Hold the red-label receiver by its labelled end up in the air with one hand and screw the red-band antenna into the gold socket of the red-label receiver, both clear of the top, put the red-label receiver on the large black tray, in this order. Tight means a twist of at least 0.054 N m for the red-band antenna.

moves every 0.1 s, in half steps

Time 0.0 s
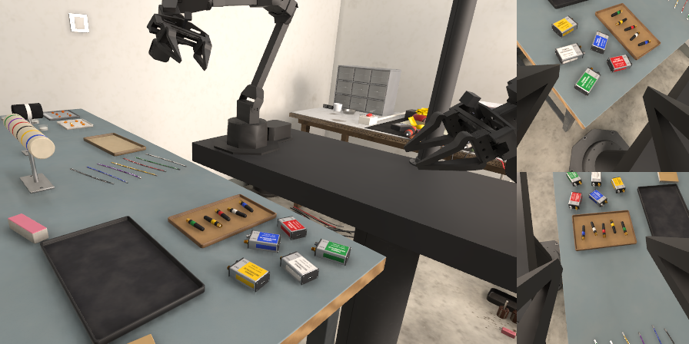C521 R464514449540567437432475431066 L560541374423562515518498598066

R501492498497500501462 L496486500500500504486
R504498491499500502500 L490488502499504502500
R510508482503502503500 L484494506496508498500
R516526466508504506500 L470500514492516492500
R525544454517506507500 L455506520491524490500
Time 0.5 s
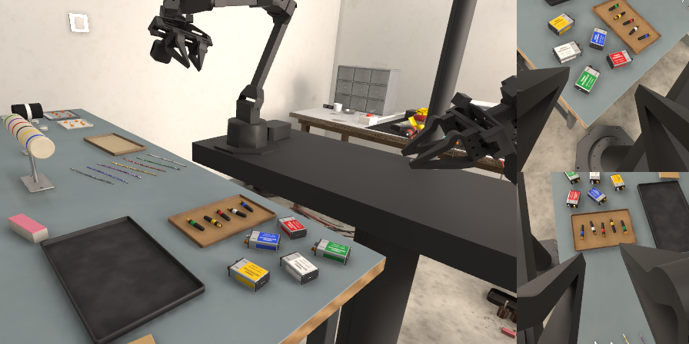C521 R466516446538569439431477431028 L558543375426565518524501597052

R530558443520506508500 L444512525488532486500
R530568437522506509500 L438518524488534482500
R529574434522508509500 L437520526487534479500
R529576436522508509500 L437518528484536480500
R530576437523508512500 L435516527484538482500
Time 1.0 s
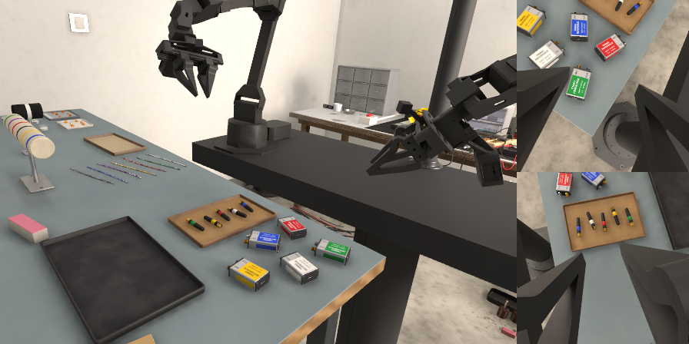C521 R472530433532580449428485432028 L547549381443577527549506587052

R531574435523506512500 L434516523482538482500
R532574433523506512500 L434518523482538482500
R529572430521506511500 L437518522482538482500
R526568426519508512500 L438518524482540482500
R528564427519508512500 L442518526482540482500
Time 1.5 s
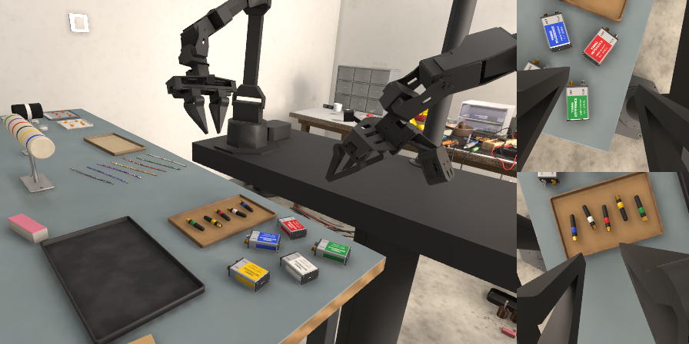C521 R479547421524590464425494435028 L536556385464588529572507569052

R528562427519506512500 L444518526482540482500
R526562426519506512500 L444518525482540482500
R523564429517504511500 L447522523484538482500
R521564433515504511500 L454524522485534485500
R521564444510502506500 L466532520489526489500
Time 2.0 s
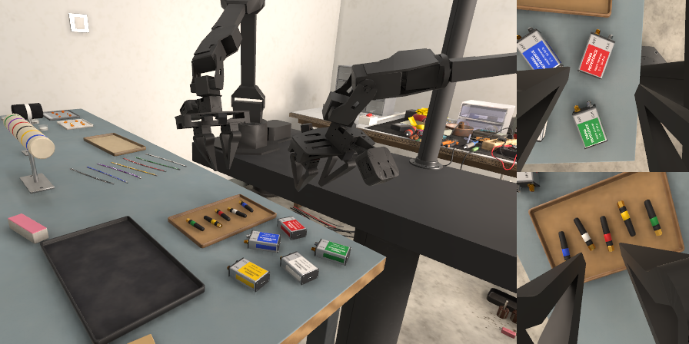C521 R484563409517596478422500438028 L526564390485596525588501548052

R518560456507502505500 L476536521493518495500
R516550468 L485536515496510498500
R510536476 L488528512
R506520481 L488514508
R504506486 L489500506500502504500
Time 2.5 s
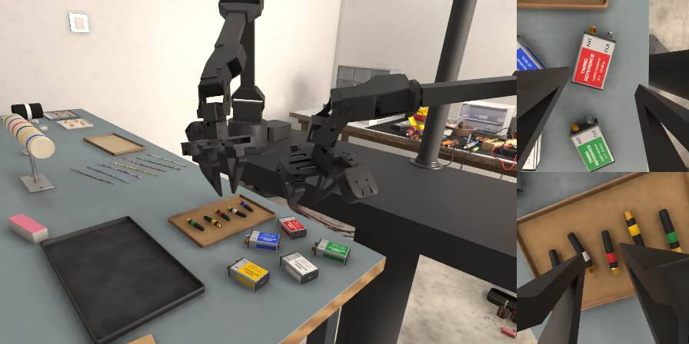C521 R487573406516597481421501438028 L525573392490597523590499543052

hold
hold
R502496494 L490482502
R503502493 L488488502
R503510493497498501500 L486496498498502504500
R503522493 L482514490494504504500
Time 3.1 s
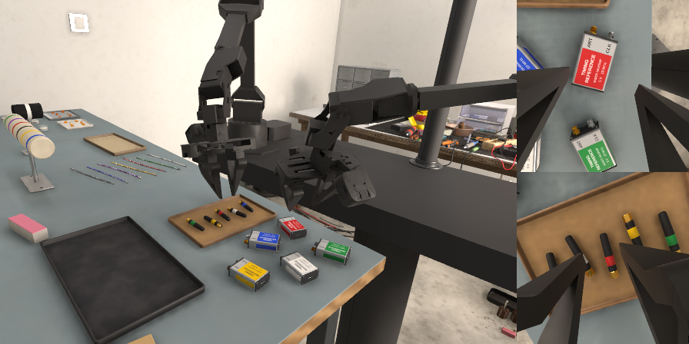C521 R487574405515597480421500438028 L524575392491597523591499542052

R504532491497496501500 L481528483490506502500
R503538493498496499500 L483536484490506502500
R503540493 L483536489493504501500
R503536493498498499500 L485530494495502502500
R500530494 L487522499
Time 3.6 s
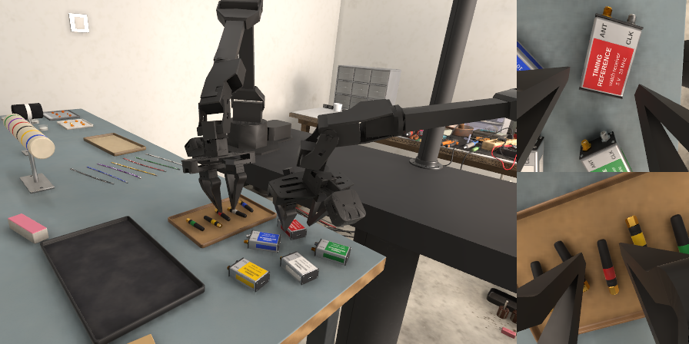C521 R487582404516597481423500436028 L523585389494598518592499539052

R502522494 L488510502
R502514496 L490500502
R502506496 L492494503
hold
hold
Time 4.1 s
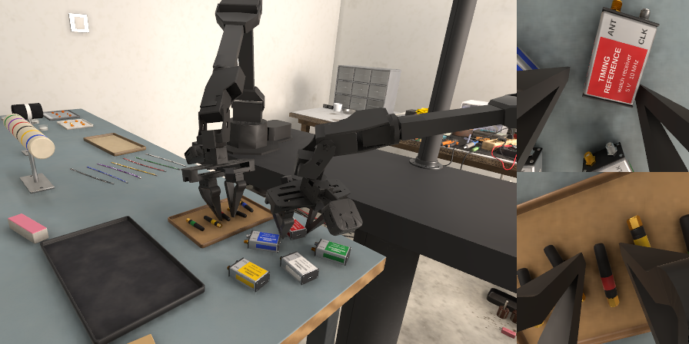C521 R487585404516597481423500436028 L522588389493598517592500539052

hold
L496486505
L493480506502502505500
L492474508
L491468507501500507500
L491462507
L489456506503500508500
L486450507502500510500
L484446506504500510500
L484444506
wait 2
R502496496497500501472 L485444505502500512460
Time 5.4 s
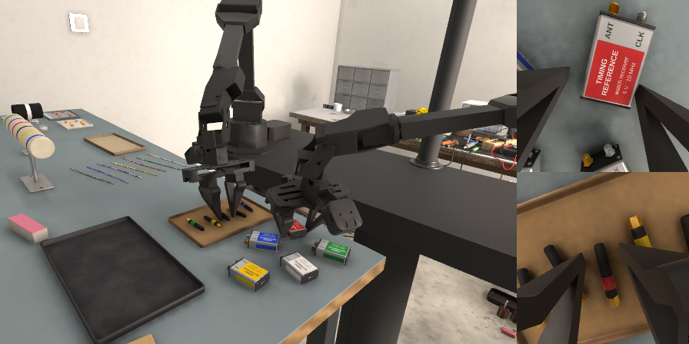C521 R487585404516597481423500436028 L522588390493598518592500539051

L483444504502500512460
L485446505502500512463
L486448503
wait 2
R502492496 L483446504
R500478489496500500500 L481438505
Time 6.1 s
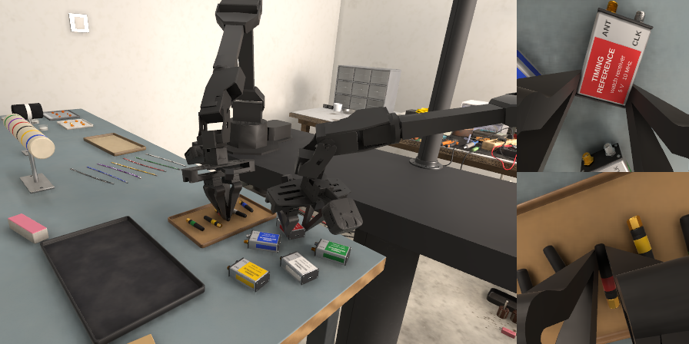C521 R487585404516597480423500436007 L522587390492598518592500539034

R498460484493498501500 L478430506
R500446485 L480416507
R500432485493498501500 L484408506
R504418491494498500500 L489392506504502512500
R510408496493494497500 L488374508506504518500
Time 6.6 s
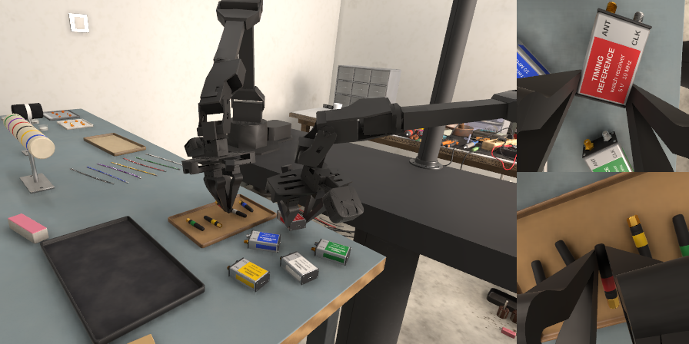C521 R488580405516597482423501436007 L522581390493598518592500539035

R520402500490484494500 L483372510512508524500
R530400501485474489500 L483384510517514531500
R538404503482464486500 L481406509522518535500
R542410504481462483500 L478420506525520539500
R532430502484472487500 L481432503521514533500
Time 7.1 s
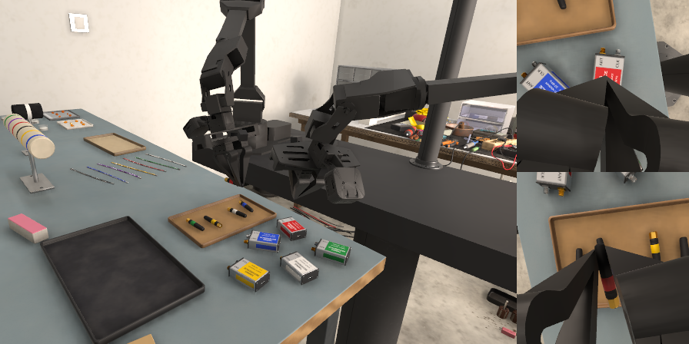C521 R494567407528594482440503420007 L520570392480593531595511528000

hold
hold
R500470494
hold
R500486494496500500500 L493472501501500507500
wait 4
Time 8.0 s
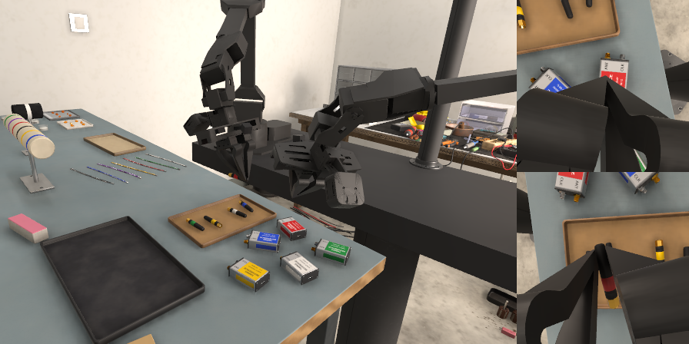C521 R496565408531593482442503418007 L520569391477591534595514527000

L496478500499498502540
L498486499494494498540
L502498496489488489540
L503510497486486486521
L507518499484484482500
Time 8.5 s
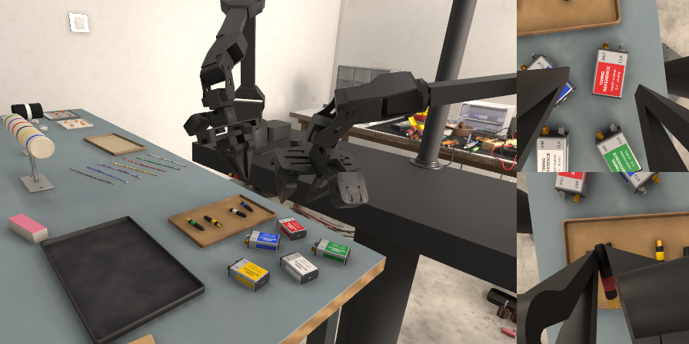C521 R496565408531593482442503418007 L521572390482594528594508534052

L507518499482484482500
L503514497485486483500
L502506496488490488500
L498496495493494495500
hold
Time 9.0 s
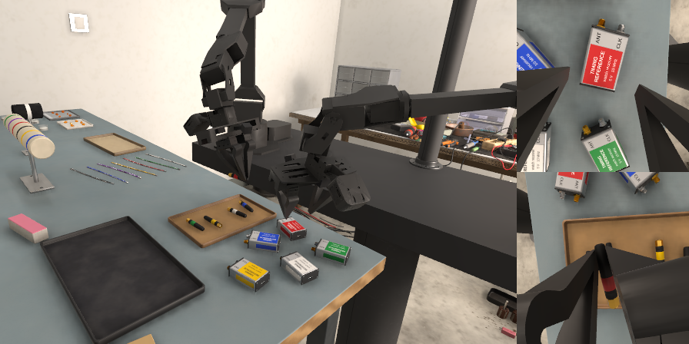C521 R496565408531593482442503418007 L523577389492598518591500541052

L493484501
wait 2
L491488501
L491498501500498504500
L490512502
L490524502498498504500
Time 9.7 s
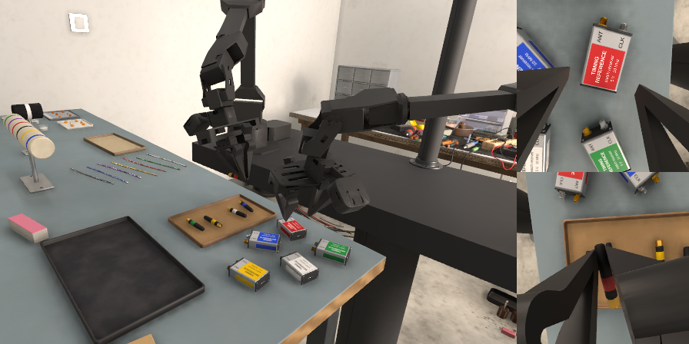C521 R496565408531593482442503418007 L523579389492598518591500542052

L495534502
L496534505
L496524505
L495514507
hold
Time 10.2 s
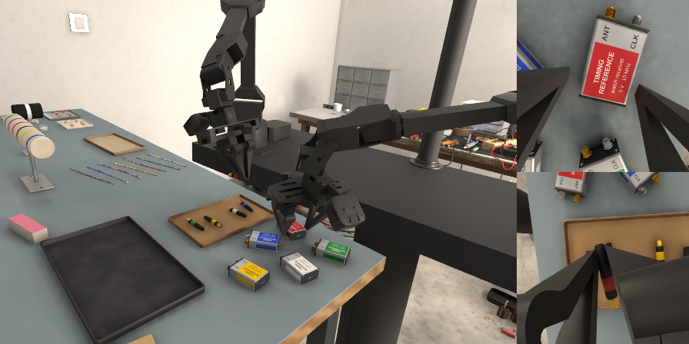C521 R496565408531593482442503418007 L522587389492598517591500542052

hold
hold
hold
L495488502501500503460
L495488502501500503460
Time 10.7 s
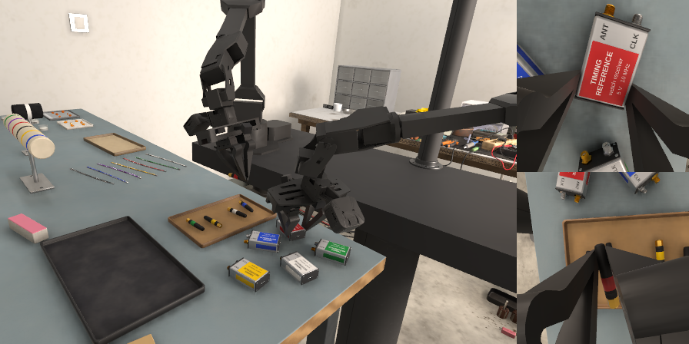C521 R496565408531593482442503418007 L522587389492598517591500542034

L495488502501500503466
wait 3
L492470503501502507500
L485434505502502512500
L483412504504502512500
R500486494496498500500 L486400503
R506480496494494498500 L486392503507504514500
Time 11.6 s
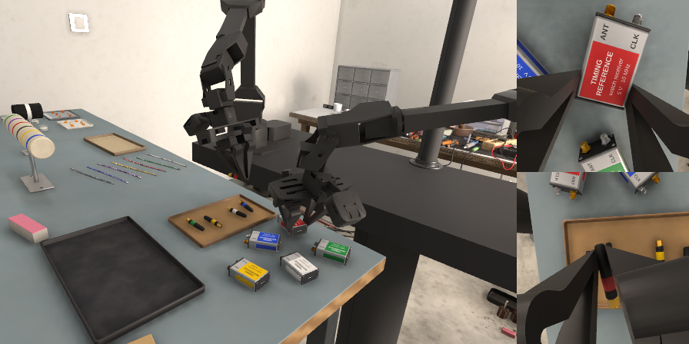C521 R496565408531593482443503418007 L523584389492598517591500541034

R514470497492486494500 L487392505511510520500
R524458499489478489500 L484398506517514527500
R532446500486472486500 L482404508520518534500
R537434500483468484500 L476410510525520539500
R541426500481466483500 L476414512528522542500
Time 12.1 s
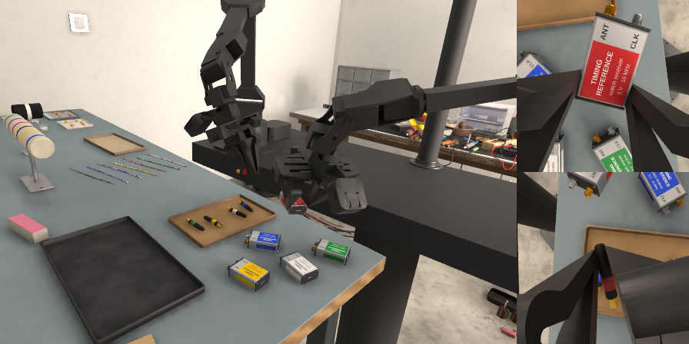C521 R501561410542590485459504409007 L521574391482594530595509530034

R543424501479464483500 L476414512529522545500
R543420501479464483500 L478412512529522545500
R543418501479464483500 L478410512529520545500
R542418502482464482500 L478410512531520545500
R544420503482464482500 L476410512532520543500
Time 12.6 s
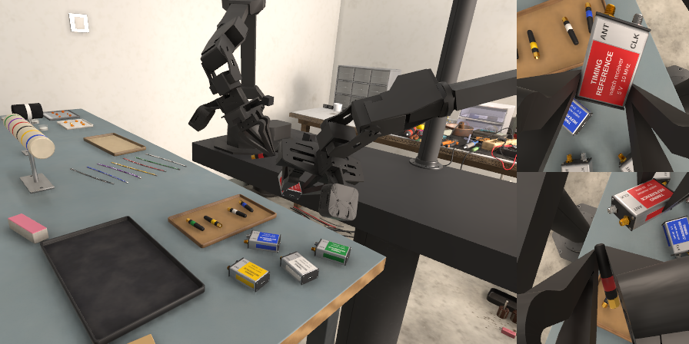C521 R509551412556583491484500401007 L519566393467580551594529515034

R543420505480462481500 L476410512532520543500
R546420504479462483500 L476410510530520543500
R545420506479462483500 L478410512529520545500
R545420506479462483500 L478410512530520543500
R547422507482462482500 L480412511530520543500
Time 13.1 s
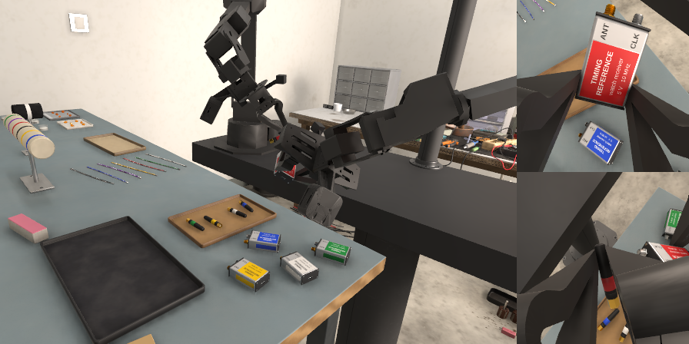C521 R517541414567575500510491401007 L515557396459559570586551507034

R546424508482462482500 L483418510531522541500
R546428508482462482500 L484428508531522539500
R546434508484462482500 L484436508531522539500
R544440508484462480500 L483436510530522538500
R543444507486462481500 L483436510530522538500
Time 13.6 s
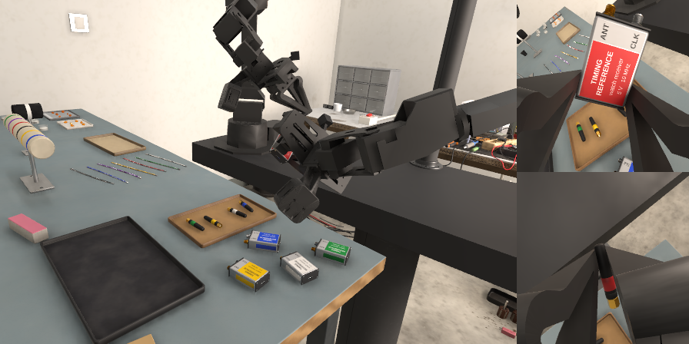C521 R526530416574567512534479408007 L513548398460533585571570506034

R540444508486464481500 L485436509530522538500
R532452502487468484500 L487442505527520535500
R518464494488474486500 L488450502520516530500
R505480487491480490500 L490458498515512521500
R494488482
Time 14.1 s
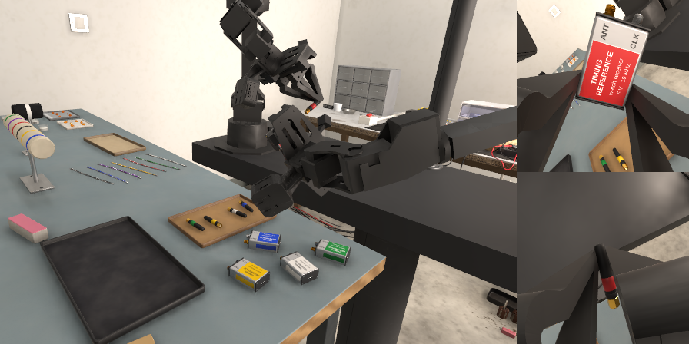C521 R530525416576561523549471418007 L511543399467514593559580508034

R490492483495494496500
R491490485494498498500
L496472500503500508500
hold
hold
R496486494
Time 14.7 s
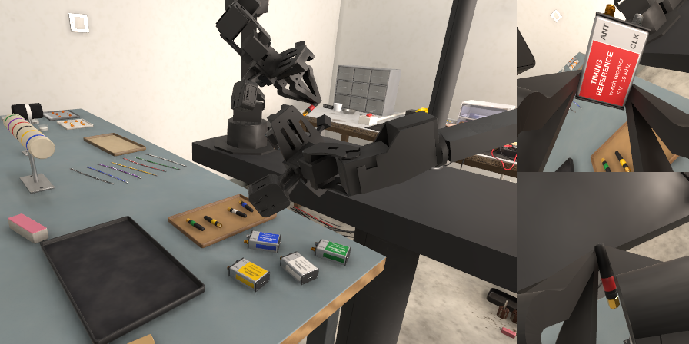C521 R529525415576561524549470418007 L511543399468513594558581509034

R490482487497500497500
R481478479
R474476470500500496500
R472478469
R475482472498500495500
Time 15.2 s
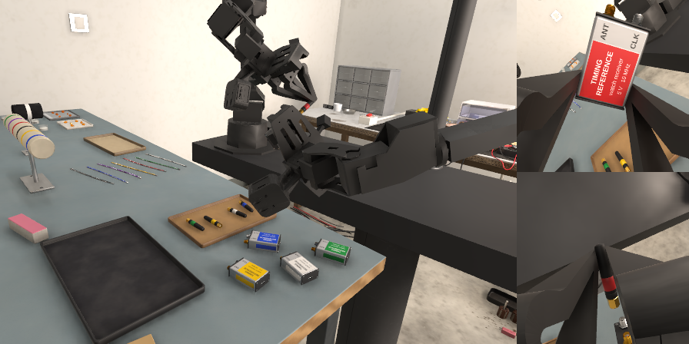C521 R525524411577560525549471418007 L511543399468513594558581509034

R481486479
R487488484
hold
hold
hold
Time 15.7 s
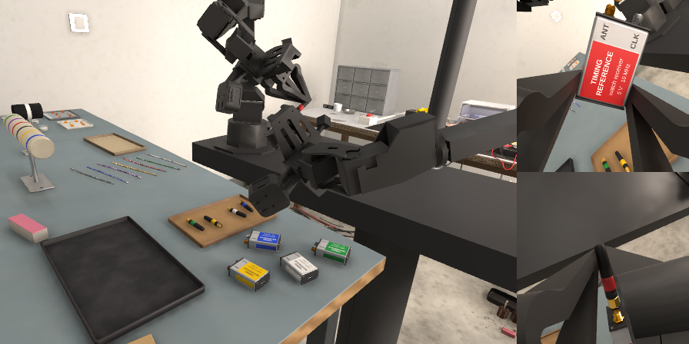C521 R523524409577559525549470418007 L511543399468513594558581509034

R498488499491492496500
R496490500486486496500
hold
R496490498492492499500
hold
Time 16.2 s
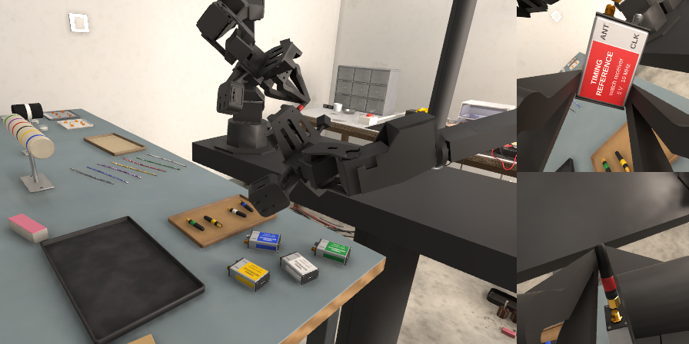C521 R522524409577558527553466422007 L511543399468513594558581509034

hold
R496490498494498498500
R494490498494496498500
hold
R494490498
hold
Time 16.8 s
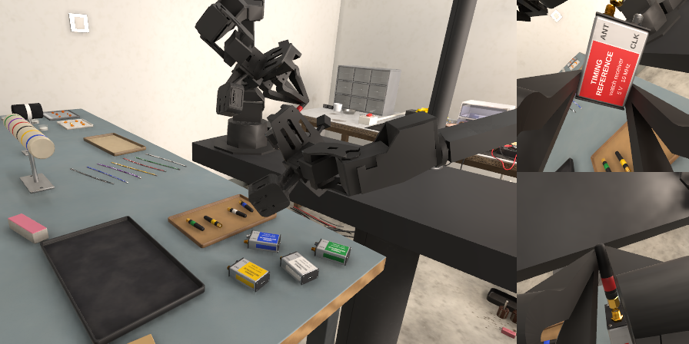C521 R522525409577558528554466423007 L511543399468513594558581509034

hold
R493490495
R490492492496500500500
R488494488496502500500
R486494488
hold
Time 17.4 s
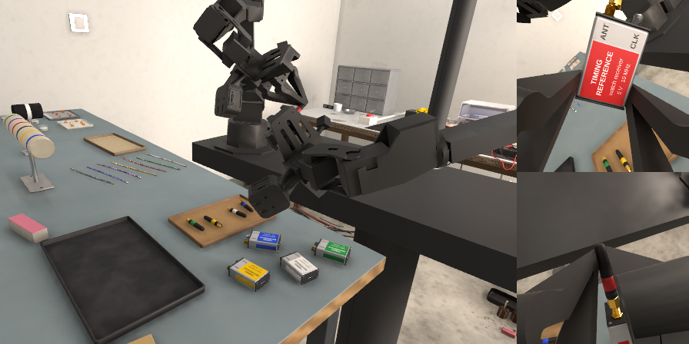C521 R521525408577558528554465423007 L510543398467513594558581509034

R486492492
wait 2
R488490493
R489488491
R489488489
R489486489498504499500
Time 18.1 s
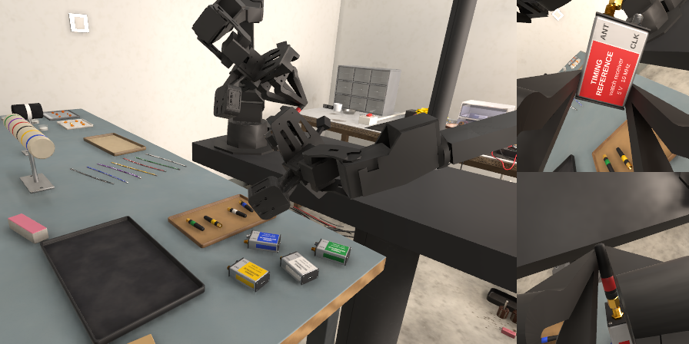C521 R521525407576558528554466423007 L510543397467513593558581510034

hold
R492486492496502498500
hold
R492486494
hold
R493486495
R496484498
R499480502
R504474506494502500500
R507470509
R512466514492500499500
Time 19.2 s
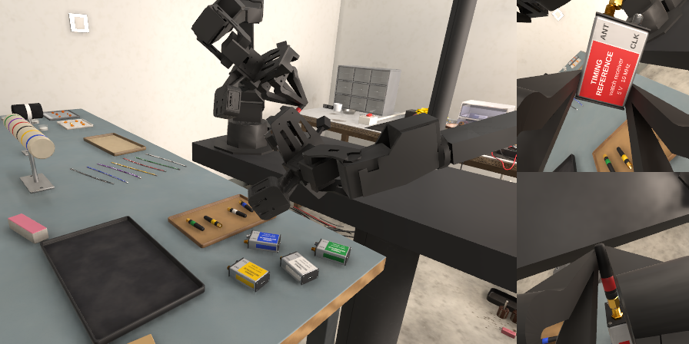C521 R521525407577558528554467422007 L510543397467513593558581510034

R514462514
R514462514
R511468511
R504474506
R502478501
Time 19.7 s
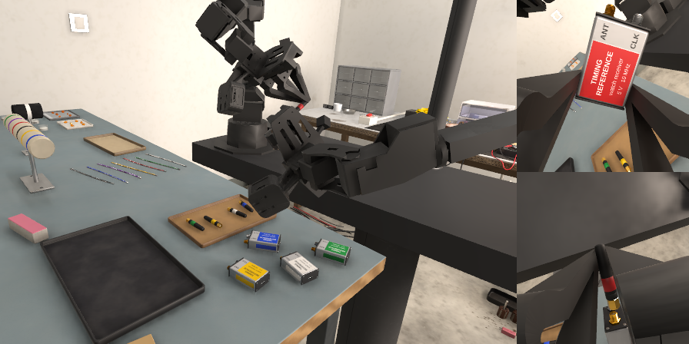C521 R522524409577558528554466423007 L511543398467513594558581509034

R498482499
R497484497494500500500
R494488493
R492490492
R493492491
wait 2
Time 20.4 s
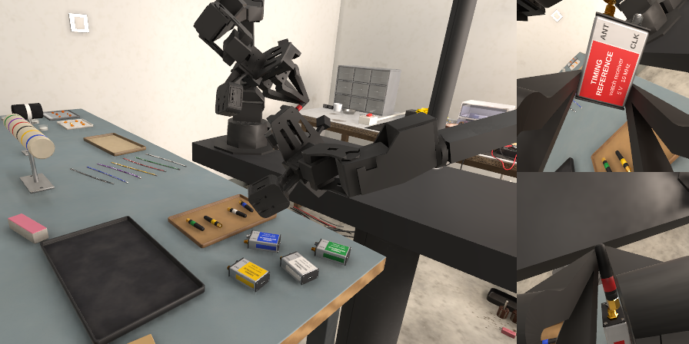C521 R522524408577558528554466423007 L511543398467513594558581509034

hold
R496488498499500497500
R497490501500500494500
R497490503503498493500
R498490504504498491500
R500492504
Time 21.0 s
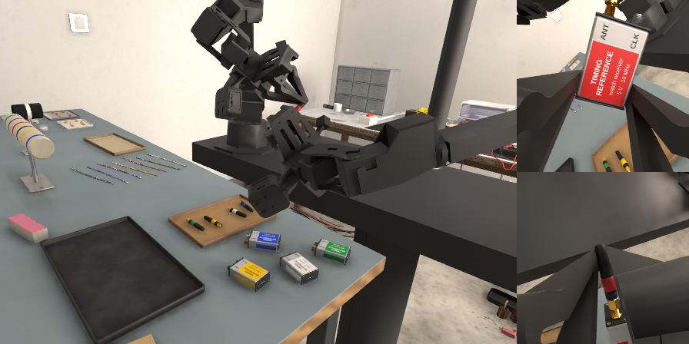C521 R521525408578555530553466422007 L511543398467513594558581509034

hold
hold
R498492499
R496490498498500499500
R495492496
R493492495
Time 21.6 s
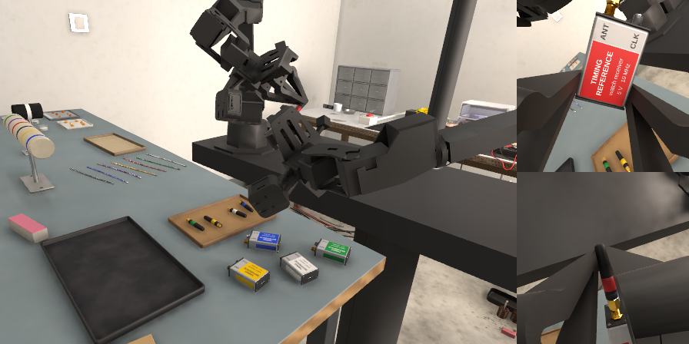C521 R521525408579554530553466422007 L511543398467513594558581509034

R492492492
R490492492
hold
hold
hold
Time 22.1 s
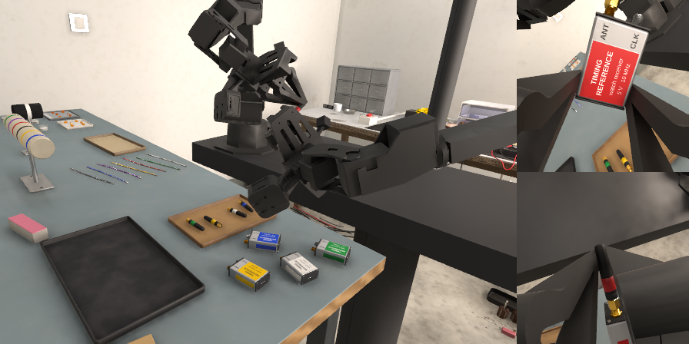C521 R521525408579554531553466422007 L510543398467513594558581509034

R493486497487510490500
R494480498476518479500
R496476498468524474500
R498472499464528472500
R497470501465528470500
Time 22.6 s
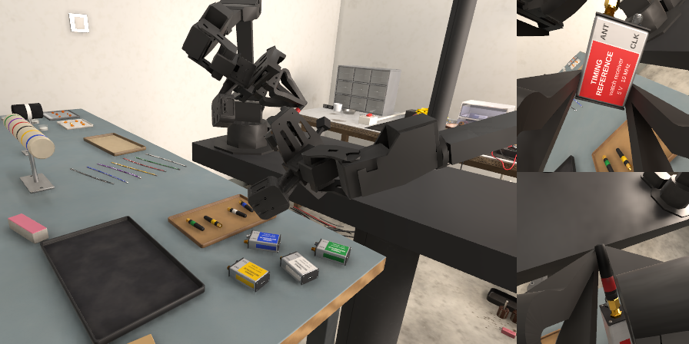C521 R521525407588545515538449423007 L510543398467513593558581509034

R497470501465528470500
R497470501465528470500
R496472500465530470500
R496472498465530470500
R494472498465530470500
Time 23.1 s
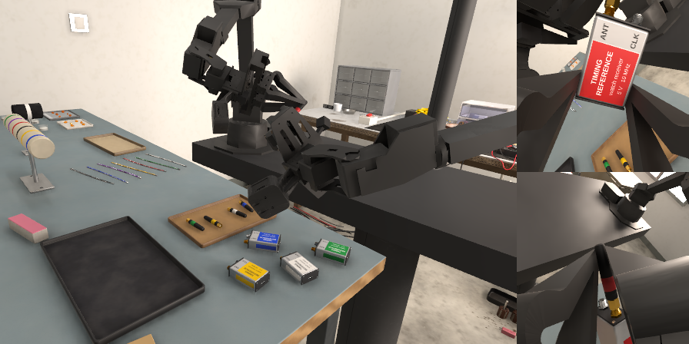C521 R522525407596526491512429430007 L510543398467513594558581509034

R493474497467530471500
R492476499467530469500
R493478497467528469500
R494482498470528468500
R494486498472528469500
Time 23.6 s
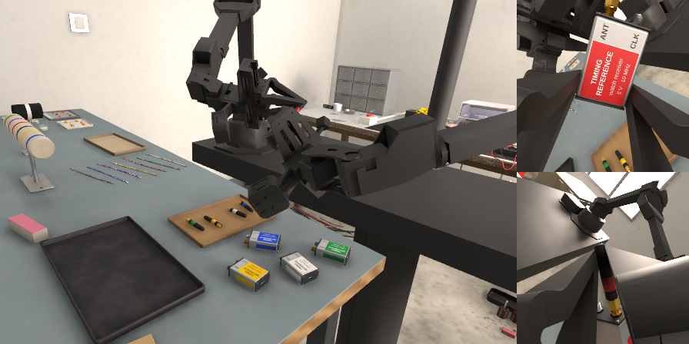C521 R522524407596501471485417446007 L511543398467513594558581509034

R496490498472528469500
R496492498473526467500
R497494497473526467500
R497496497473526465500
R498496499475526466500
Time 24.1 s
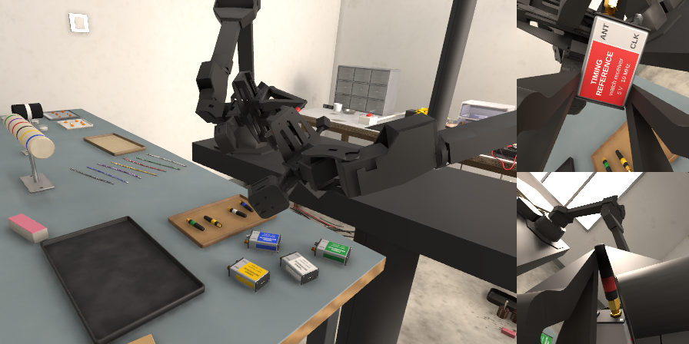C521 R521524407586475456459414469007 L510543398467513594558581509034

R498496499475526466500
R499496502476524469500
R499498502483516478500
hold
hold
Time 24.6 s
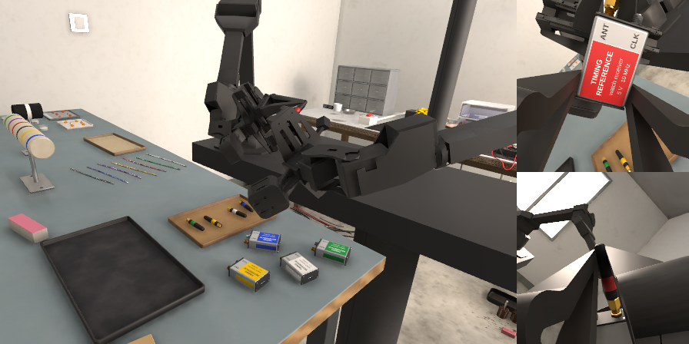C521 R521524406575456451444419487007 L510543398467513594558581509034

R502498501500500496521
hold
hold
hold
R498494504 L499468502
R488494512499502502500 L501460503500496504500
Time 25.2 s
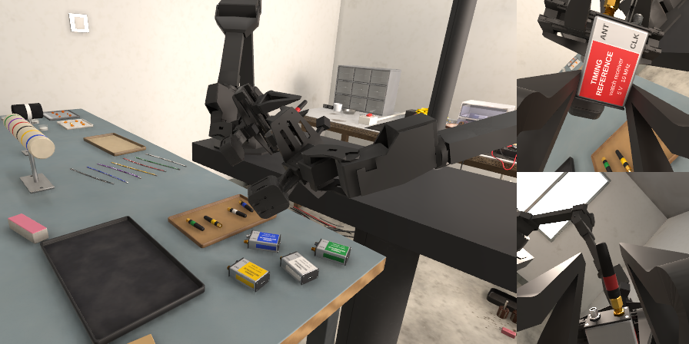C521 R521524406575456450443419486028 L510543398467513594558581509034

R475492524502506505500 L501452503497492501500
R458488534507512509500 L502442501495484496500
R446482541512516514500 L503426503492476494500
R446484541516520518500 L504426502489470491500
R452488538523520518500 L506436502488466486500
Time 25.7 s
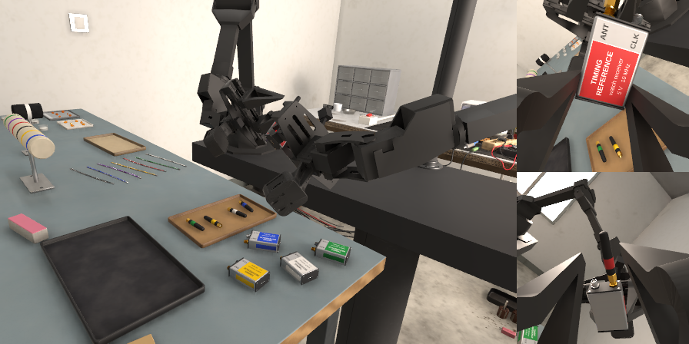C521 R512525412573467440447417482028 L511542398456522587565575514034

R456490534524522521500 L506446500489466485500
R459490531526520521500 L506450500489464485500
R461488525525520523500 L507450499487464484500
R465486522525520523500 L509448499488464482500
R469486517522518524500 L509448499487464484500
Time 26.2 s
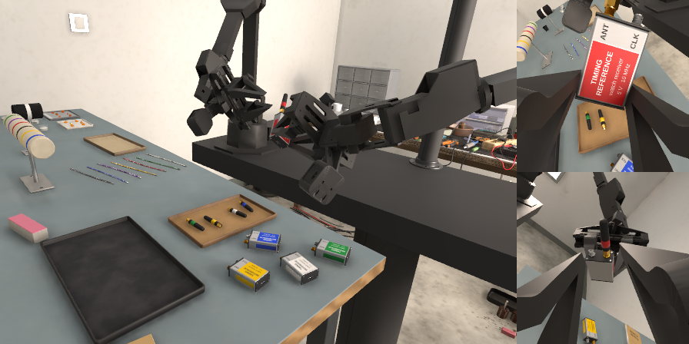C521 R504525417566490426455415471028 L512542398442539572574562526034

R475486513522516524500 L507448499487464484500
R477484508523516529500 L505446498486464486500
R480482502522516531500 L503444497486464486500
R480478496519514534500 L505442498486466486500
R480472490516514535500 L505444498485466485500
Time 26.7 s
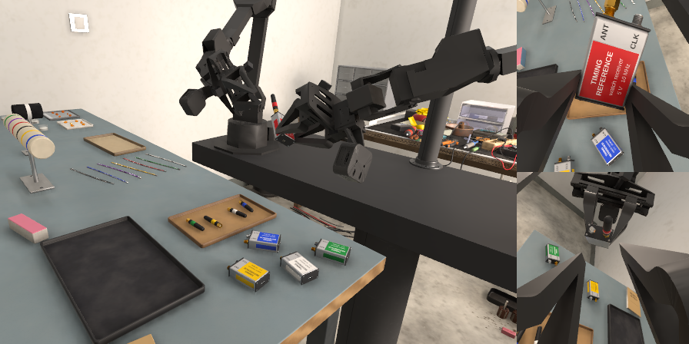C521 R500524419558516420466415459028 L514542397436557552577549541034

R484472487514512534500 L503442499484468487500
R488474486514510534500 L500436500484470491500
R490476487510508528500 L500434500486478496500
R491476490503504529500 L500436500487484499500
R494476493479490552500 L499438497491490505500
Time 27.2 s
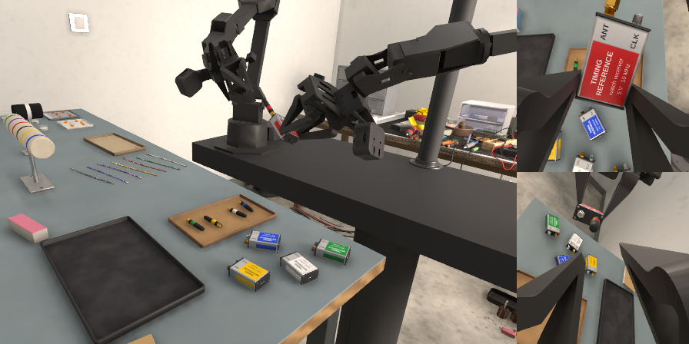C521 R498524417548536420480416450028 L515542397437570534575541552034

R496476494456472579500
R498478495439458600500
R500478496434454607500
R499478497432454606500
R499478497432454606500
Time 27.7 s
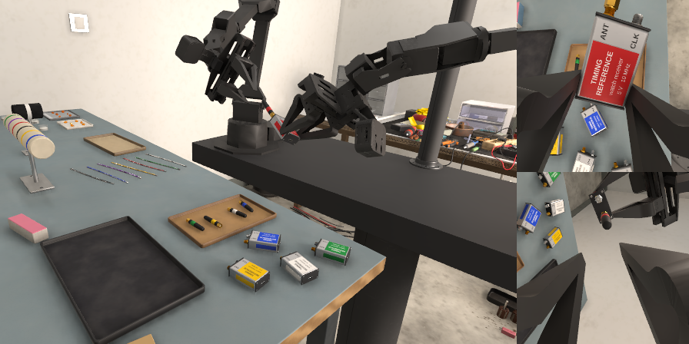C521 R498524417547537420554416492028 L515542397437571532574542552034

R499478497432454606500
R499478497433454604500
R499480497435454605500
R499480497435454605500
R499480497435454605500
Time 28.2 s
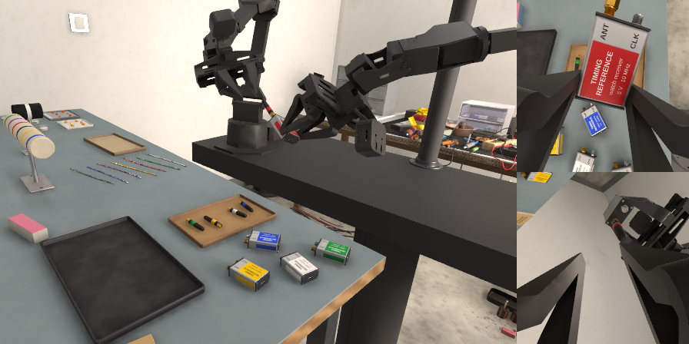C521 R498523417547537420588486545028 L515542397437571532574542552034

R499480497435454605500
R499480497433454604500
R499480497432454606500
R499480497432454606500
R499480497437456600500
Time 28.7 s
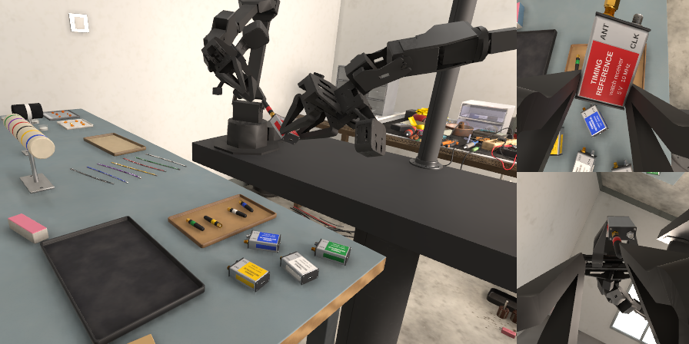C521 R498523417547537420545568558028 L515542397437571532574543552034

R499482497456470570500
hold
hold
hold
R507484499496502500500
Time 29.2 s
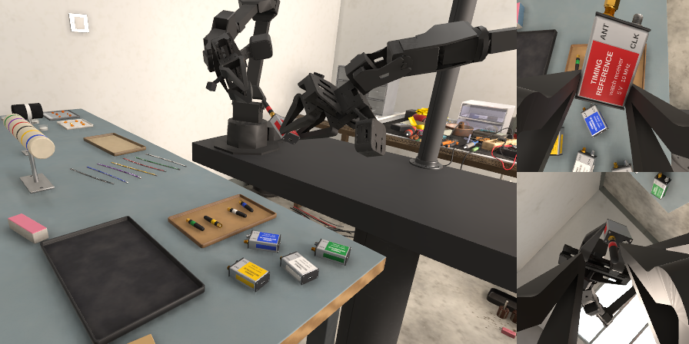C521 R498523417547537420523583552028 L515542397437571532574543552034

R515488500497504497500
R529494497499508491500
R539502495503510488500
R537504485503508488500
R530502475
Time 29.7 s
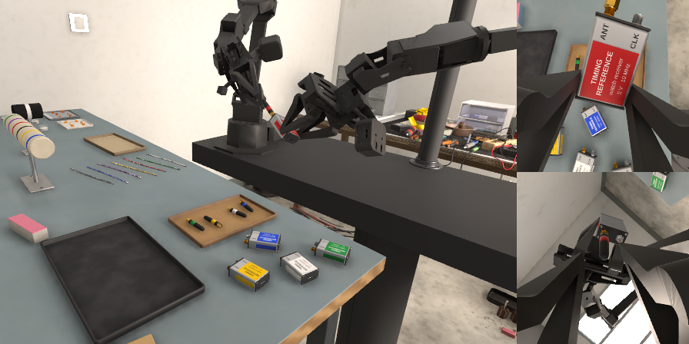C521 R503525415545536419529580552028 L515542397437571532574543552034

R522502468
R518504462
R517498459496502500500
R513496458
R512494462
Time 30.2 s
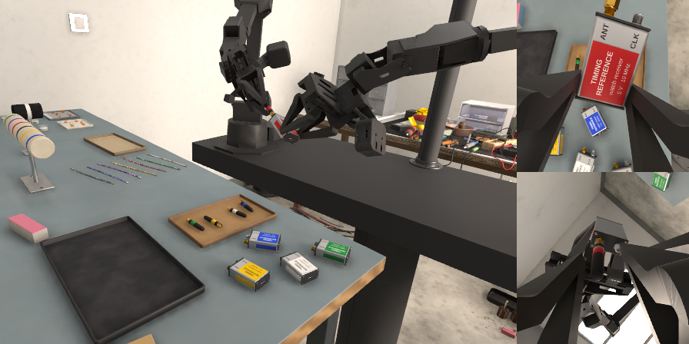C521 R507528409545537419530580553028 L515542397437571532574543552034

R509490469
R505486476
hold
hold
hold
R499486491496500500472
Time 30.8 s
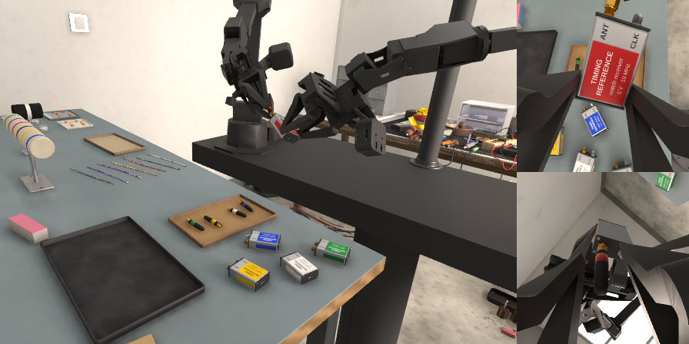C521 R508529407545537419530580553028 L515541397437571532574543552034

hold
hold
hold
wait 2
R500484494500504494500
R500486494518516462500
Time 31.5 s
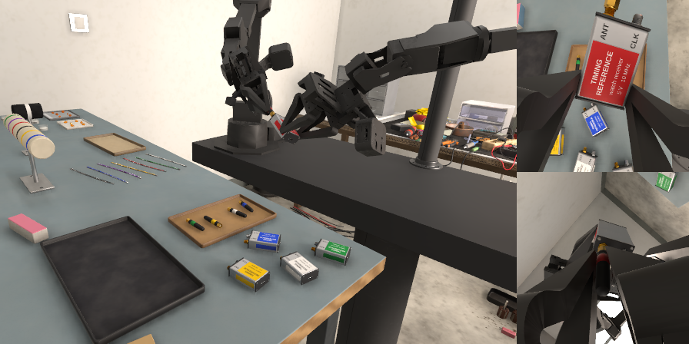C521 R508529407545537418530579553008 L515541397437571532574543551034

R500486494537532427500
R502486494549542403500
R500486494554546395500
R502486494556548391500
R502488494557548389500
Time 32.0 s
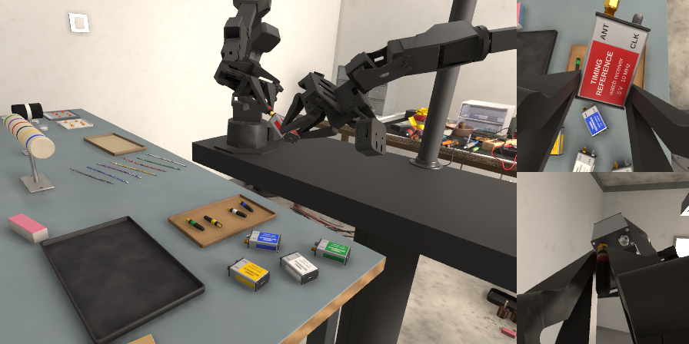C521 R508528407545537418582520554008 L515541397437571532574543552034

R502488494556548391500
R502488494557548389500
R502488494557548389500
R502488494557548389500
R502488496557548389500
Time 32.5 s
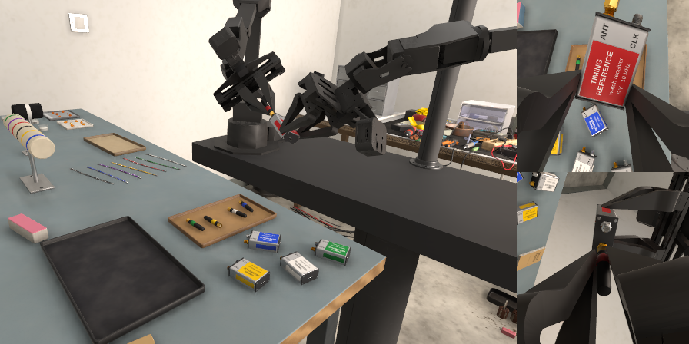C521 R508528406544536418574434511008 L515541397437571532574542553034

R502488496557548389500
R502488496557548389500
R502488496556548391500
R502488496556548391500
R502488496556546391500
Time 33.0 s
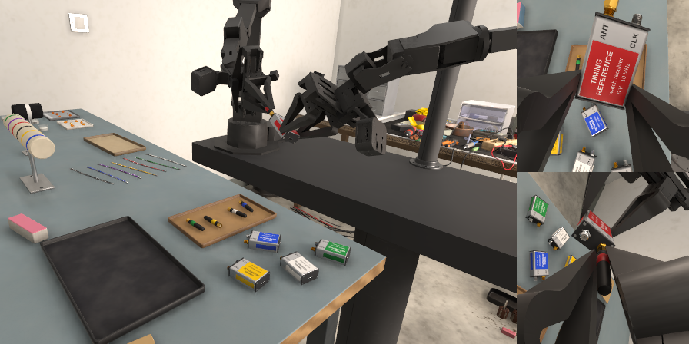C521 R508528406544537418497409458008 L515541397437571532574542553034

R503488497557546389500
R503488497557548389500
R503488497557548389500
R503488497557548389500
R503488497556548391500
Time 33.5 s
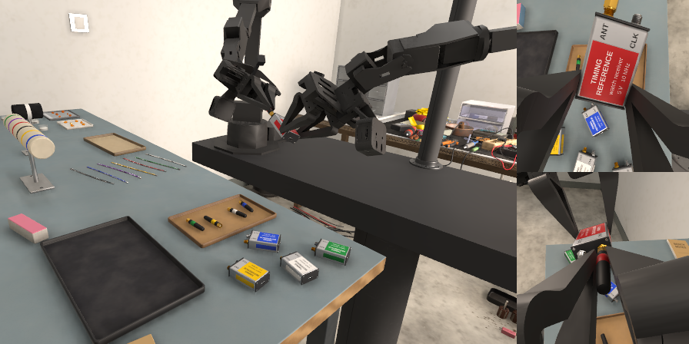C521 R508528406544536418423469444008 L515541397437571532574543552034

R503488497557548389500
R503488497557548389500
R503488497557546389500
R503488497557546389500
R503488497557546389500
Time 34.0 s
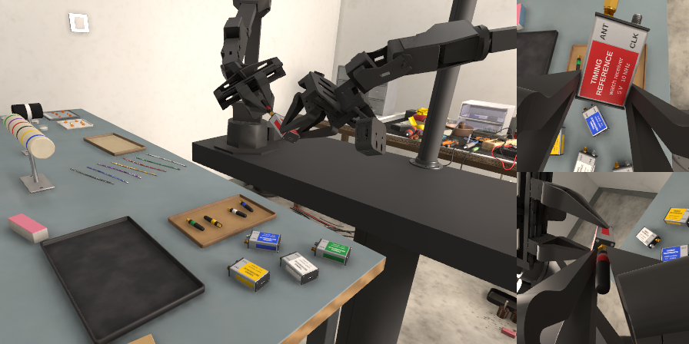C521 R508528406544536418420557482008 L515541397437571532574543552034

R503488497557548389500
R503488497557546389500
R503488497557546389500
R503490497554544395500
R505490498537530427500
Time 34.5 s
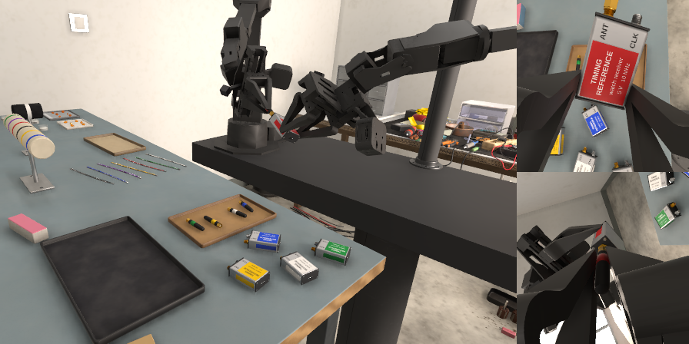C521 R507528406544536418490593536008 L515541397437571532574543552034

R505490498518516462500
hold
hold
R505488498499500497512
hold
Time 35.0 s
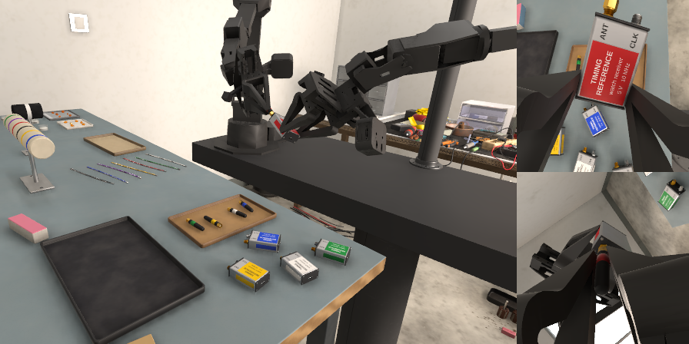C521 R508528406544536418508589544020 L515541397437571532574543552034

R503488497
R502488496
R502488496493496506500
R502488496477484536500
R502488496458468571500
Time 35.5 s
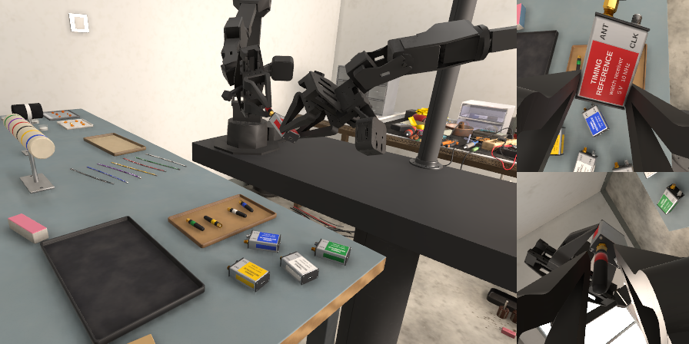C521 R508528406545537418496592539020 L515541397437571532574543552034

R502488496445458596500
R500488496439452605500
R502488496438452608500
R502488496438452608500
R502488496438452608500
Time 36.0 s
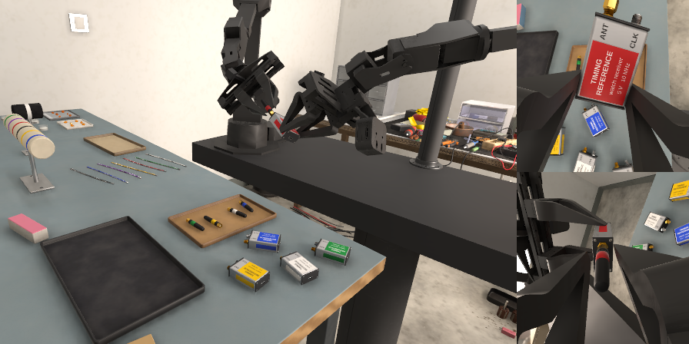C521 R508529406545537418424564487020 L515541397437571532574543552034

R502488496438452608500
R502486496435452610500
R500486496438452608500
R500486496438452608500
R500488496438452608500
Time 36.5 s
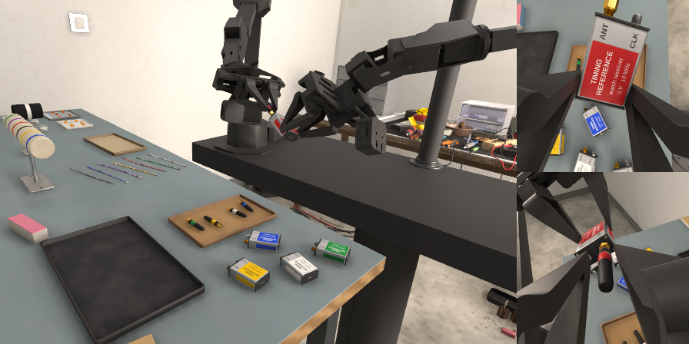C521 R508529406545537418419477446020 L515541397437571532574543552034

R500486496435452610500
R500486496435452610500
R500486496438452608500
R499486497439452607500
R499486497438452608500
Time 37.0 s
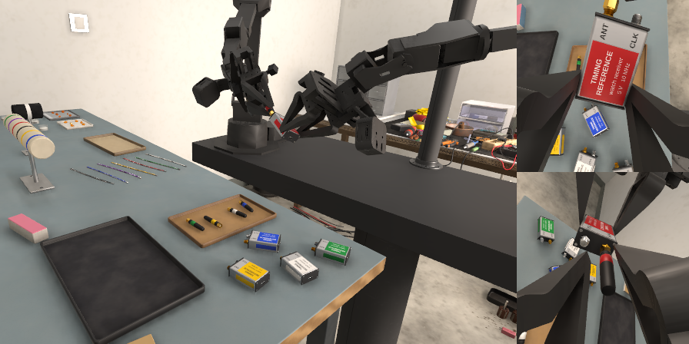C521 R508529406545537418489412454020 L515541397437571532574543552034

R500484496435452610500
R500484496435452610500
R500484496436452608500
R500486496438452608500
R500486496438452608500
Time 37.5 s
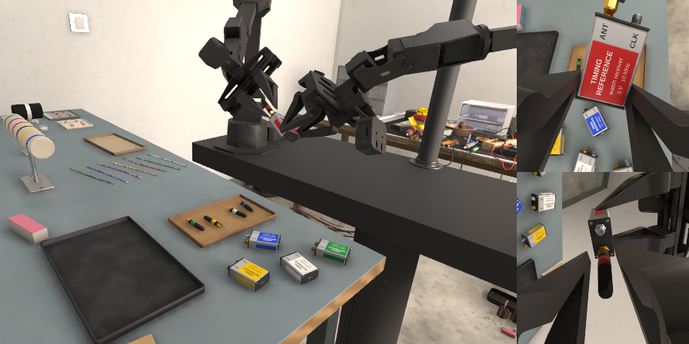C521 R508529406545537418569428505020 L515541397437571532574543552034

R502486496437452610500
R502486496435452610500
R502486496435452610500
R502486496436452608500
R502488496438452608500
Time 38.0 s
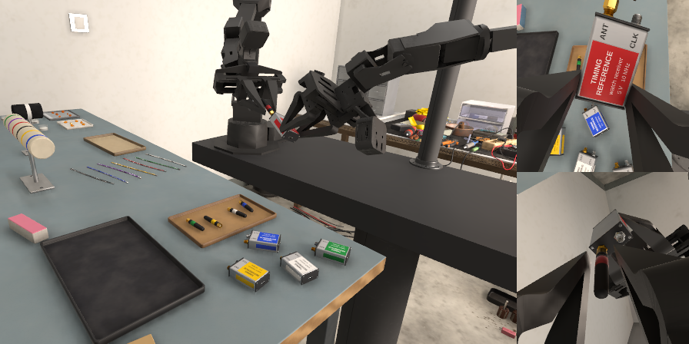C521 R508528406544536418585511551020 L515541397437571532574543552034

R502488496438452608500
R502488496438452608500
R502488496440454603500
R502488496457468573500
R502488496476482538500
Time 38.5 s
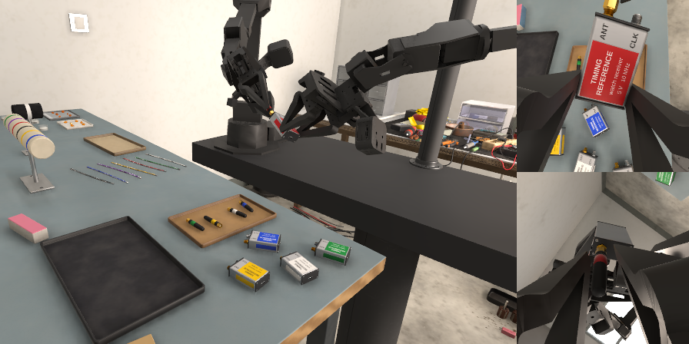C521 R508528406545536418534578553020 L515541397437571532574543552034

R502488496491494511500
hold
hold
R500488496496500500480
hold
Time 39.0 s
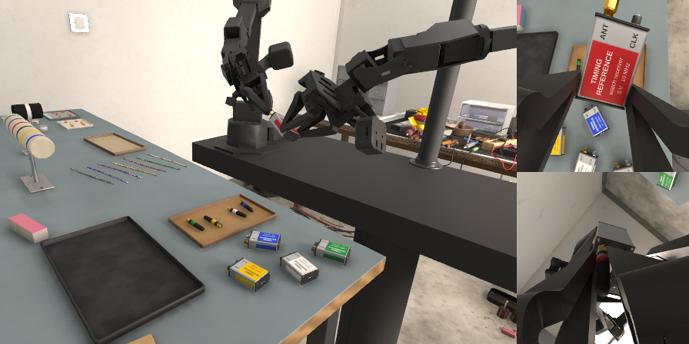C521 R508528406544536418531579552008 L515541397437571532574543551034

R502488496 L497448503
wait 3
R502488496501502492500
R502490496518516462500
R503490497537532427500
R503490497551542402500
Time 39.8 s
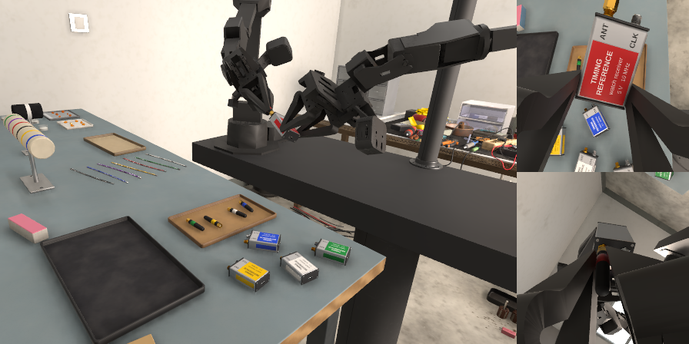C521 R508528406544536418549567556008 L515541397437571532574543551034

R503490497556546391500
R503490497559548390500
R503490497556546391500
R503490497557546389500
R503490497556546391500
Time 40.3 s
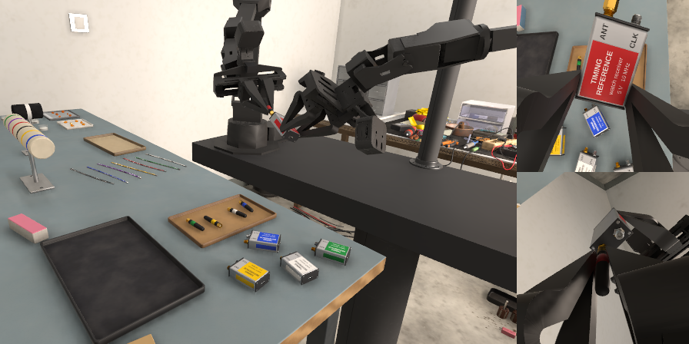C521 R508528406544536418590482541008 L515541397437571532574543551034

R502490496559548390500
R502490496559548390500
R502490496559546390500
R502488496556546391500
R502488496555546393500
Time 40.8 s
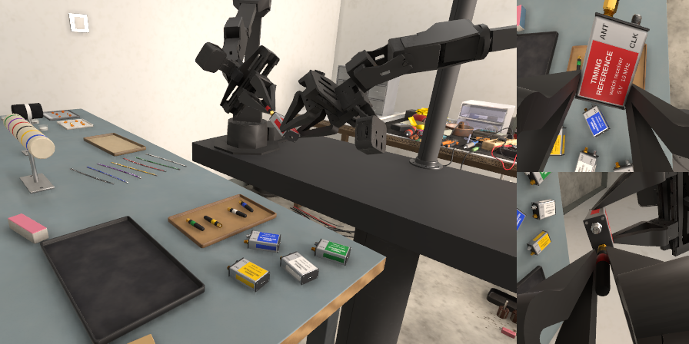C521 R508528406545536418547413487008 L515541397437571532574543551034

R502488496556548391500
R502488496556548391500
R502490496556548391500
R502490496557548389500
R502490496557548389500
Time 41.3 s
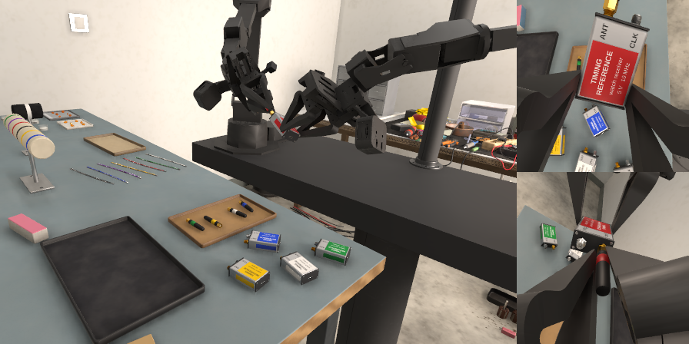C521 R508528406545536418462425446008 L515541397437571532574543551034

R502490496559548390500
R501490498559548390500
R501490498559548390500
R501488498556546391500
R502488496555546393500
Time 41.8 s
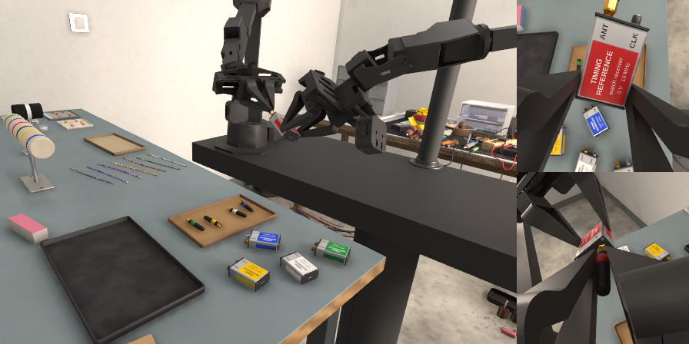C521 R508528406545536418411507455008 L515541397437571532574543551034

R502488496556548391500
R502488496557548389500
R502488496559548390500
R501490498559548390500
R501490498558548392500
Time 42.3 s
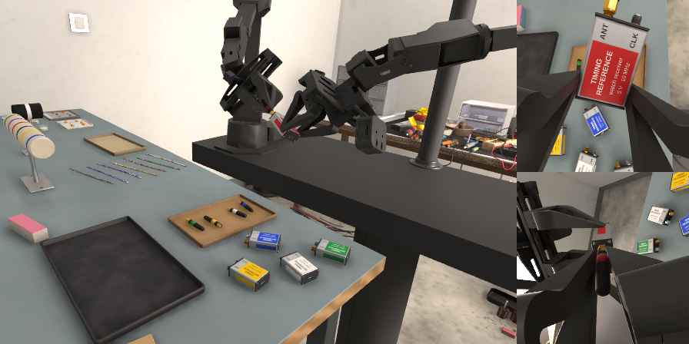C521 R508528406545536418444582506008 L515541397437571532574544551034

R501490498555548393500
R501490498553544399500
R501490498537532427500
hold
hold
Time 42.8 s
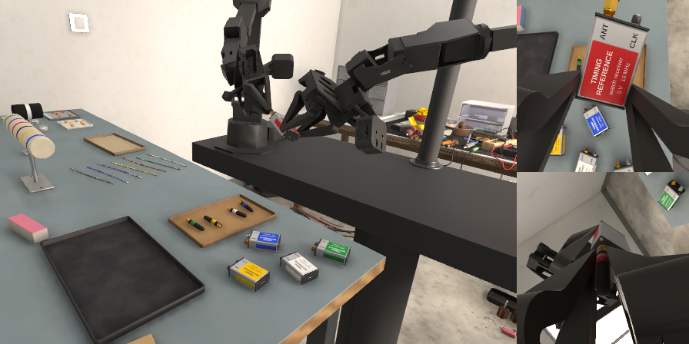C521 R508528406545536418507590544008 L515541397437571532574544551034

hold
R501490498499502497512
hold
hold
hold
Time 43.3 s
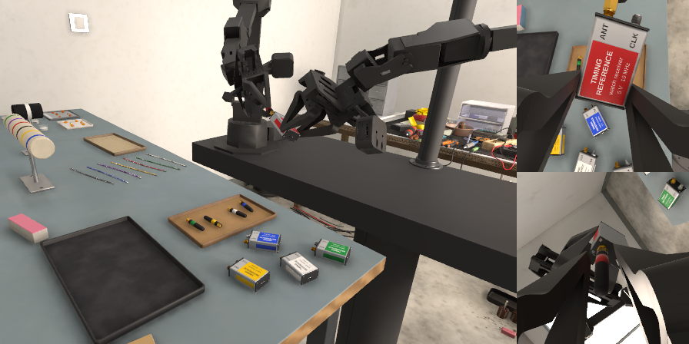C521 R508528406544536418509589545020 L515541397437571532574543552034

R501490498488492519500
R501488498467476553500
R501488498449462587500
R501488498440454603500
R501488498439452607500
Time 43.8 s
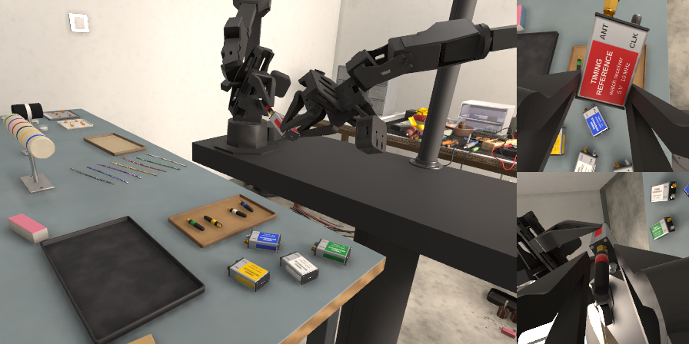C521 R508528406544536418456589516020 L515540397437571532574543552034

R501488498439452607500
R501488498438452608500
R501490498438452608500
R501490498438452608500
R499490497438452608500
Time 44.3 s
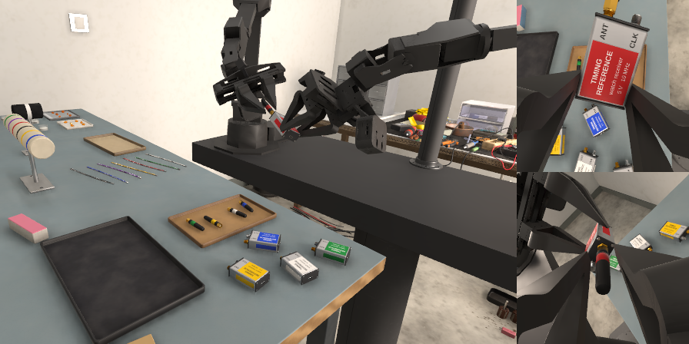C521 R508528406545537418411524462020 L515540397437571532574543552034

R499490497438452608500
R501488498438452608500
R501488498438452608500
R501488498438452608500
R501488498437452610500
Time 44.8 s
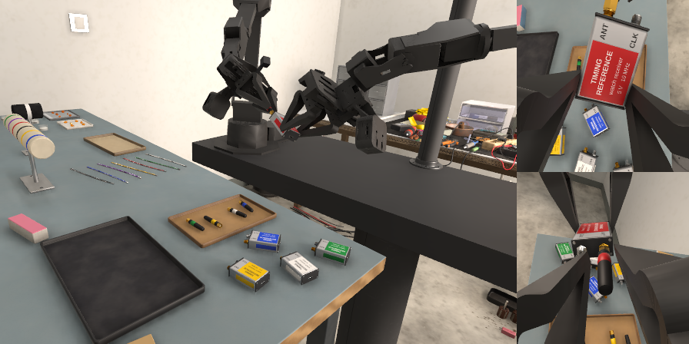C521 R508528406545537418447437443020 L515540397437571532574543552034

R502488496438452608500
R502488496438452608500
R502488496438452608500
R501488498437450610500
R501488498437450610500
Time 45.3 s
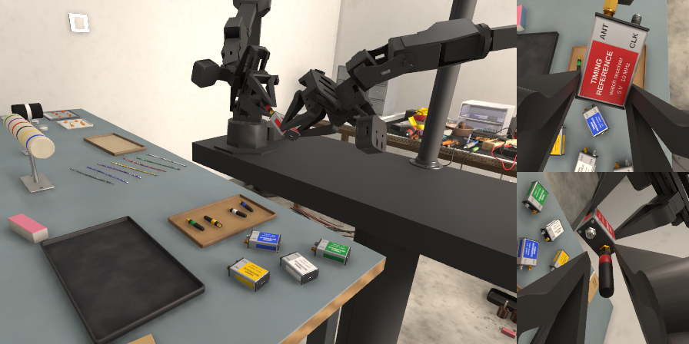C521 R508529406545537418533408476020 L515540397437571532574543552034

R501488498437452610500
R500486496435452610500
R500486496435452610500
R501486498438452608500
R501488498438452608500
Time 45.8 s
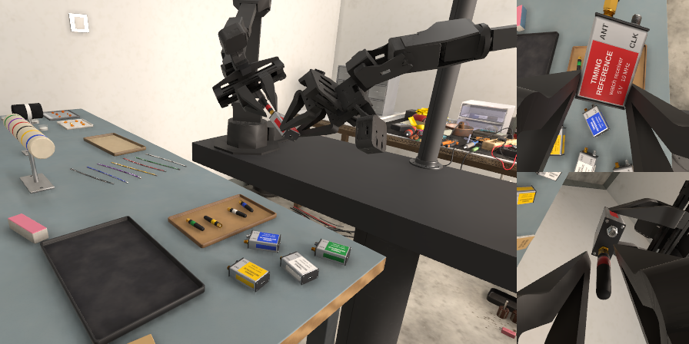C521 R508528406545537418588464532020 L515540397437571532574543552034

R501488498438452608500
R502488496435452610500
R502488496438452608500
R502488496439452607500
R502488496438452608500
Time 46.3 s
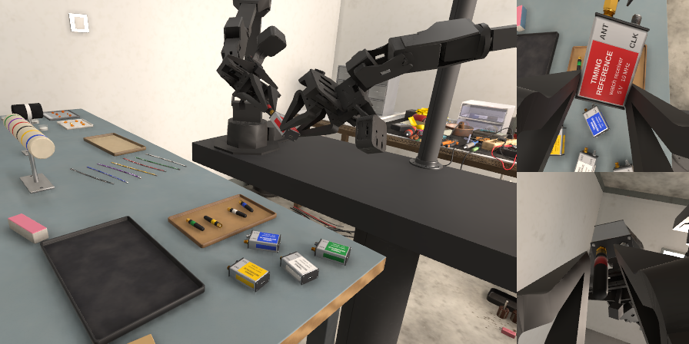C521 R508528406545537418562553558020 L515540397437571532574543552034

R502488496448460589500
R502488496466476555500
hold
hold
R502488496496500500480
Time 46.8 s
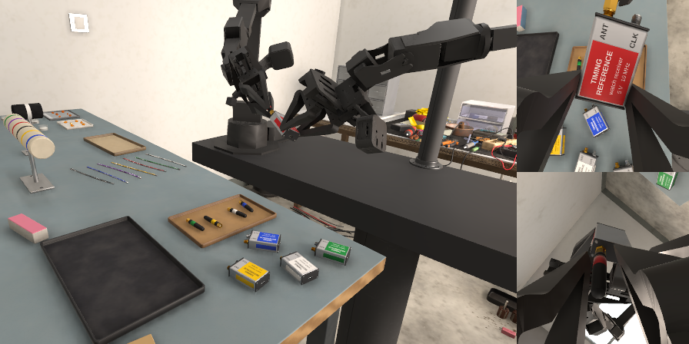C521 R508528406545537418532579553019 L515540397437570532574543552034

hold
hold
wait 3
R503490497500502494500
R503488499518516462500
R503488499537532427500
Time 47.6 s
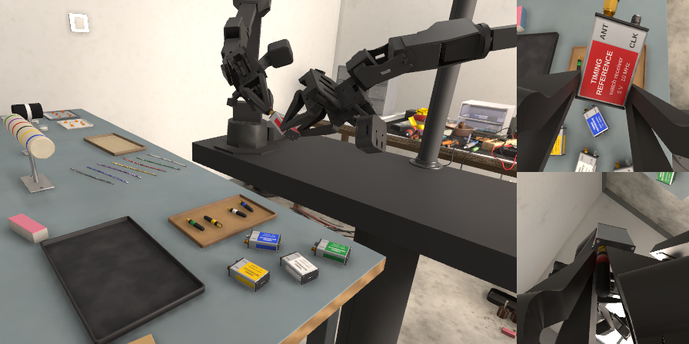C521 R508528406544536418543571555008 L515540397437571532574544551034

R503488499551542402500
R501490498555546393500
R501490498555546393500
R501490498556546391500
R501490498559548390500
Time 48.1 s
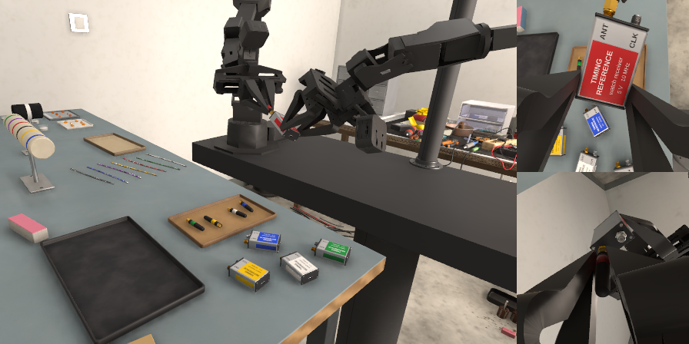C521 R508528406545536418589492545008 L515540397437571532574544551034

R502490496559548388500
R502490496558548392500
R502490496555546393500
R501490498555546393500
R501490498556548391500
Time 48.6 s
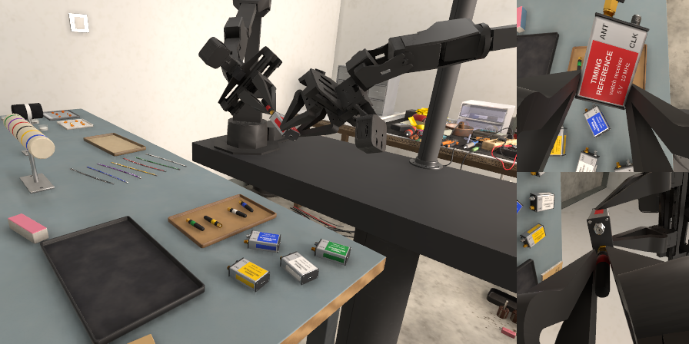C521 R508528406545536418556417494008 L515540397437571532574544551034

R501490498559548390500
R501490498559548390500
R501490498558548392500
R501490498555546393500
R501490498555546393500
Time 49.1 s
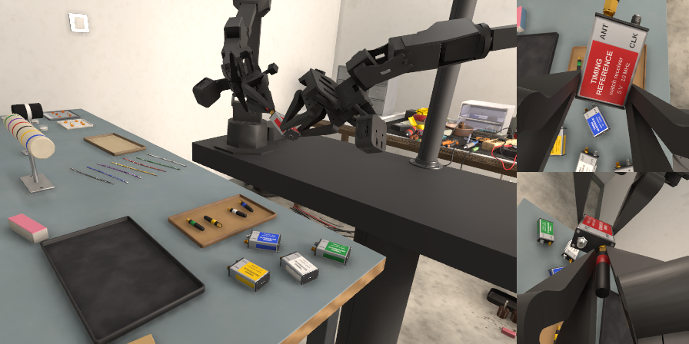C521 R508528406545536418470420448008 L515540397437571532574544551034

R499490497555546393500
R499490497559548390500
R499490497559548390500
R499490497559548390500
R499490497558548392500
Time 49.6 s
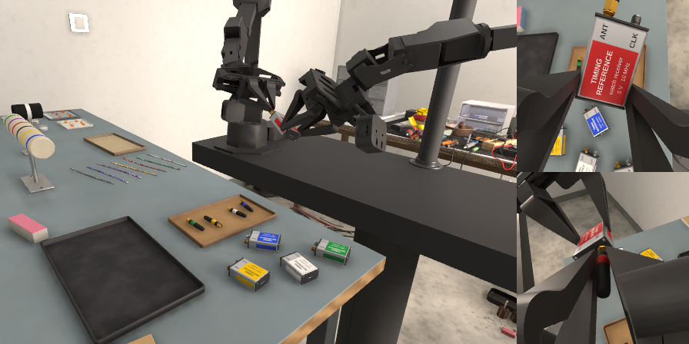C521 R508528406545536418413497451008 L515540397437571532574544551034

R499490497556548391500
R499490497555548393500
R499490497555548393500
R499490497559548390500
R499490497559548390500
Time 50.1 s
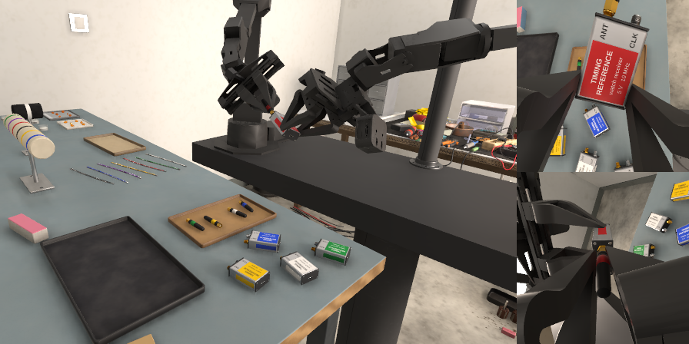C521 R508528406545536418436577499008 L515540397437571532574544551034

R499490497559548390500
R499490497555548393500
R499490497553544399500
R499490497536532428500
R501490498519518460500
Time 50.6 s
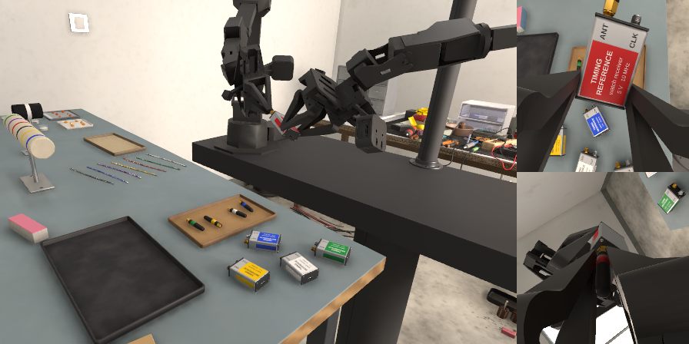C521 R508528406545536418505590543008 L515540397437571532574544551034

hold
hold
R501490498499500497512
hold
hold
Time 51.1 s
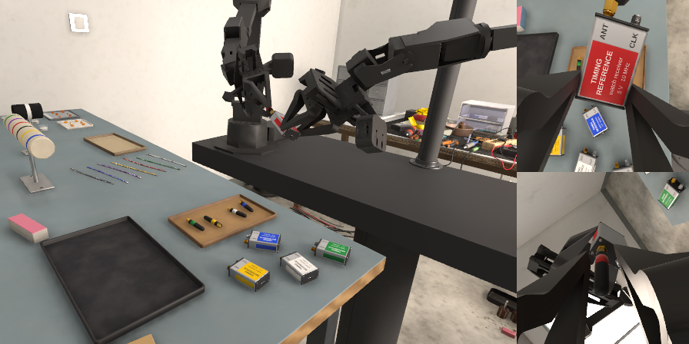C521 R508528406545537418508589544020 L515540397437570532574543551034

hold
R499490497493498506500
R499490497477484536500
R499490497458470571500
R499490497445458596500
R499490497439454605500
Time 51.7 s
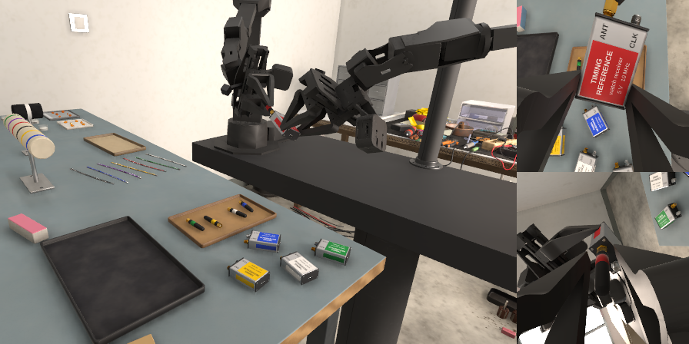C521 R508528406545536418472592525020 L515540397437570532574543551034

R499492497439452607500
R498490499438452608500
R499492497439454607500
R499492497438452608500
R501492498438452608500
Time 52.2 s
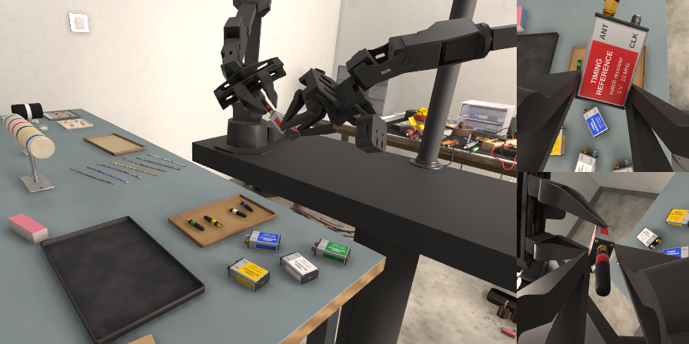C521 R508528406545536418413540470020 L515540397437570532574543551034

R501492498438452608500
R501492498438452608500
R501492498438452608500
R501492498438452608500
R501492498438452608500
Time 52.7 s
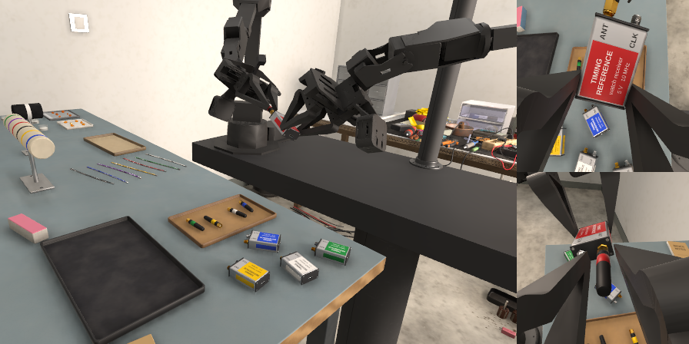C521 R508528406545536418435451442020 L515540397437570532574543551034

R501492498438452608500
R501490498438452608500
R503490499438452608500
R503490497438452608500
R503490497437452610500
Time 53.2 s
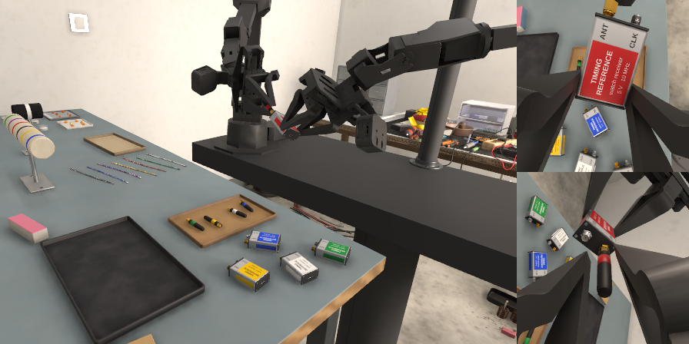C521 R508528406545536418516407468020 L515540397437570532574543551034

R503488497438452608500
R502488496438452608500
R500488496438452608500
R500488496437452610500
R500488496437452610500
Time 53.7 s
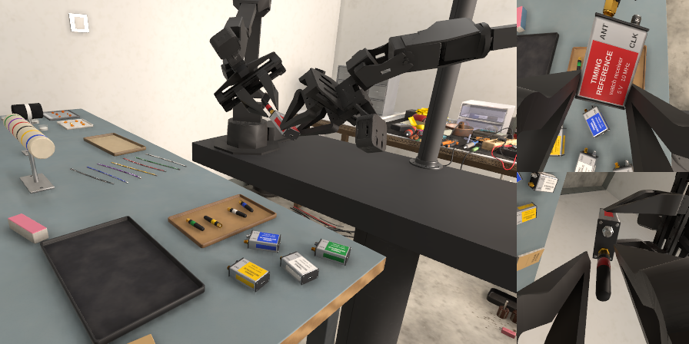C521 R508528406545537419583449523020 L515540397436570532574543551034

R500486496435452610500
R500486496435452610500
R499486497435452610500
R499486497438452608500
R499488497438452608500
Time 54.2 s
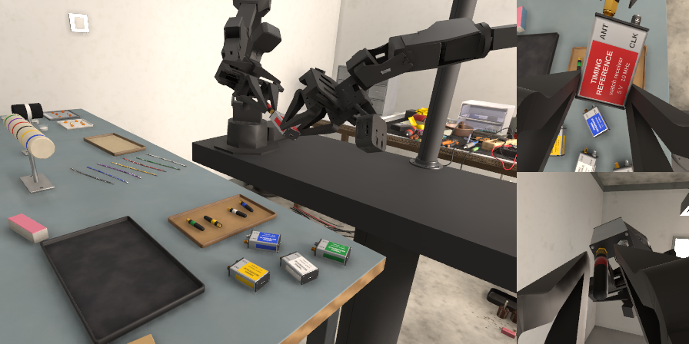C521 R508528406545537418572539557020 L515540397436570532574543551034

R499488497440456603500
R497486497455468572500
hold
hold
R499488497
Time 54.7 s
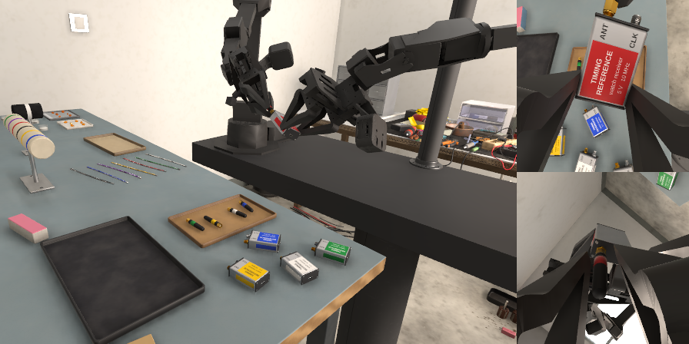C521 R508528406545536418531579552020 L515540397436570532574543552034

R499488497497500501480
hold
hold
hold
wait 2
R501488498500502494500
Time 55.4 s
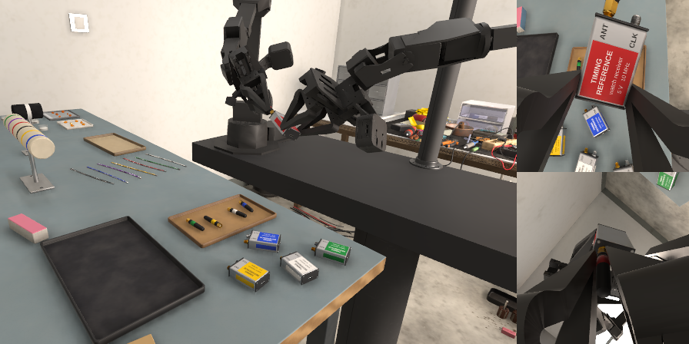C521 R508528406545537418531579553008 L515540397437570532574544551034

R501488498517516464500
R501490498535530430500
R501490498548542405500
R501490498554546397500
R501490498555548393500
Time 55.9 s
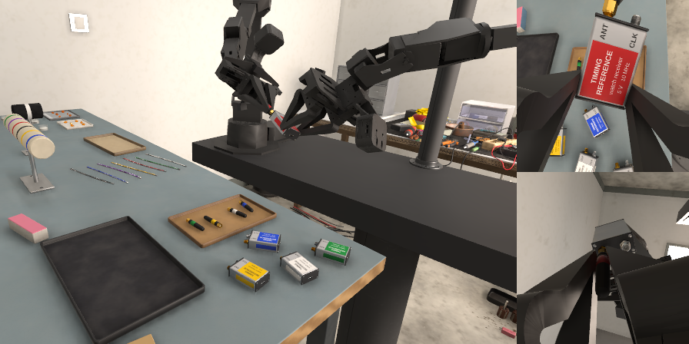C521 R508528406545536418577531556008 L515540397436570532574544551034

R503490499556548391500
R501490498555548393500
R501490498555546393500
R501490498557546394500
R501490498557546394500
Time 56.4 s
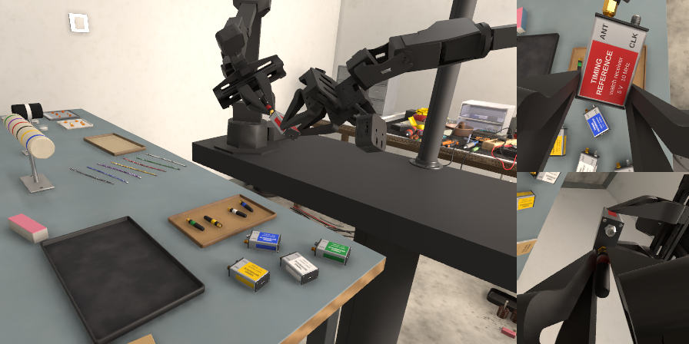C521 R508528406545536418580443519008 L515540397436570532574544551034

R501490498557546394500
R499490497554546395500
R499488497554546395500
R499488497555548393500
R499490497557548394500
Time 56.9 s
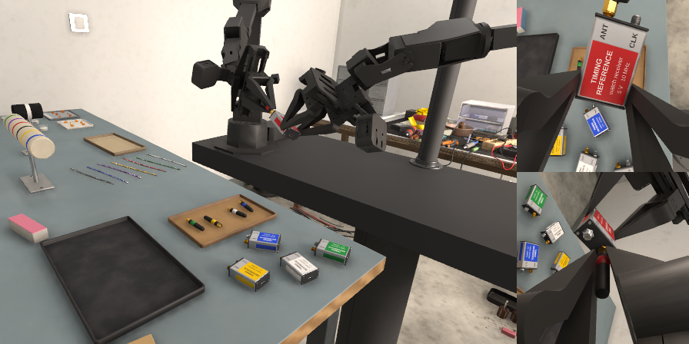C521 R508528406545536418512407465008 L515540397436570532574544551034

R499490497557546394500
R499492497556546396500
R499492497554546395500
R499492497556546396500
R499492497557546394500
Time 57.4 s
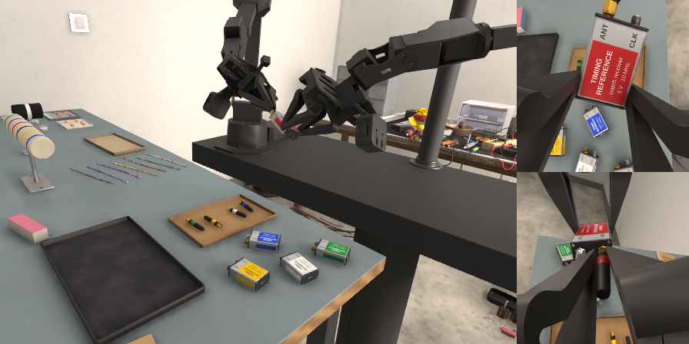C521 R508528406545536418433453442008 L515540397437570532574544551034

R500492500557548394500
R500492500557546394500
R500492500556546396500
R501492498556546396500
R501492498556546396500
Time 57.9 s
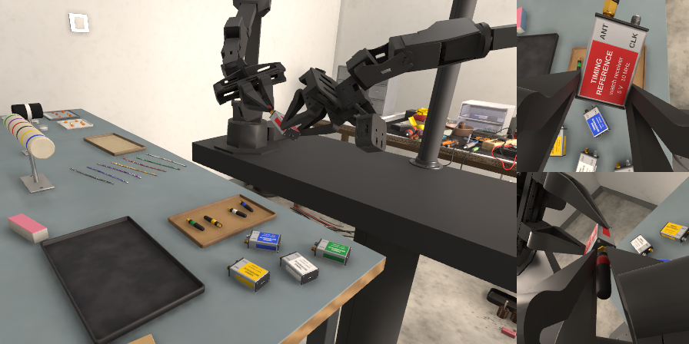C521 R508528406545536418414540470008 L515540397437570532574544550034

R499492497556546396500
R499490497557548394500
R499490497554546397500
R499490497543536418500
R499488497532528439500
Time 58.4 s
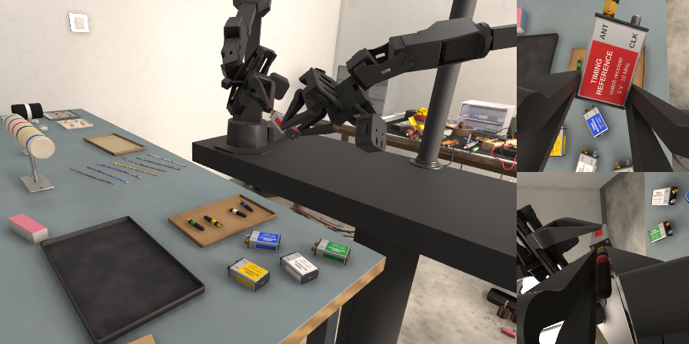C521 R508528406545536418462590519008 L515540397437570532574544551034

R501490498524520453500
R501490498519518460500
R499490497518518462500
R499490497519518460500
R501490498519518458500
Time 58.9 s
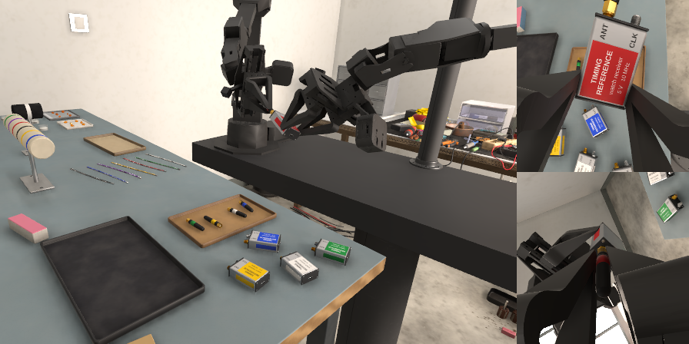C521 R508528406545536418492593537008 L515540397437570532574543552034

R501490498519518460500
R501490498514514471500
R501490498507508483500
hold
hold
R501490498499500497512
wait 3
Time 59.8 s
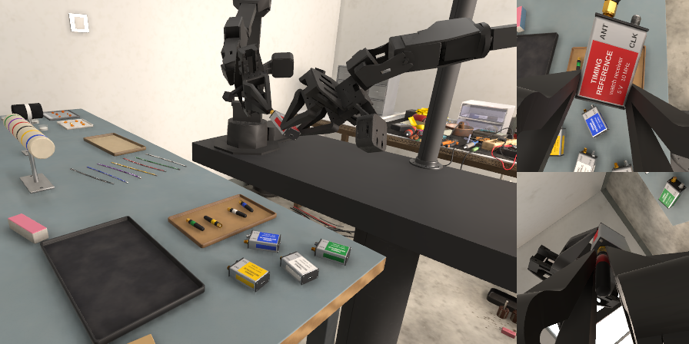C521 R508528406545536418508589544008 L515540397437570532574543552034

hold
hold
hold
R501490498
R501490498489494515500
R501490498473480545500
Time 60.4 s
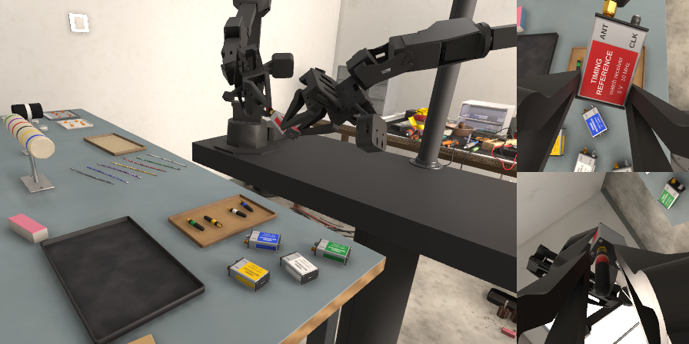C521 R508528406545536418504590543020 L515540397437570532574543552034

R501490498458468571500
R501490498450462585500
R500490500457468573500
R500490500473480545500
hold
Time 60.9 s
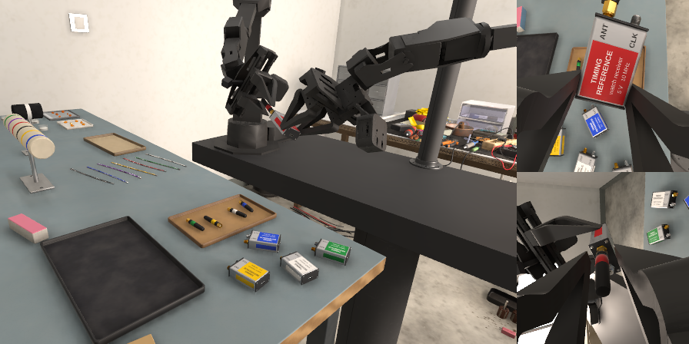C521 R508528406545536418453587513020 L515540397437570532574543552034

hold
R501490498496500500480
hold
hold
hold
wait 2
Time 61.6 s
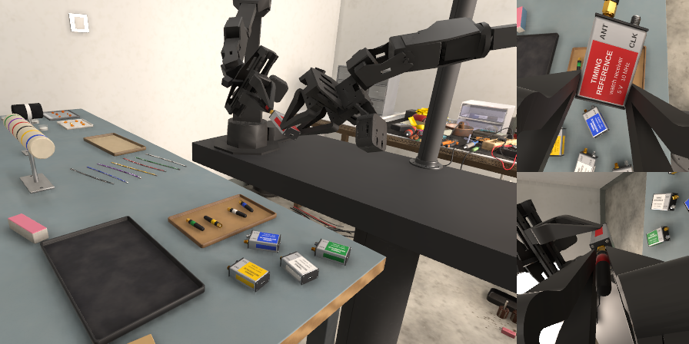C521 R508528406545536418452587512008 L515540397436570532574543552034

R502492501500502496500
R502492501507506483500
R501492498515514469500
R501492498522518457500
R501490498524520453500
R501492498524520453500
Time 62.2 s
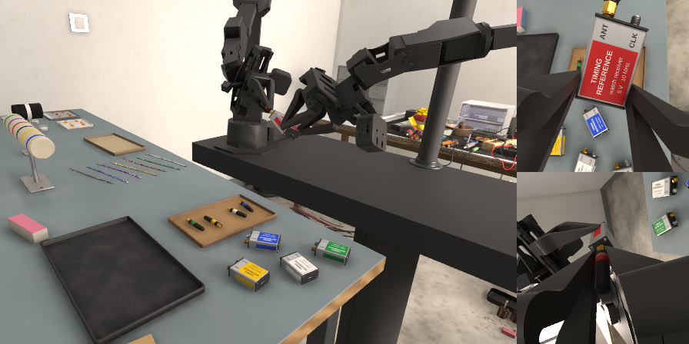C521 R508528406545536418472593526008 L515540397436570532574543552034

R499492497523520455500
R499492497523520455500
R498492499523520455500
R496492498516516468500
hold
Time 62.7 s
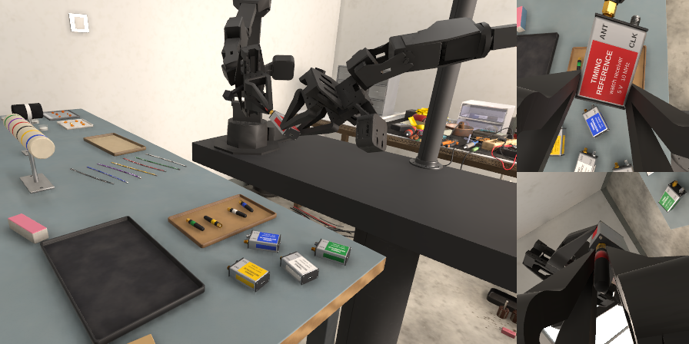C521 R509528406545536418505590543008 L515540397436570532574543552034

hold
R496492498500504496532
hold
hold
hold
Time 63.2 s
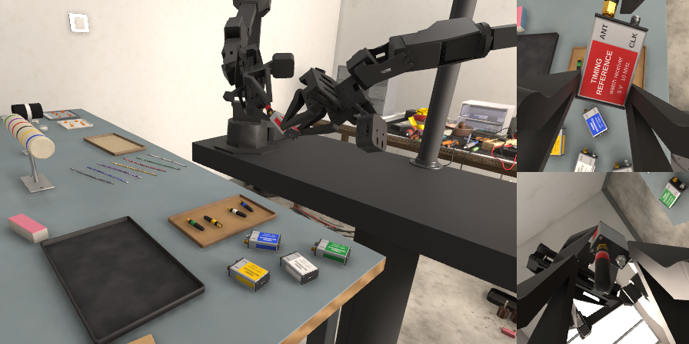C521 R508528406545536418508590543040 L515540397436570532574543552034

R497492503498500499500
R486484522494496510500
R475474546486490524500
R464460565477486534500
R463456569472482542500 L496458500
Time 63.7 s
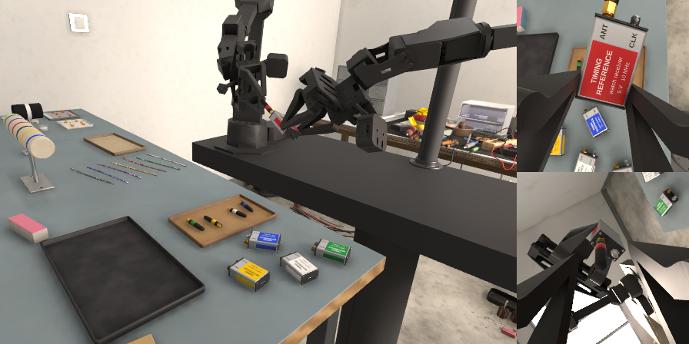C521 R504526413544536418494592538040 L515540397436570532574543552034

R472466551462472565500 L497466501500504504500
R485476531450460590500 L503480499499508497500
R496484516440452607500 L509506495495514487500
R501488509435448614500 L513534490491518479500
R500488504434450613500 L517556485488522471500
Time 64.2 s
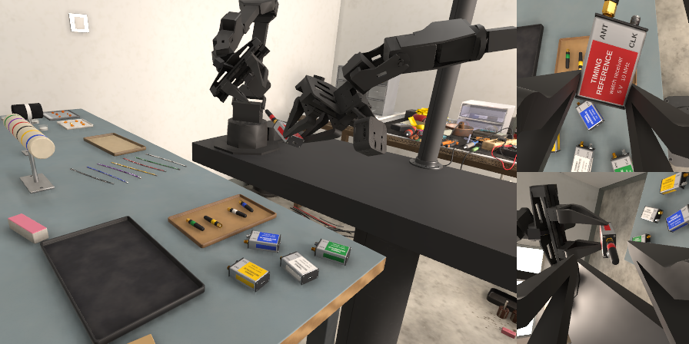C521 R501523417545537418429570492040 L517545396446578534582538543034

R501488503434450613500 L519560486489524469500
R500488500434450611500 L519564486488524467500
R501488503434450611500 L519566486488524467500
R501488503434450611500 L517568485488524467500
R499488502434452613500 L517568485486524466500
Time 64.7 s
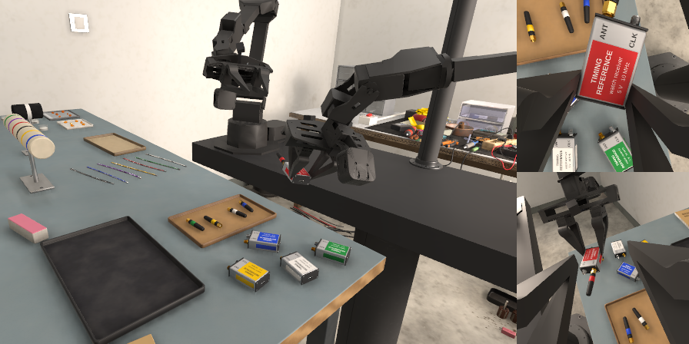C521 R502523418545536419418482446040 L522563394475591532595517525034

R499488502434452611500 L516568483487524469500
R499488502436452612500 L514570482487522473500
R499486502435452614500 L509570484491516481500
R499486502434450613500 L502564490494510489500
R500484500433450615500 L497552497
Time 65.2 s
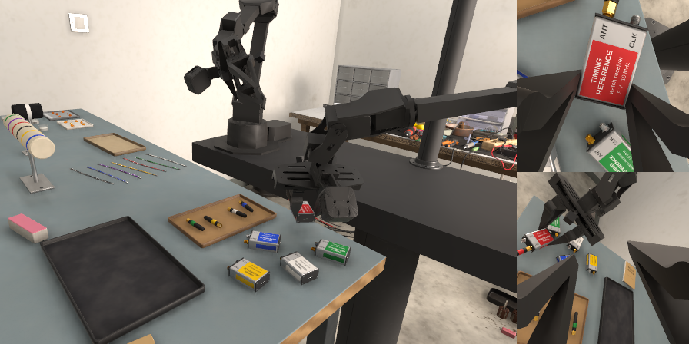C521 R502524418545537419488412454040 L526580391497596527599500512034

R500484500433450615500 L493540501500502500500
R498486499434450613500 L488526502
R498486499433450615500 L488520502
R498486499434450613500 L488506504
R501484498436454608500 L488498504
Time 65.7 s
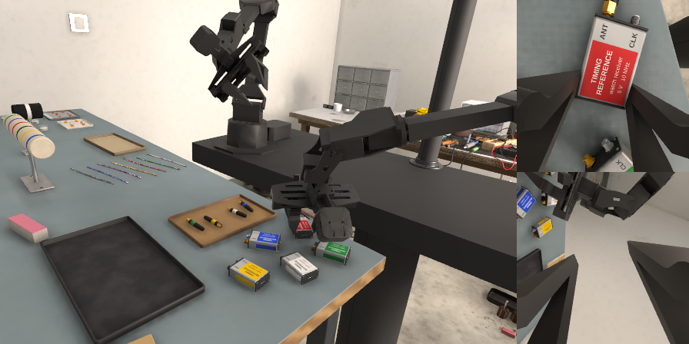C521 R502524418545537419570429507040 L526588391498596527599499512034

R501484498453468576500 L490496504502500505500
R501484498475484539500
hold
hold
R508496492499498508510 L490484502500500504512
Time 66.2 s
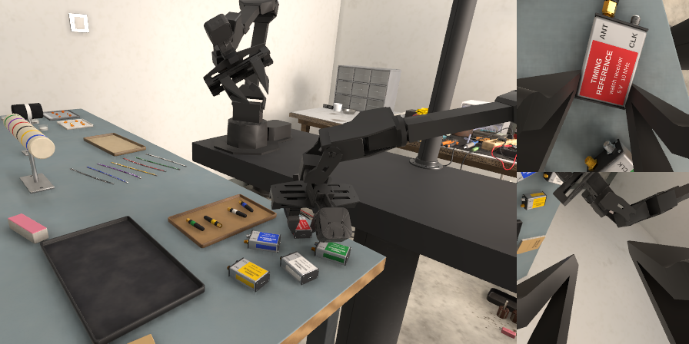C521 R502524418545537419583450523040 L526588391497596527599500512034

R516508487505498513500 L490472502
R528530475513498521500 L490458502
R535548467521496528500 L490442502502500505500
R541562463527496535500 L496420500
R546566463528494537500 L503396497
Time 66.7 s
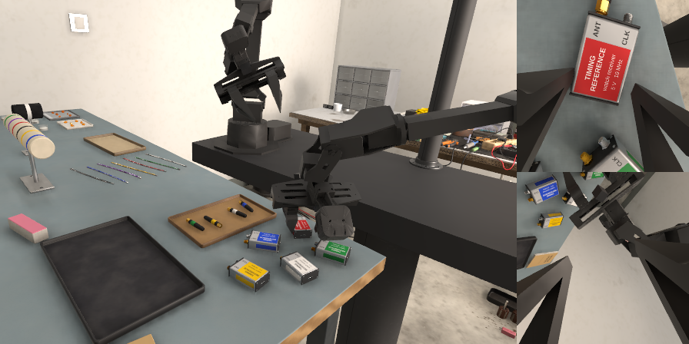C521 R508534414539556427590459517050 L527586391500596527599497512046

R545568458529494540500 L524378490
R545568454528492542500 L553380483
R542566450526492541500 L577394476
R542564450525490543500 L591404473
R542562450525490543500 L598410472
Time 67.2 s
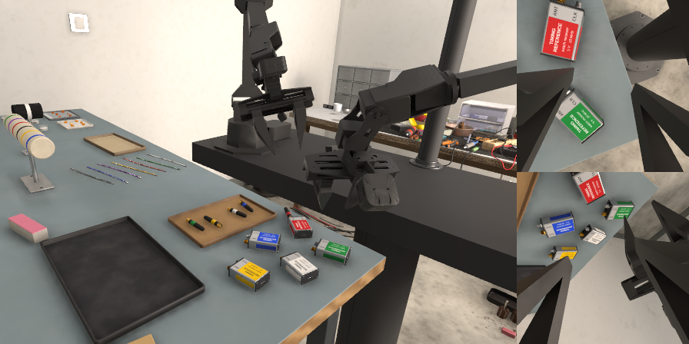C521 R517551407524579444597478511050 L541571387499596527599498511046

R543562453526490541500 L602414469
R542562457525490539500 L603416471
R536562461522490535500 L601420475
R523560464517492527500 L586430480
R512558470510496517500 L567442484
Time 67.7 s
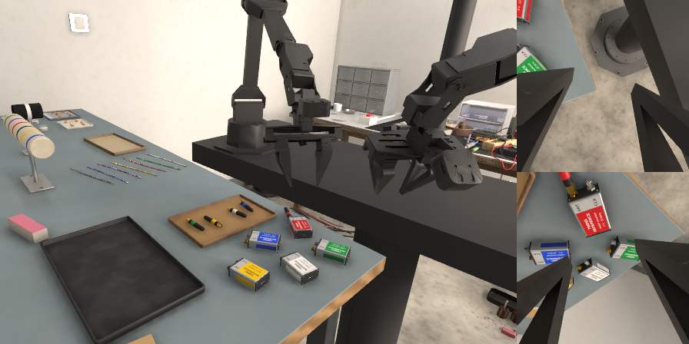C521 R524566401506592462599499514050 L562560381498596527599499512046

R504546476 L539458490501500507500
R501534481 L518468494
R503514482
hold
R503492488496500498500
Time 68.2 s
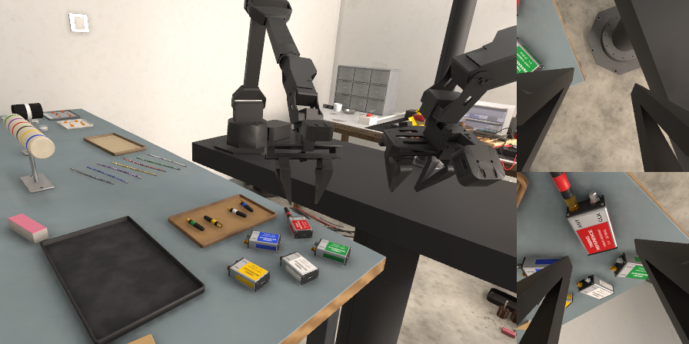C521 R524574399504593464599501514050 L566558380498596527599499512046

hold
hold
R501498481498500499500
R500508474498498499500
R496524464500498500500
R492534458502498501500
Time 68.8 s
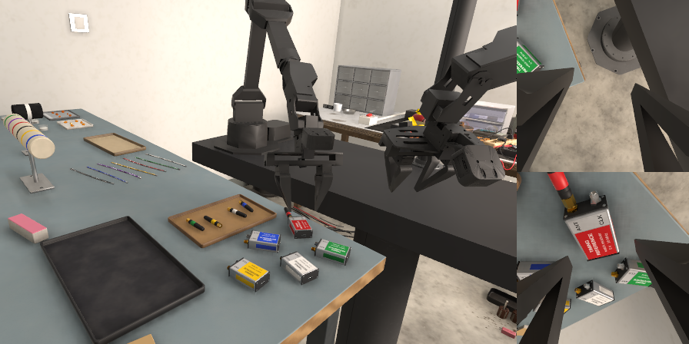C521 R524578397504594466599502516050 L566558380498596527599499512046

R492536462
R496532472
R499522482496500498500
R502512486
R501502487
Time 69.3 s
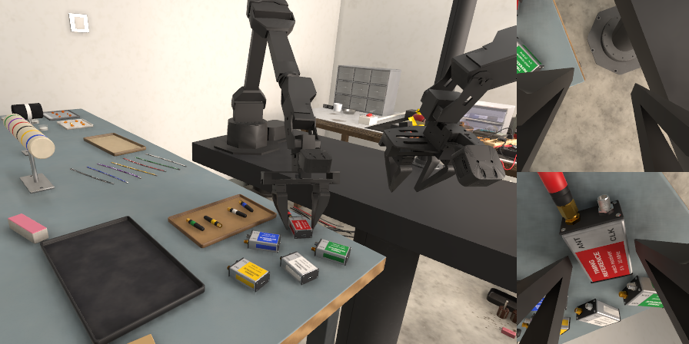C521 R523585395503595468599502516050 L566558380498596527599499512046

hold
hold
hold
R499490491497500501460
R499490491497500501460
R499490491498500499460
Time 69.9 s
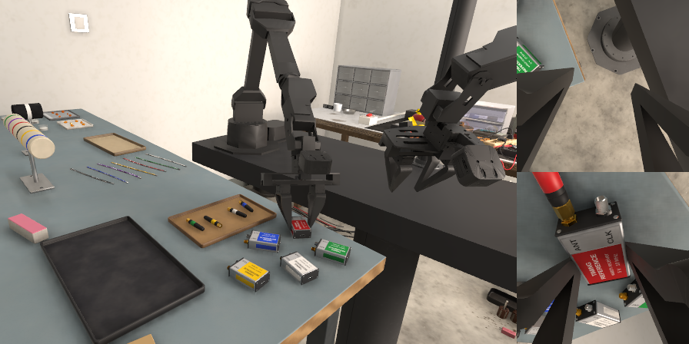C521 R523586394503595467599502517034 L566558380498596527599499512046

R500490489496500498490
R500490489496500498490
R500490489496500498490
R502480486
R502460479492502499500
R502444479490502498500
R501434481
R496420483492500499500
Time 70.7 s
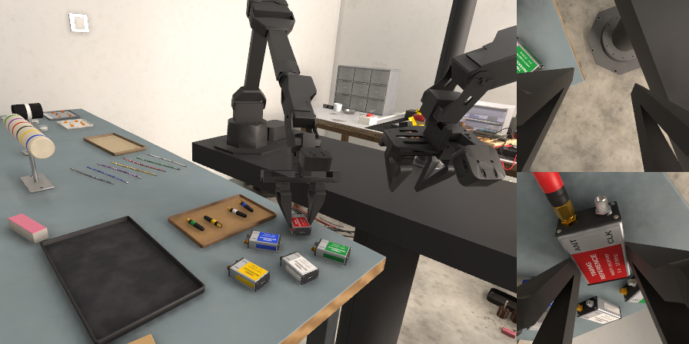C521 R522583394503595468599502516034 L566558380498596527599499512046

R484410480494500498500
R459414472
R429424458
R399438445
R381446438490506498500
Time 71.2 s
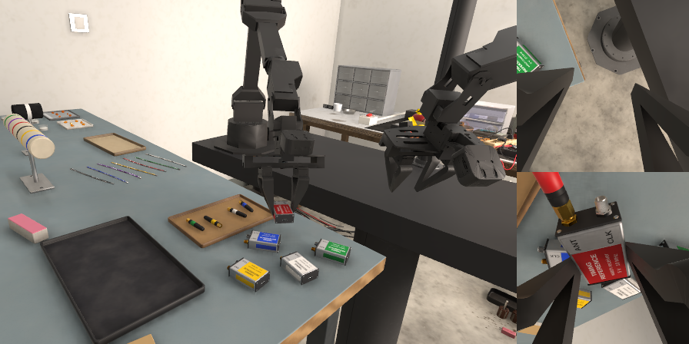C521 R511575390503595469598502518034 L566558380498596527599499512046

R375454435
R377466436493506497500
R381476438494504498500
R376478438494504498500
R372474438
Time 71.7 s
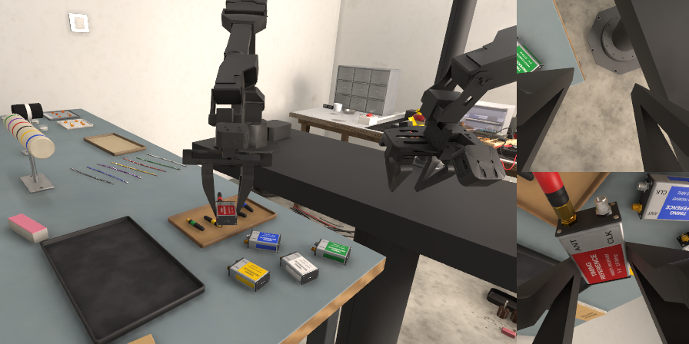C521 R486572379503594467599502516034 L566558380498596527599499512046

R369472439494504498500
R369470441
R371470440493504497500
R375474442
R379478443494504500500
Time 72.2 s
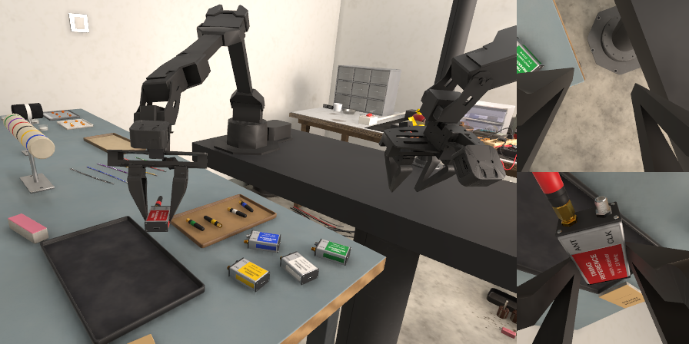C521 R460570369504594466599501514034 L566558380498596527599499512046

R395488450
R421502461
R451512471494500498500
R476516479
R492508484
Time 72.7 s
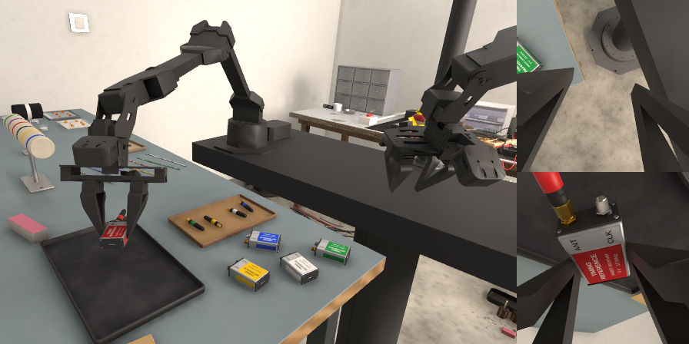C521 R448575364505594466599500513034 L566558380498596527599499512046

R495496487
hold
hold
hold
R494484489
R493492491494500504500
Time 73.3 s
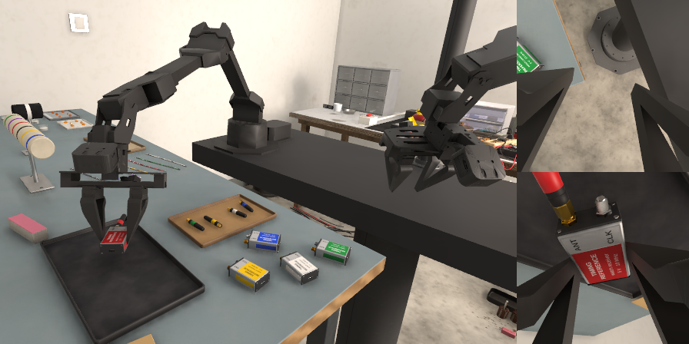C521 R447577364505594466599499513034 L566558380498596527599499512046

R492504494
R491516496494498504500
R492524499
R493522497
R494516498
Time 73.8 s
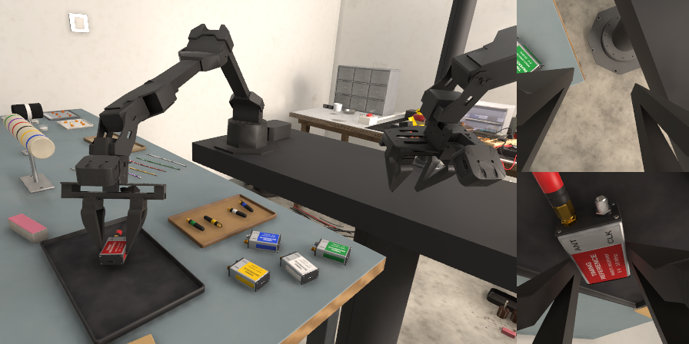C521 R447582364504594465599501514034 L566558380498596527599499512046

R495512496
R495506496
R495502496
hold
hold
R496488494497500501514
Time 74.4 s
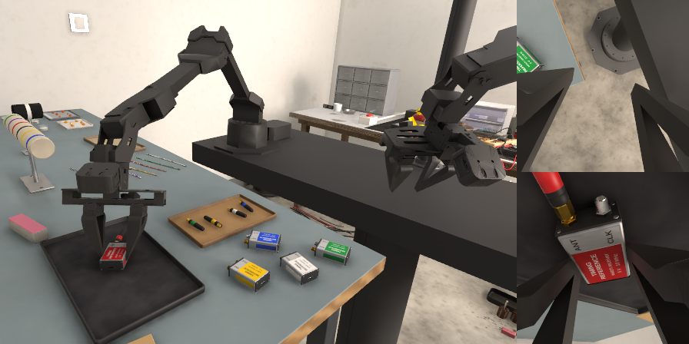C521 R447584364504593464599501514034 L566558380498596527599499512046

R498476490496500500500
R498464490
R496446490
R496422490
R495394491
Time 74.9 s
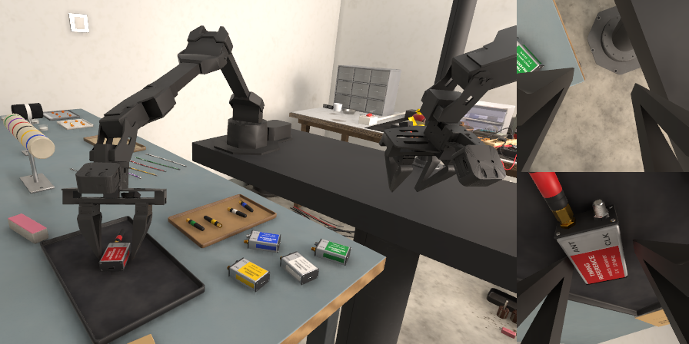C521 R447584364505594466599500514048 L566558380498596527599499512046

R492358499
R490326502
R488312508
R489316511
R492336510
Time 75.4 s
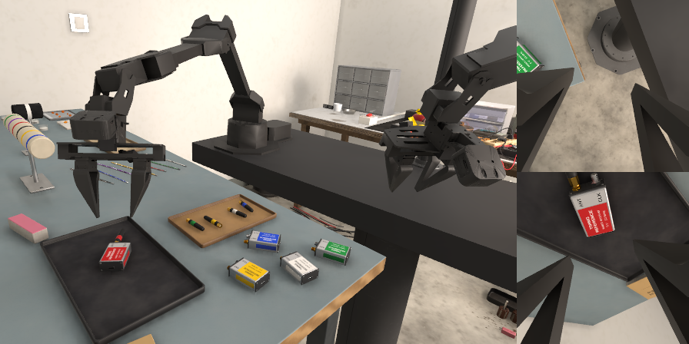C521 R447564367506594467599499514048 L566558380498596527599499512046

R492360508
R494392504
R496416500
hold
hold
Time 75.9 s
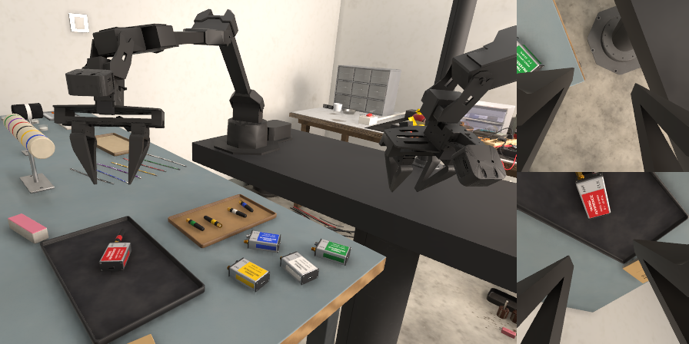C521 R447553369506594467599499514048 L566558380498596527599499512046

hold
hold
hold
hold
hold
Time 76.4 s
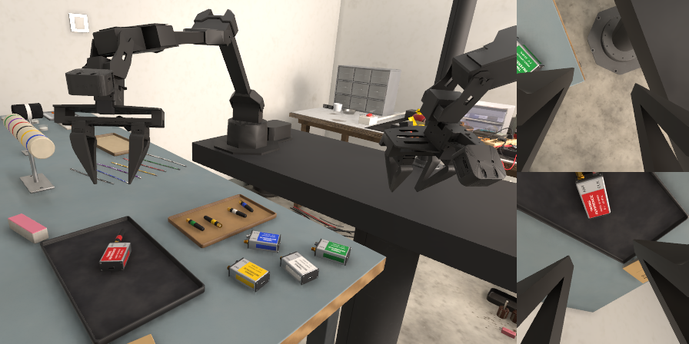C521 R447553369506594467599499514048 L566558380498596527599499512046

hold
hold
hold
hold
hold
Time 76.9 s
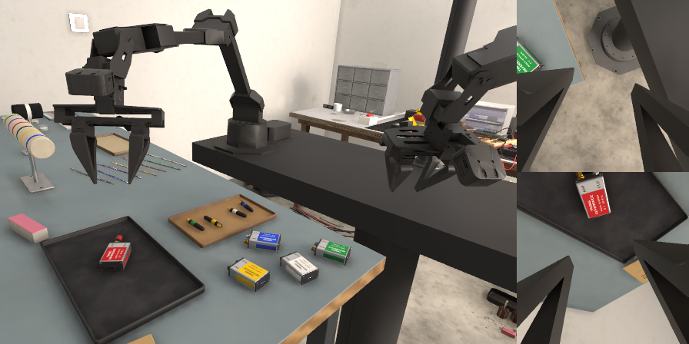C521 R447553369506594467599499514048 L566558380498596527599499512046

done
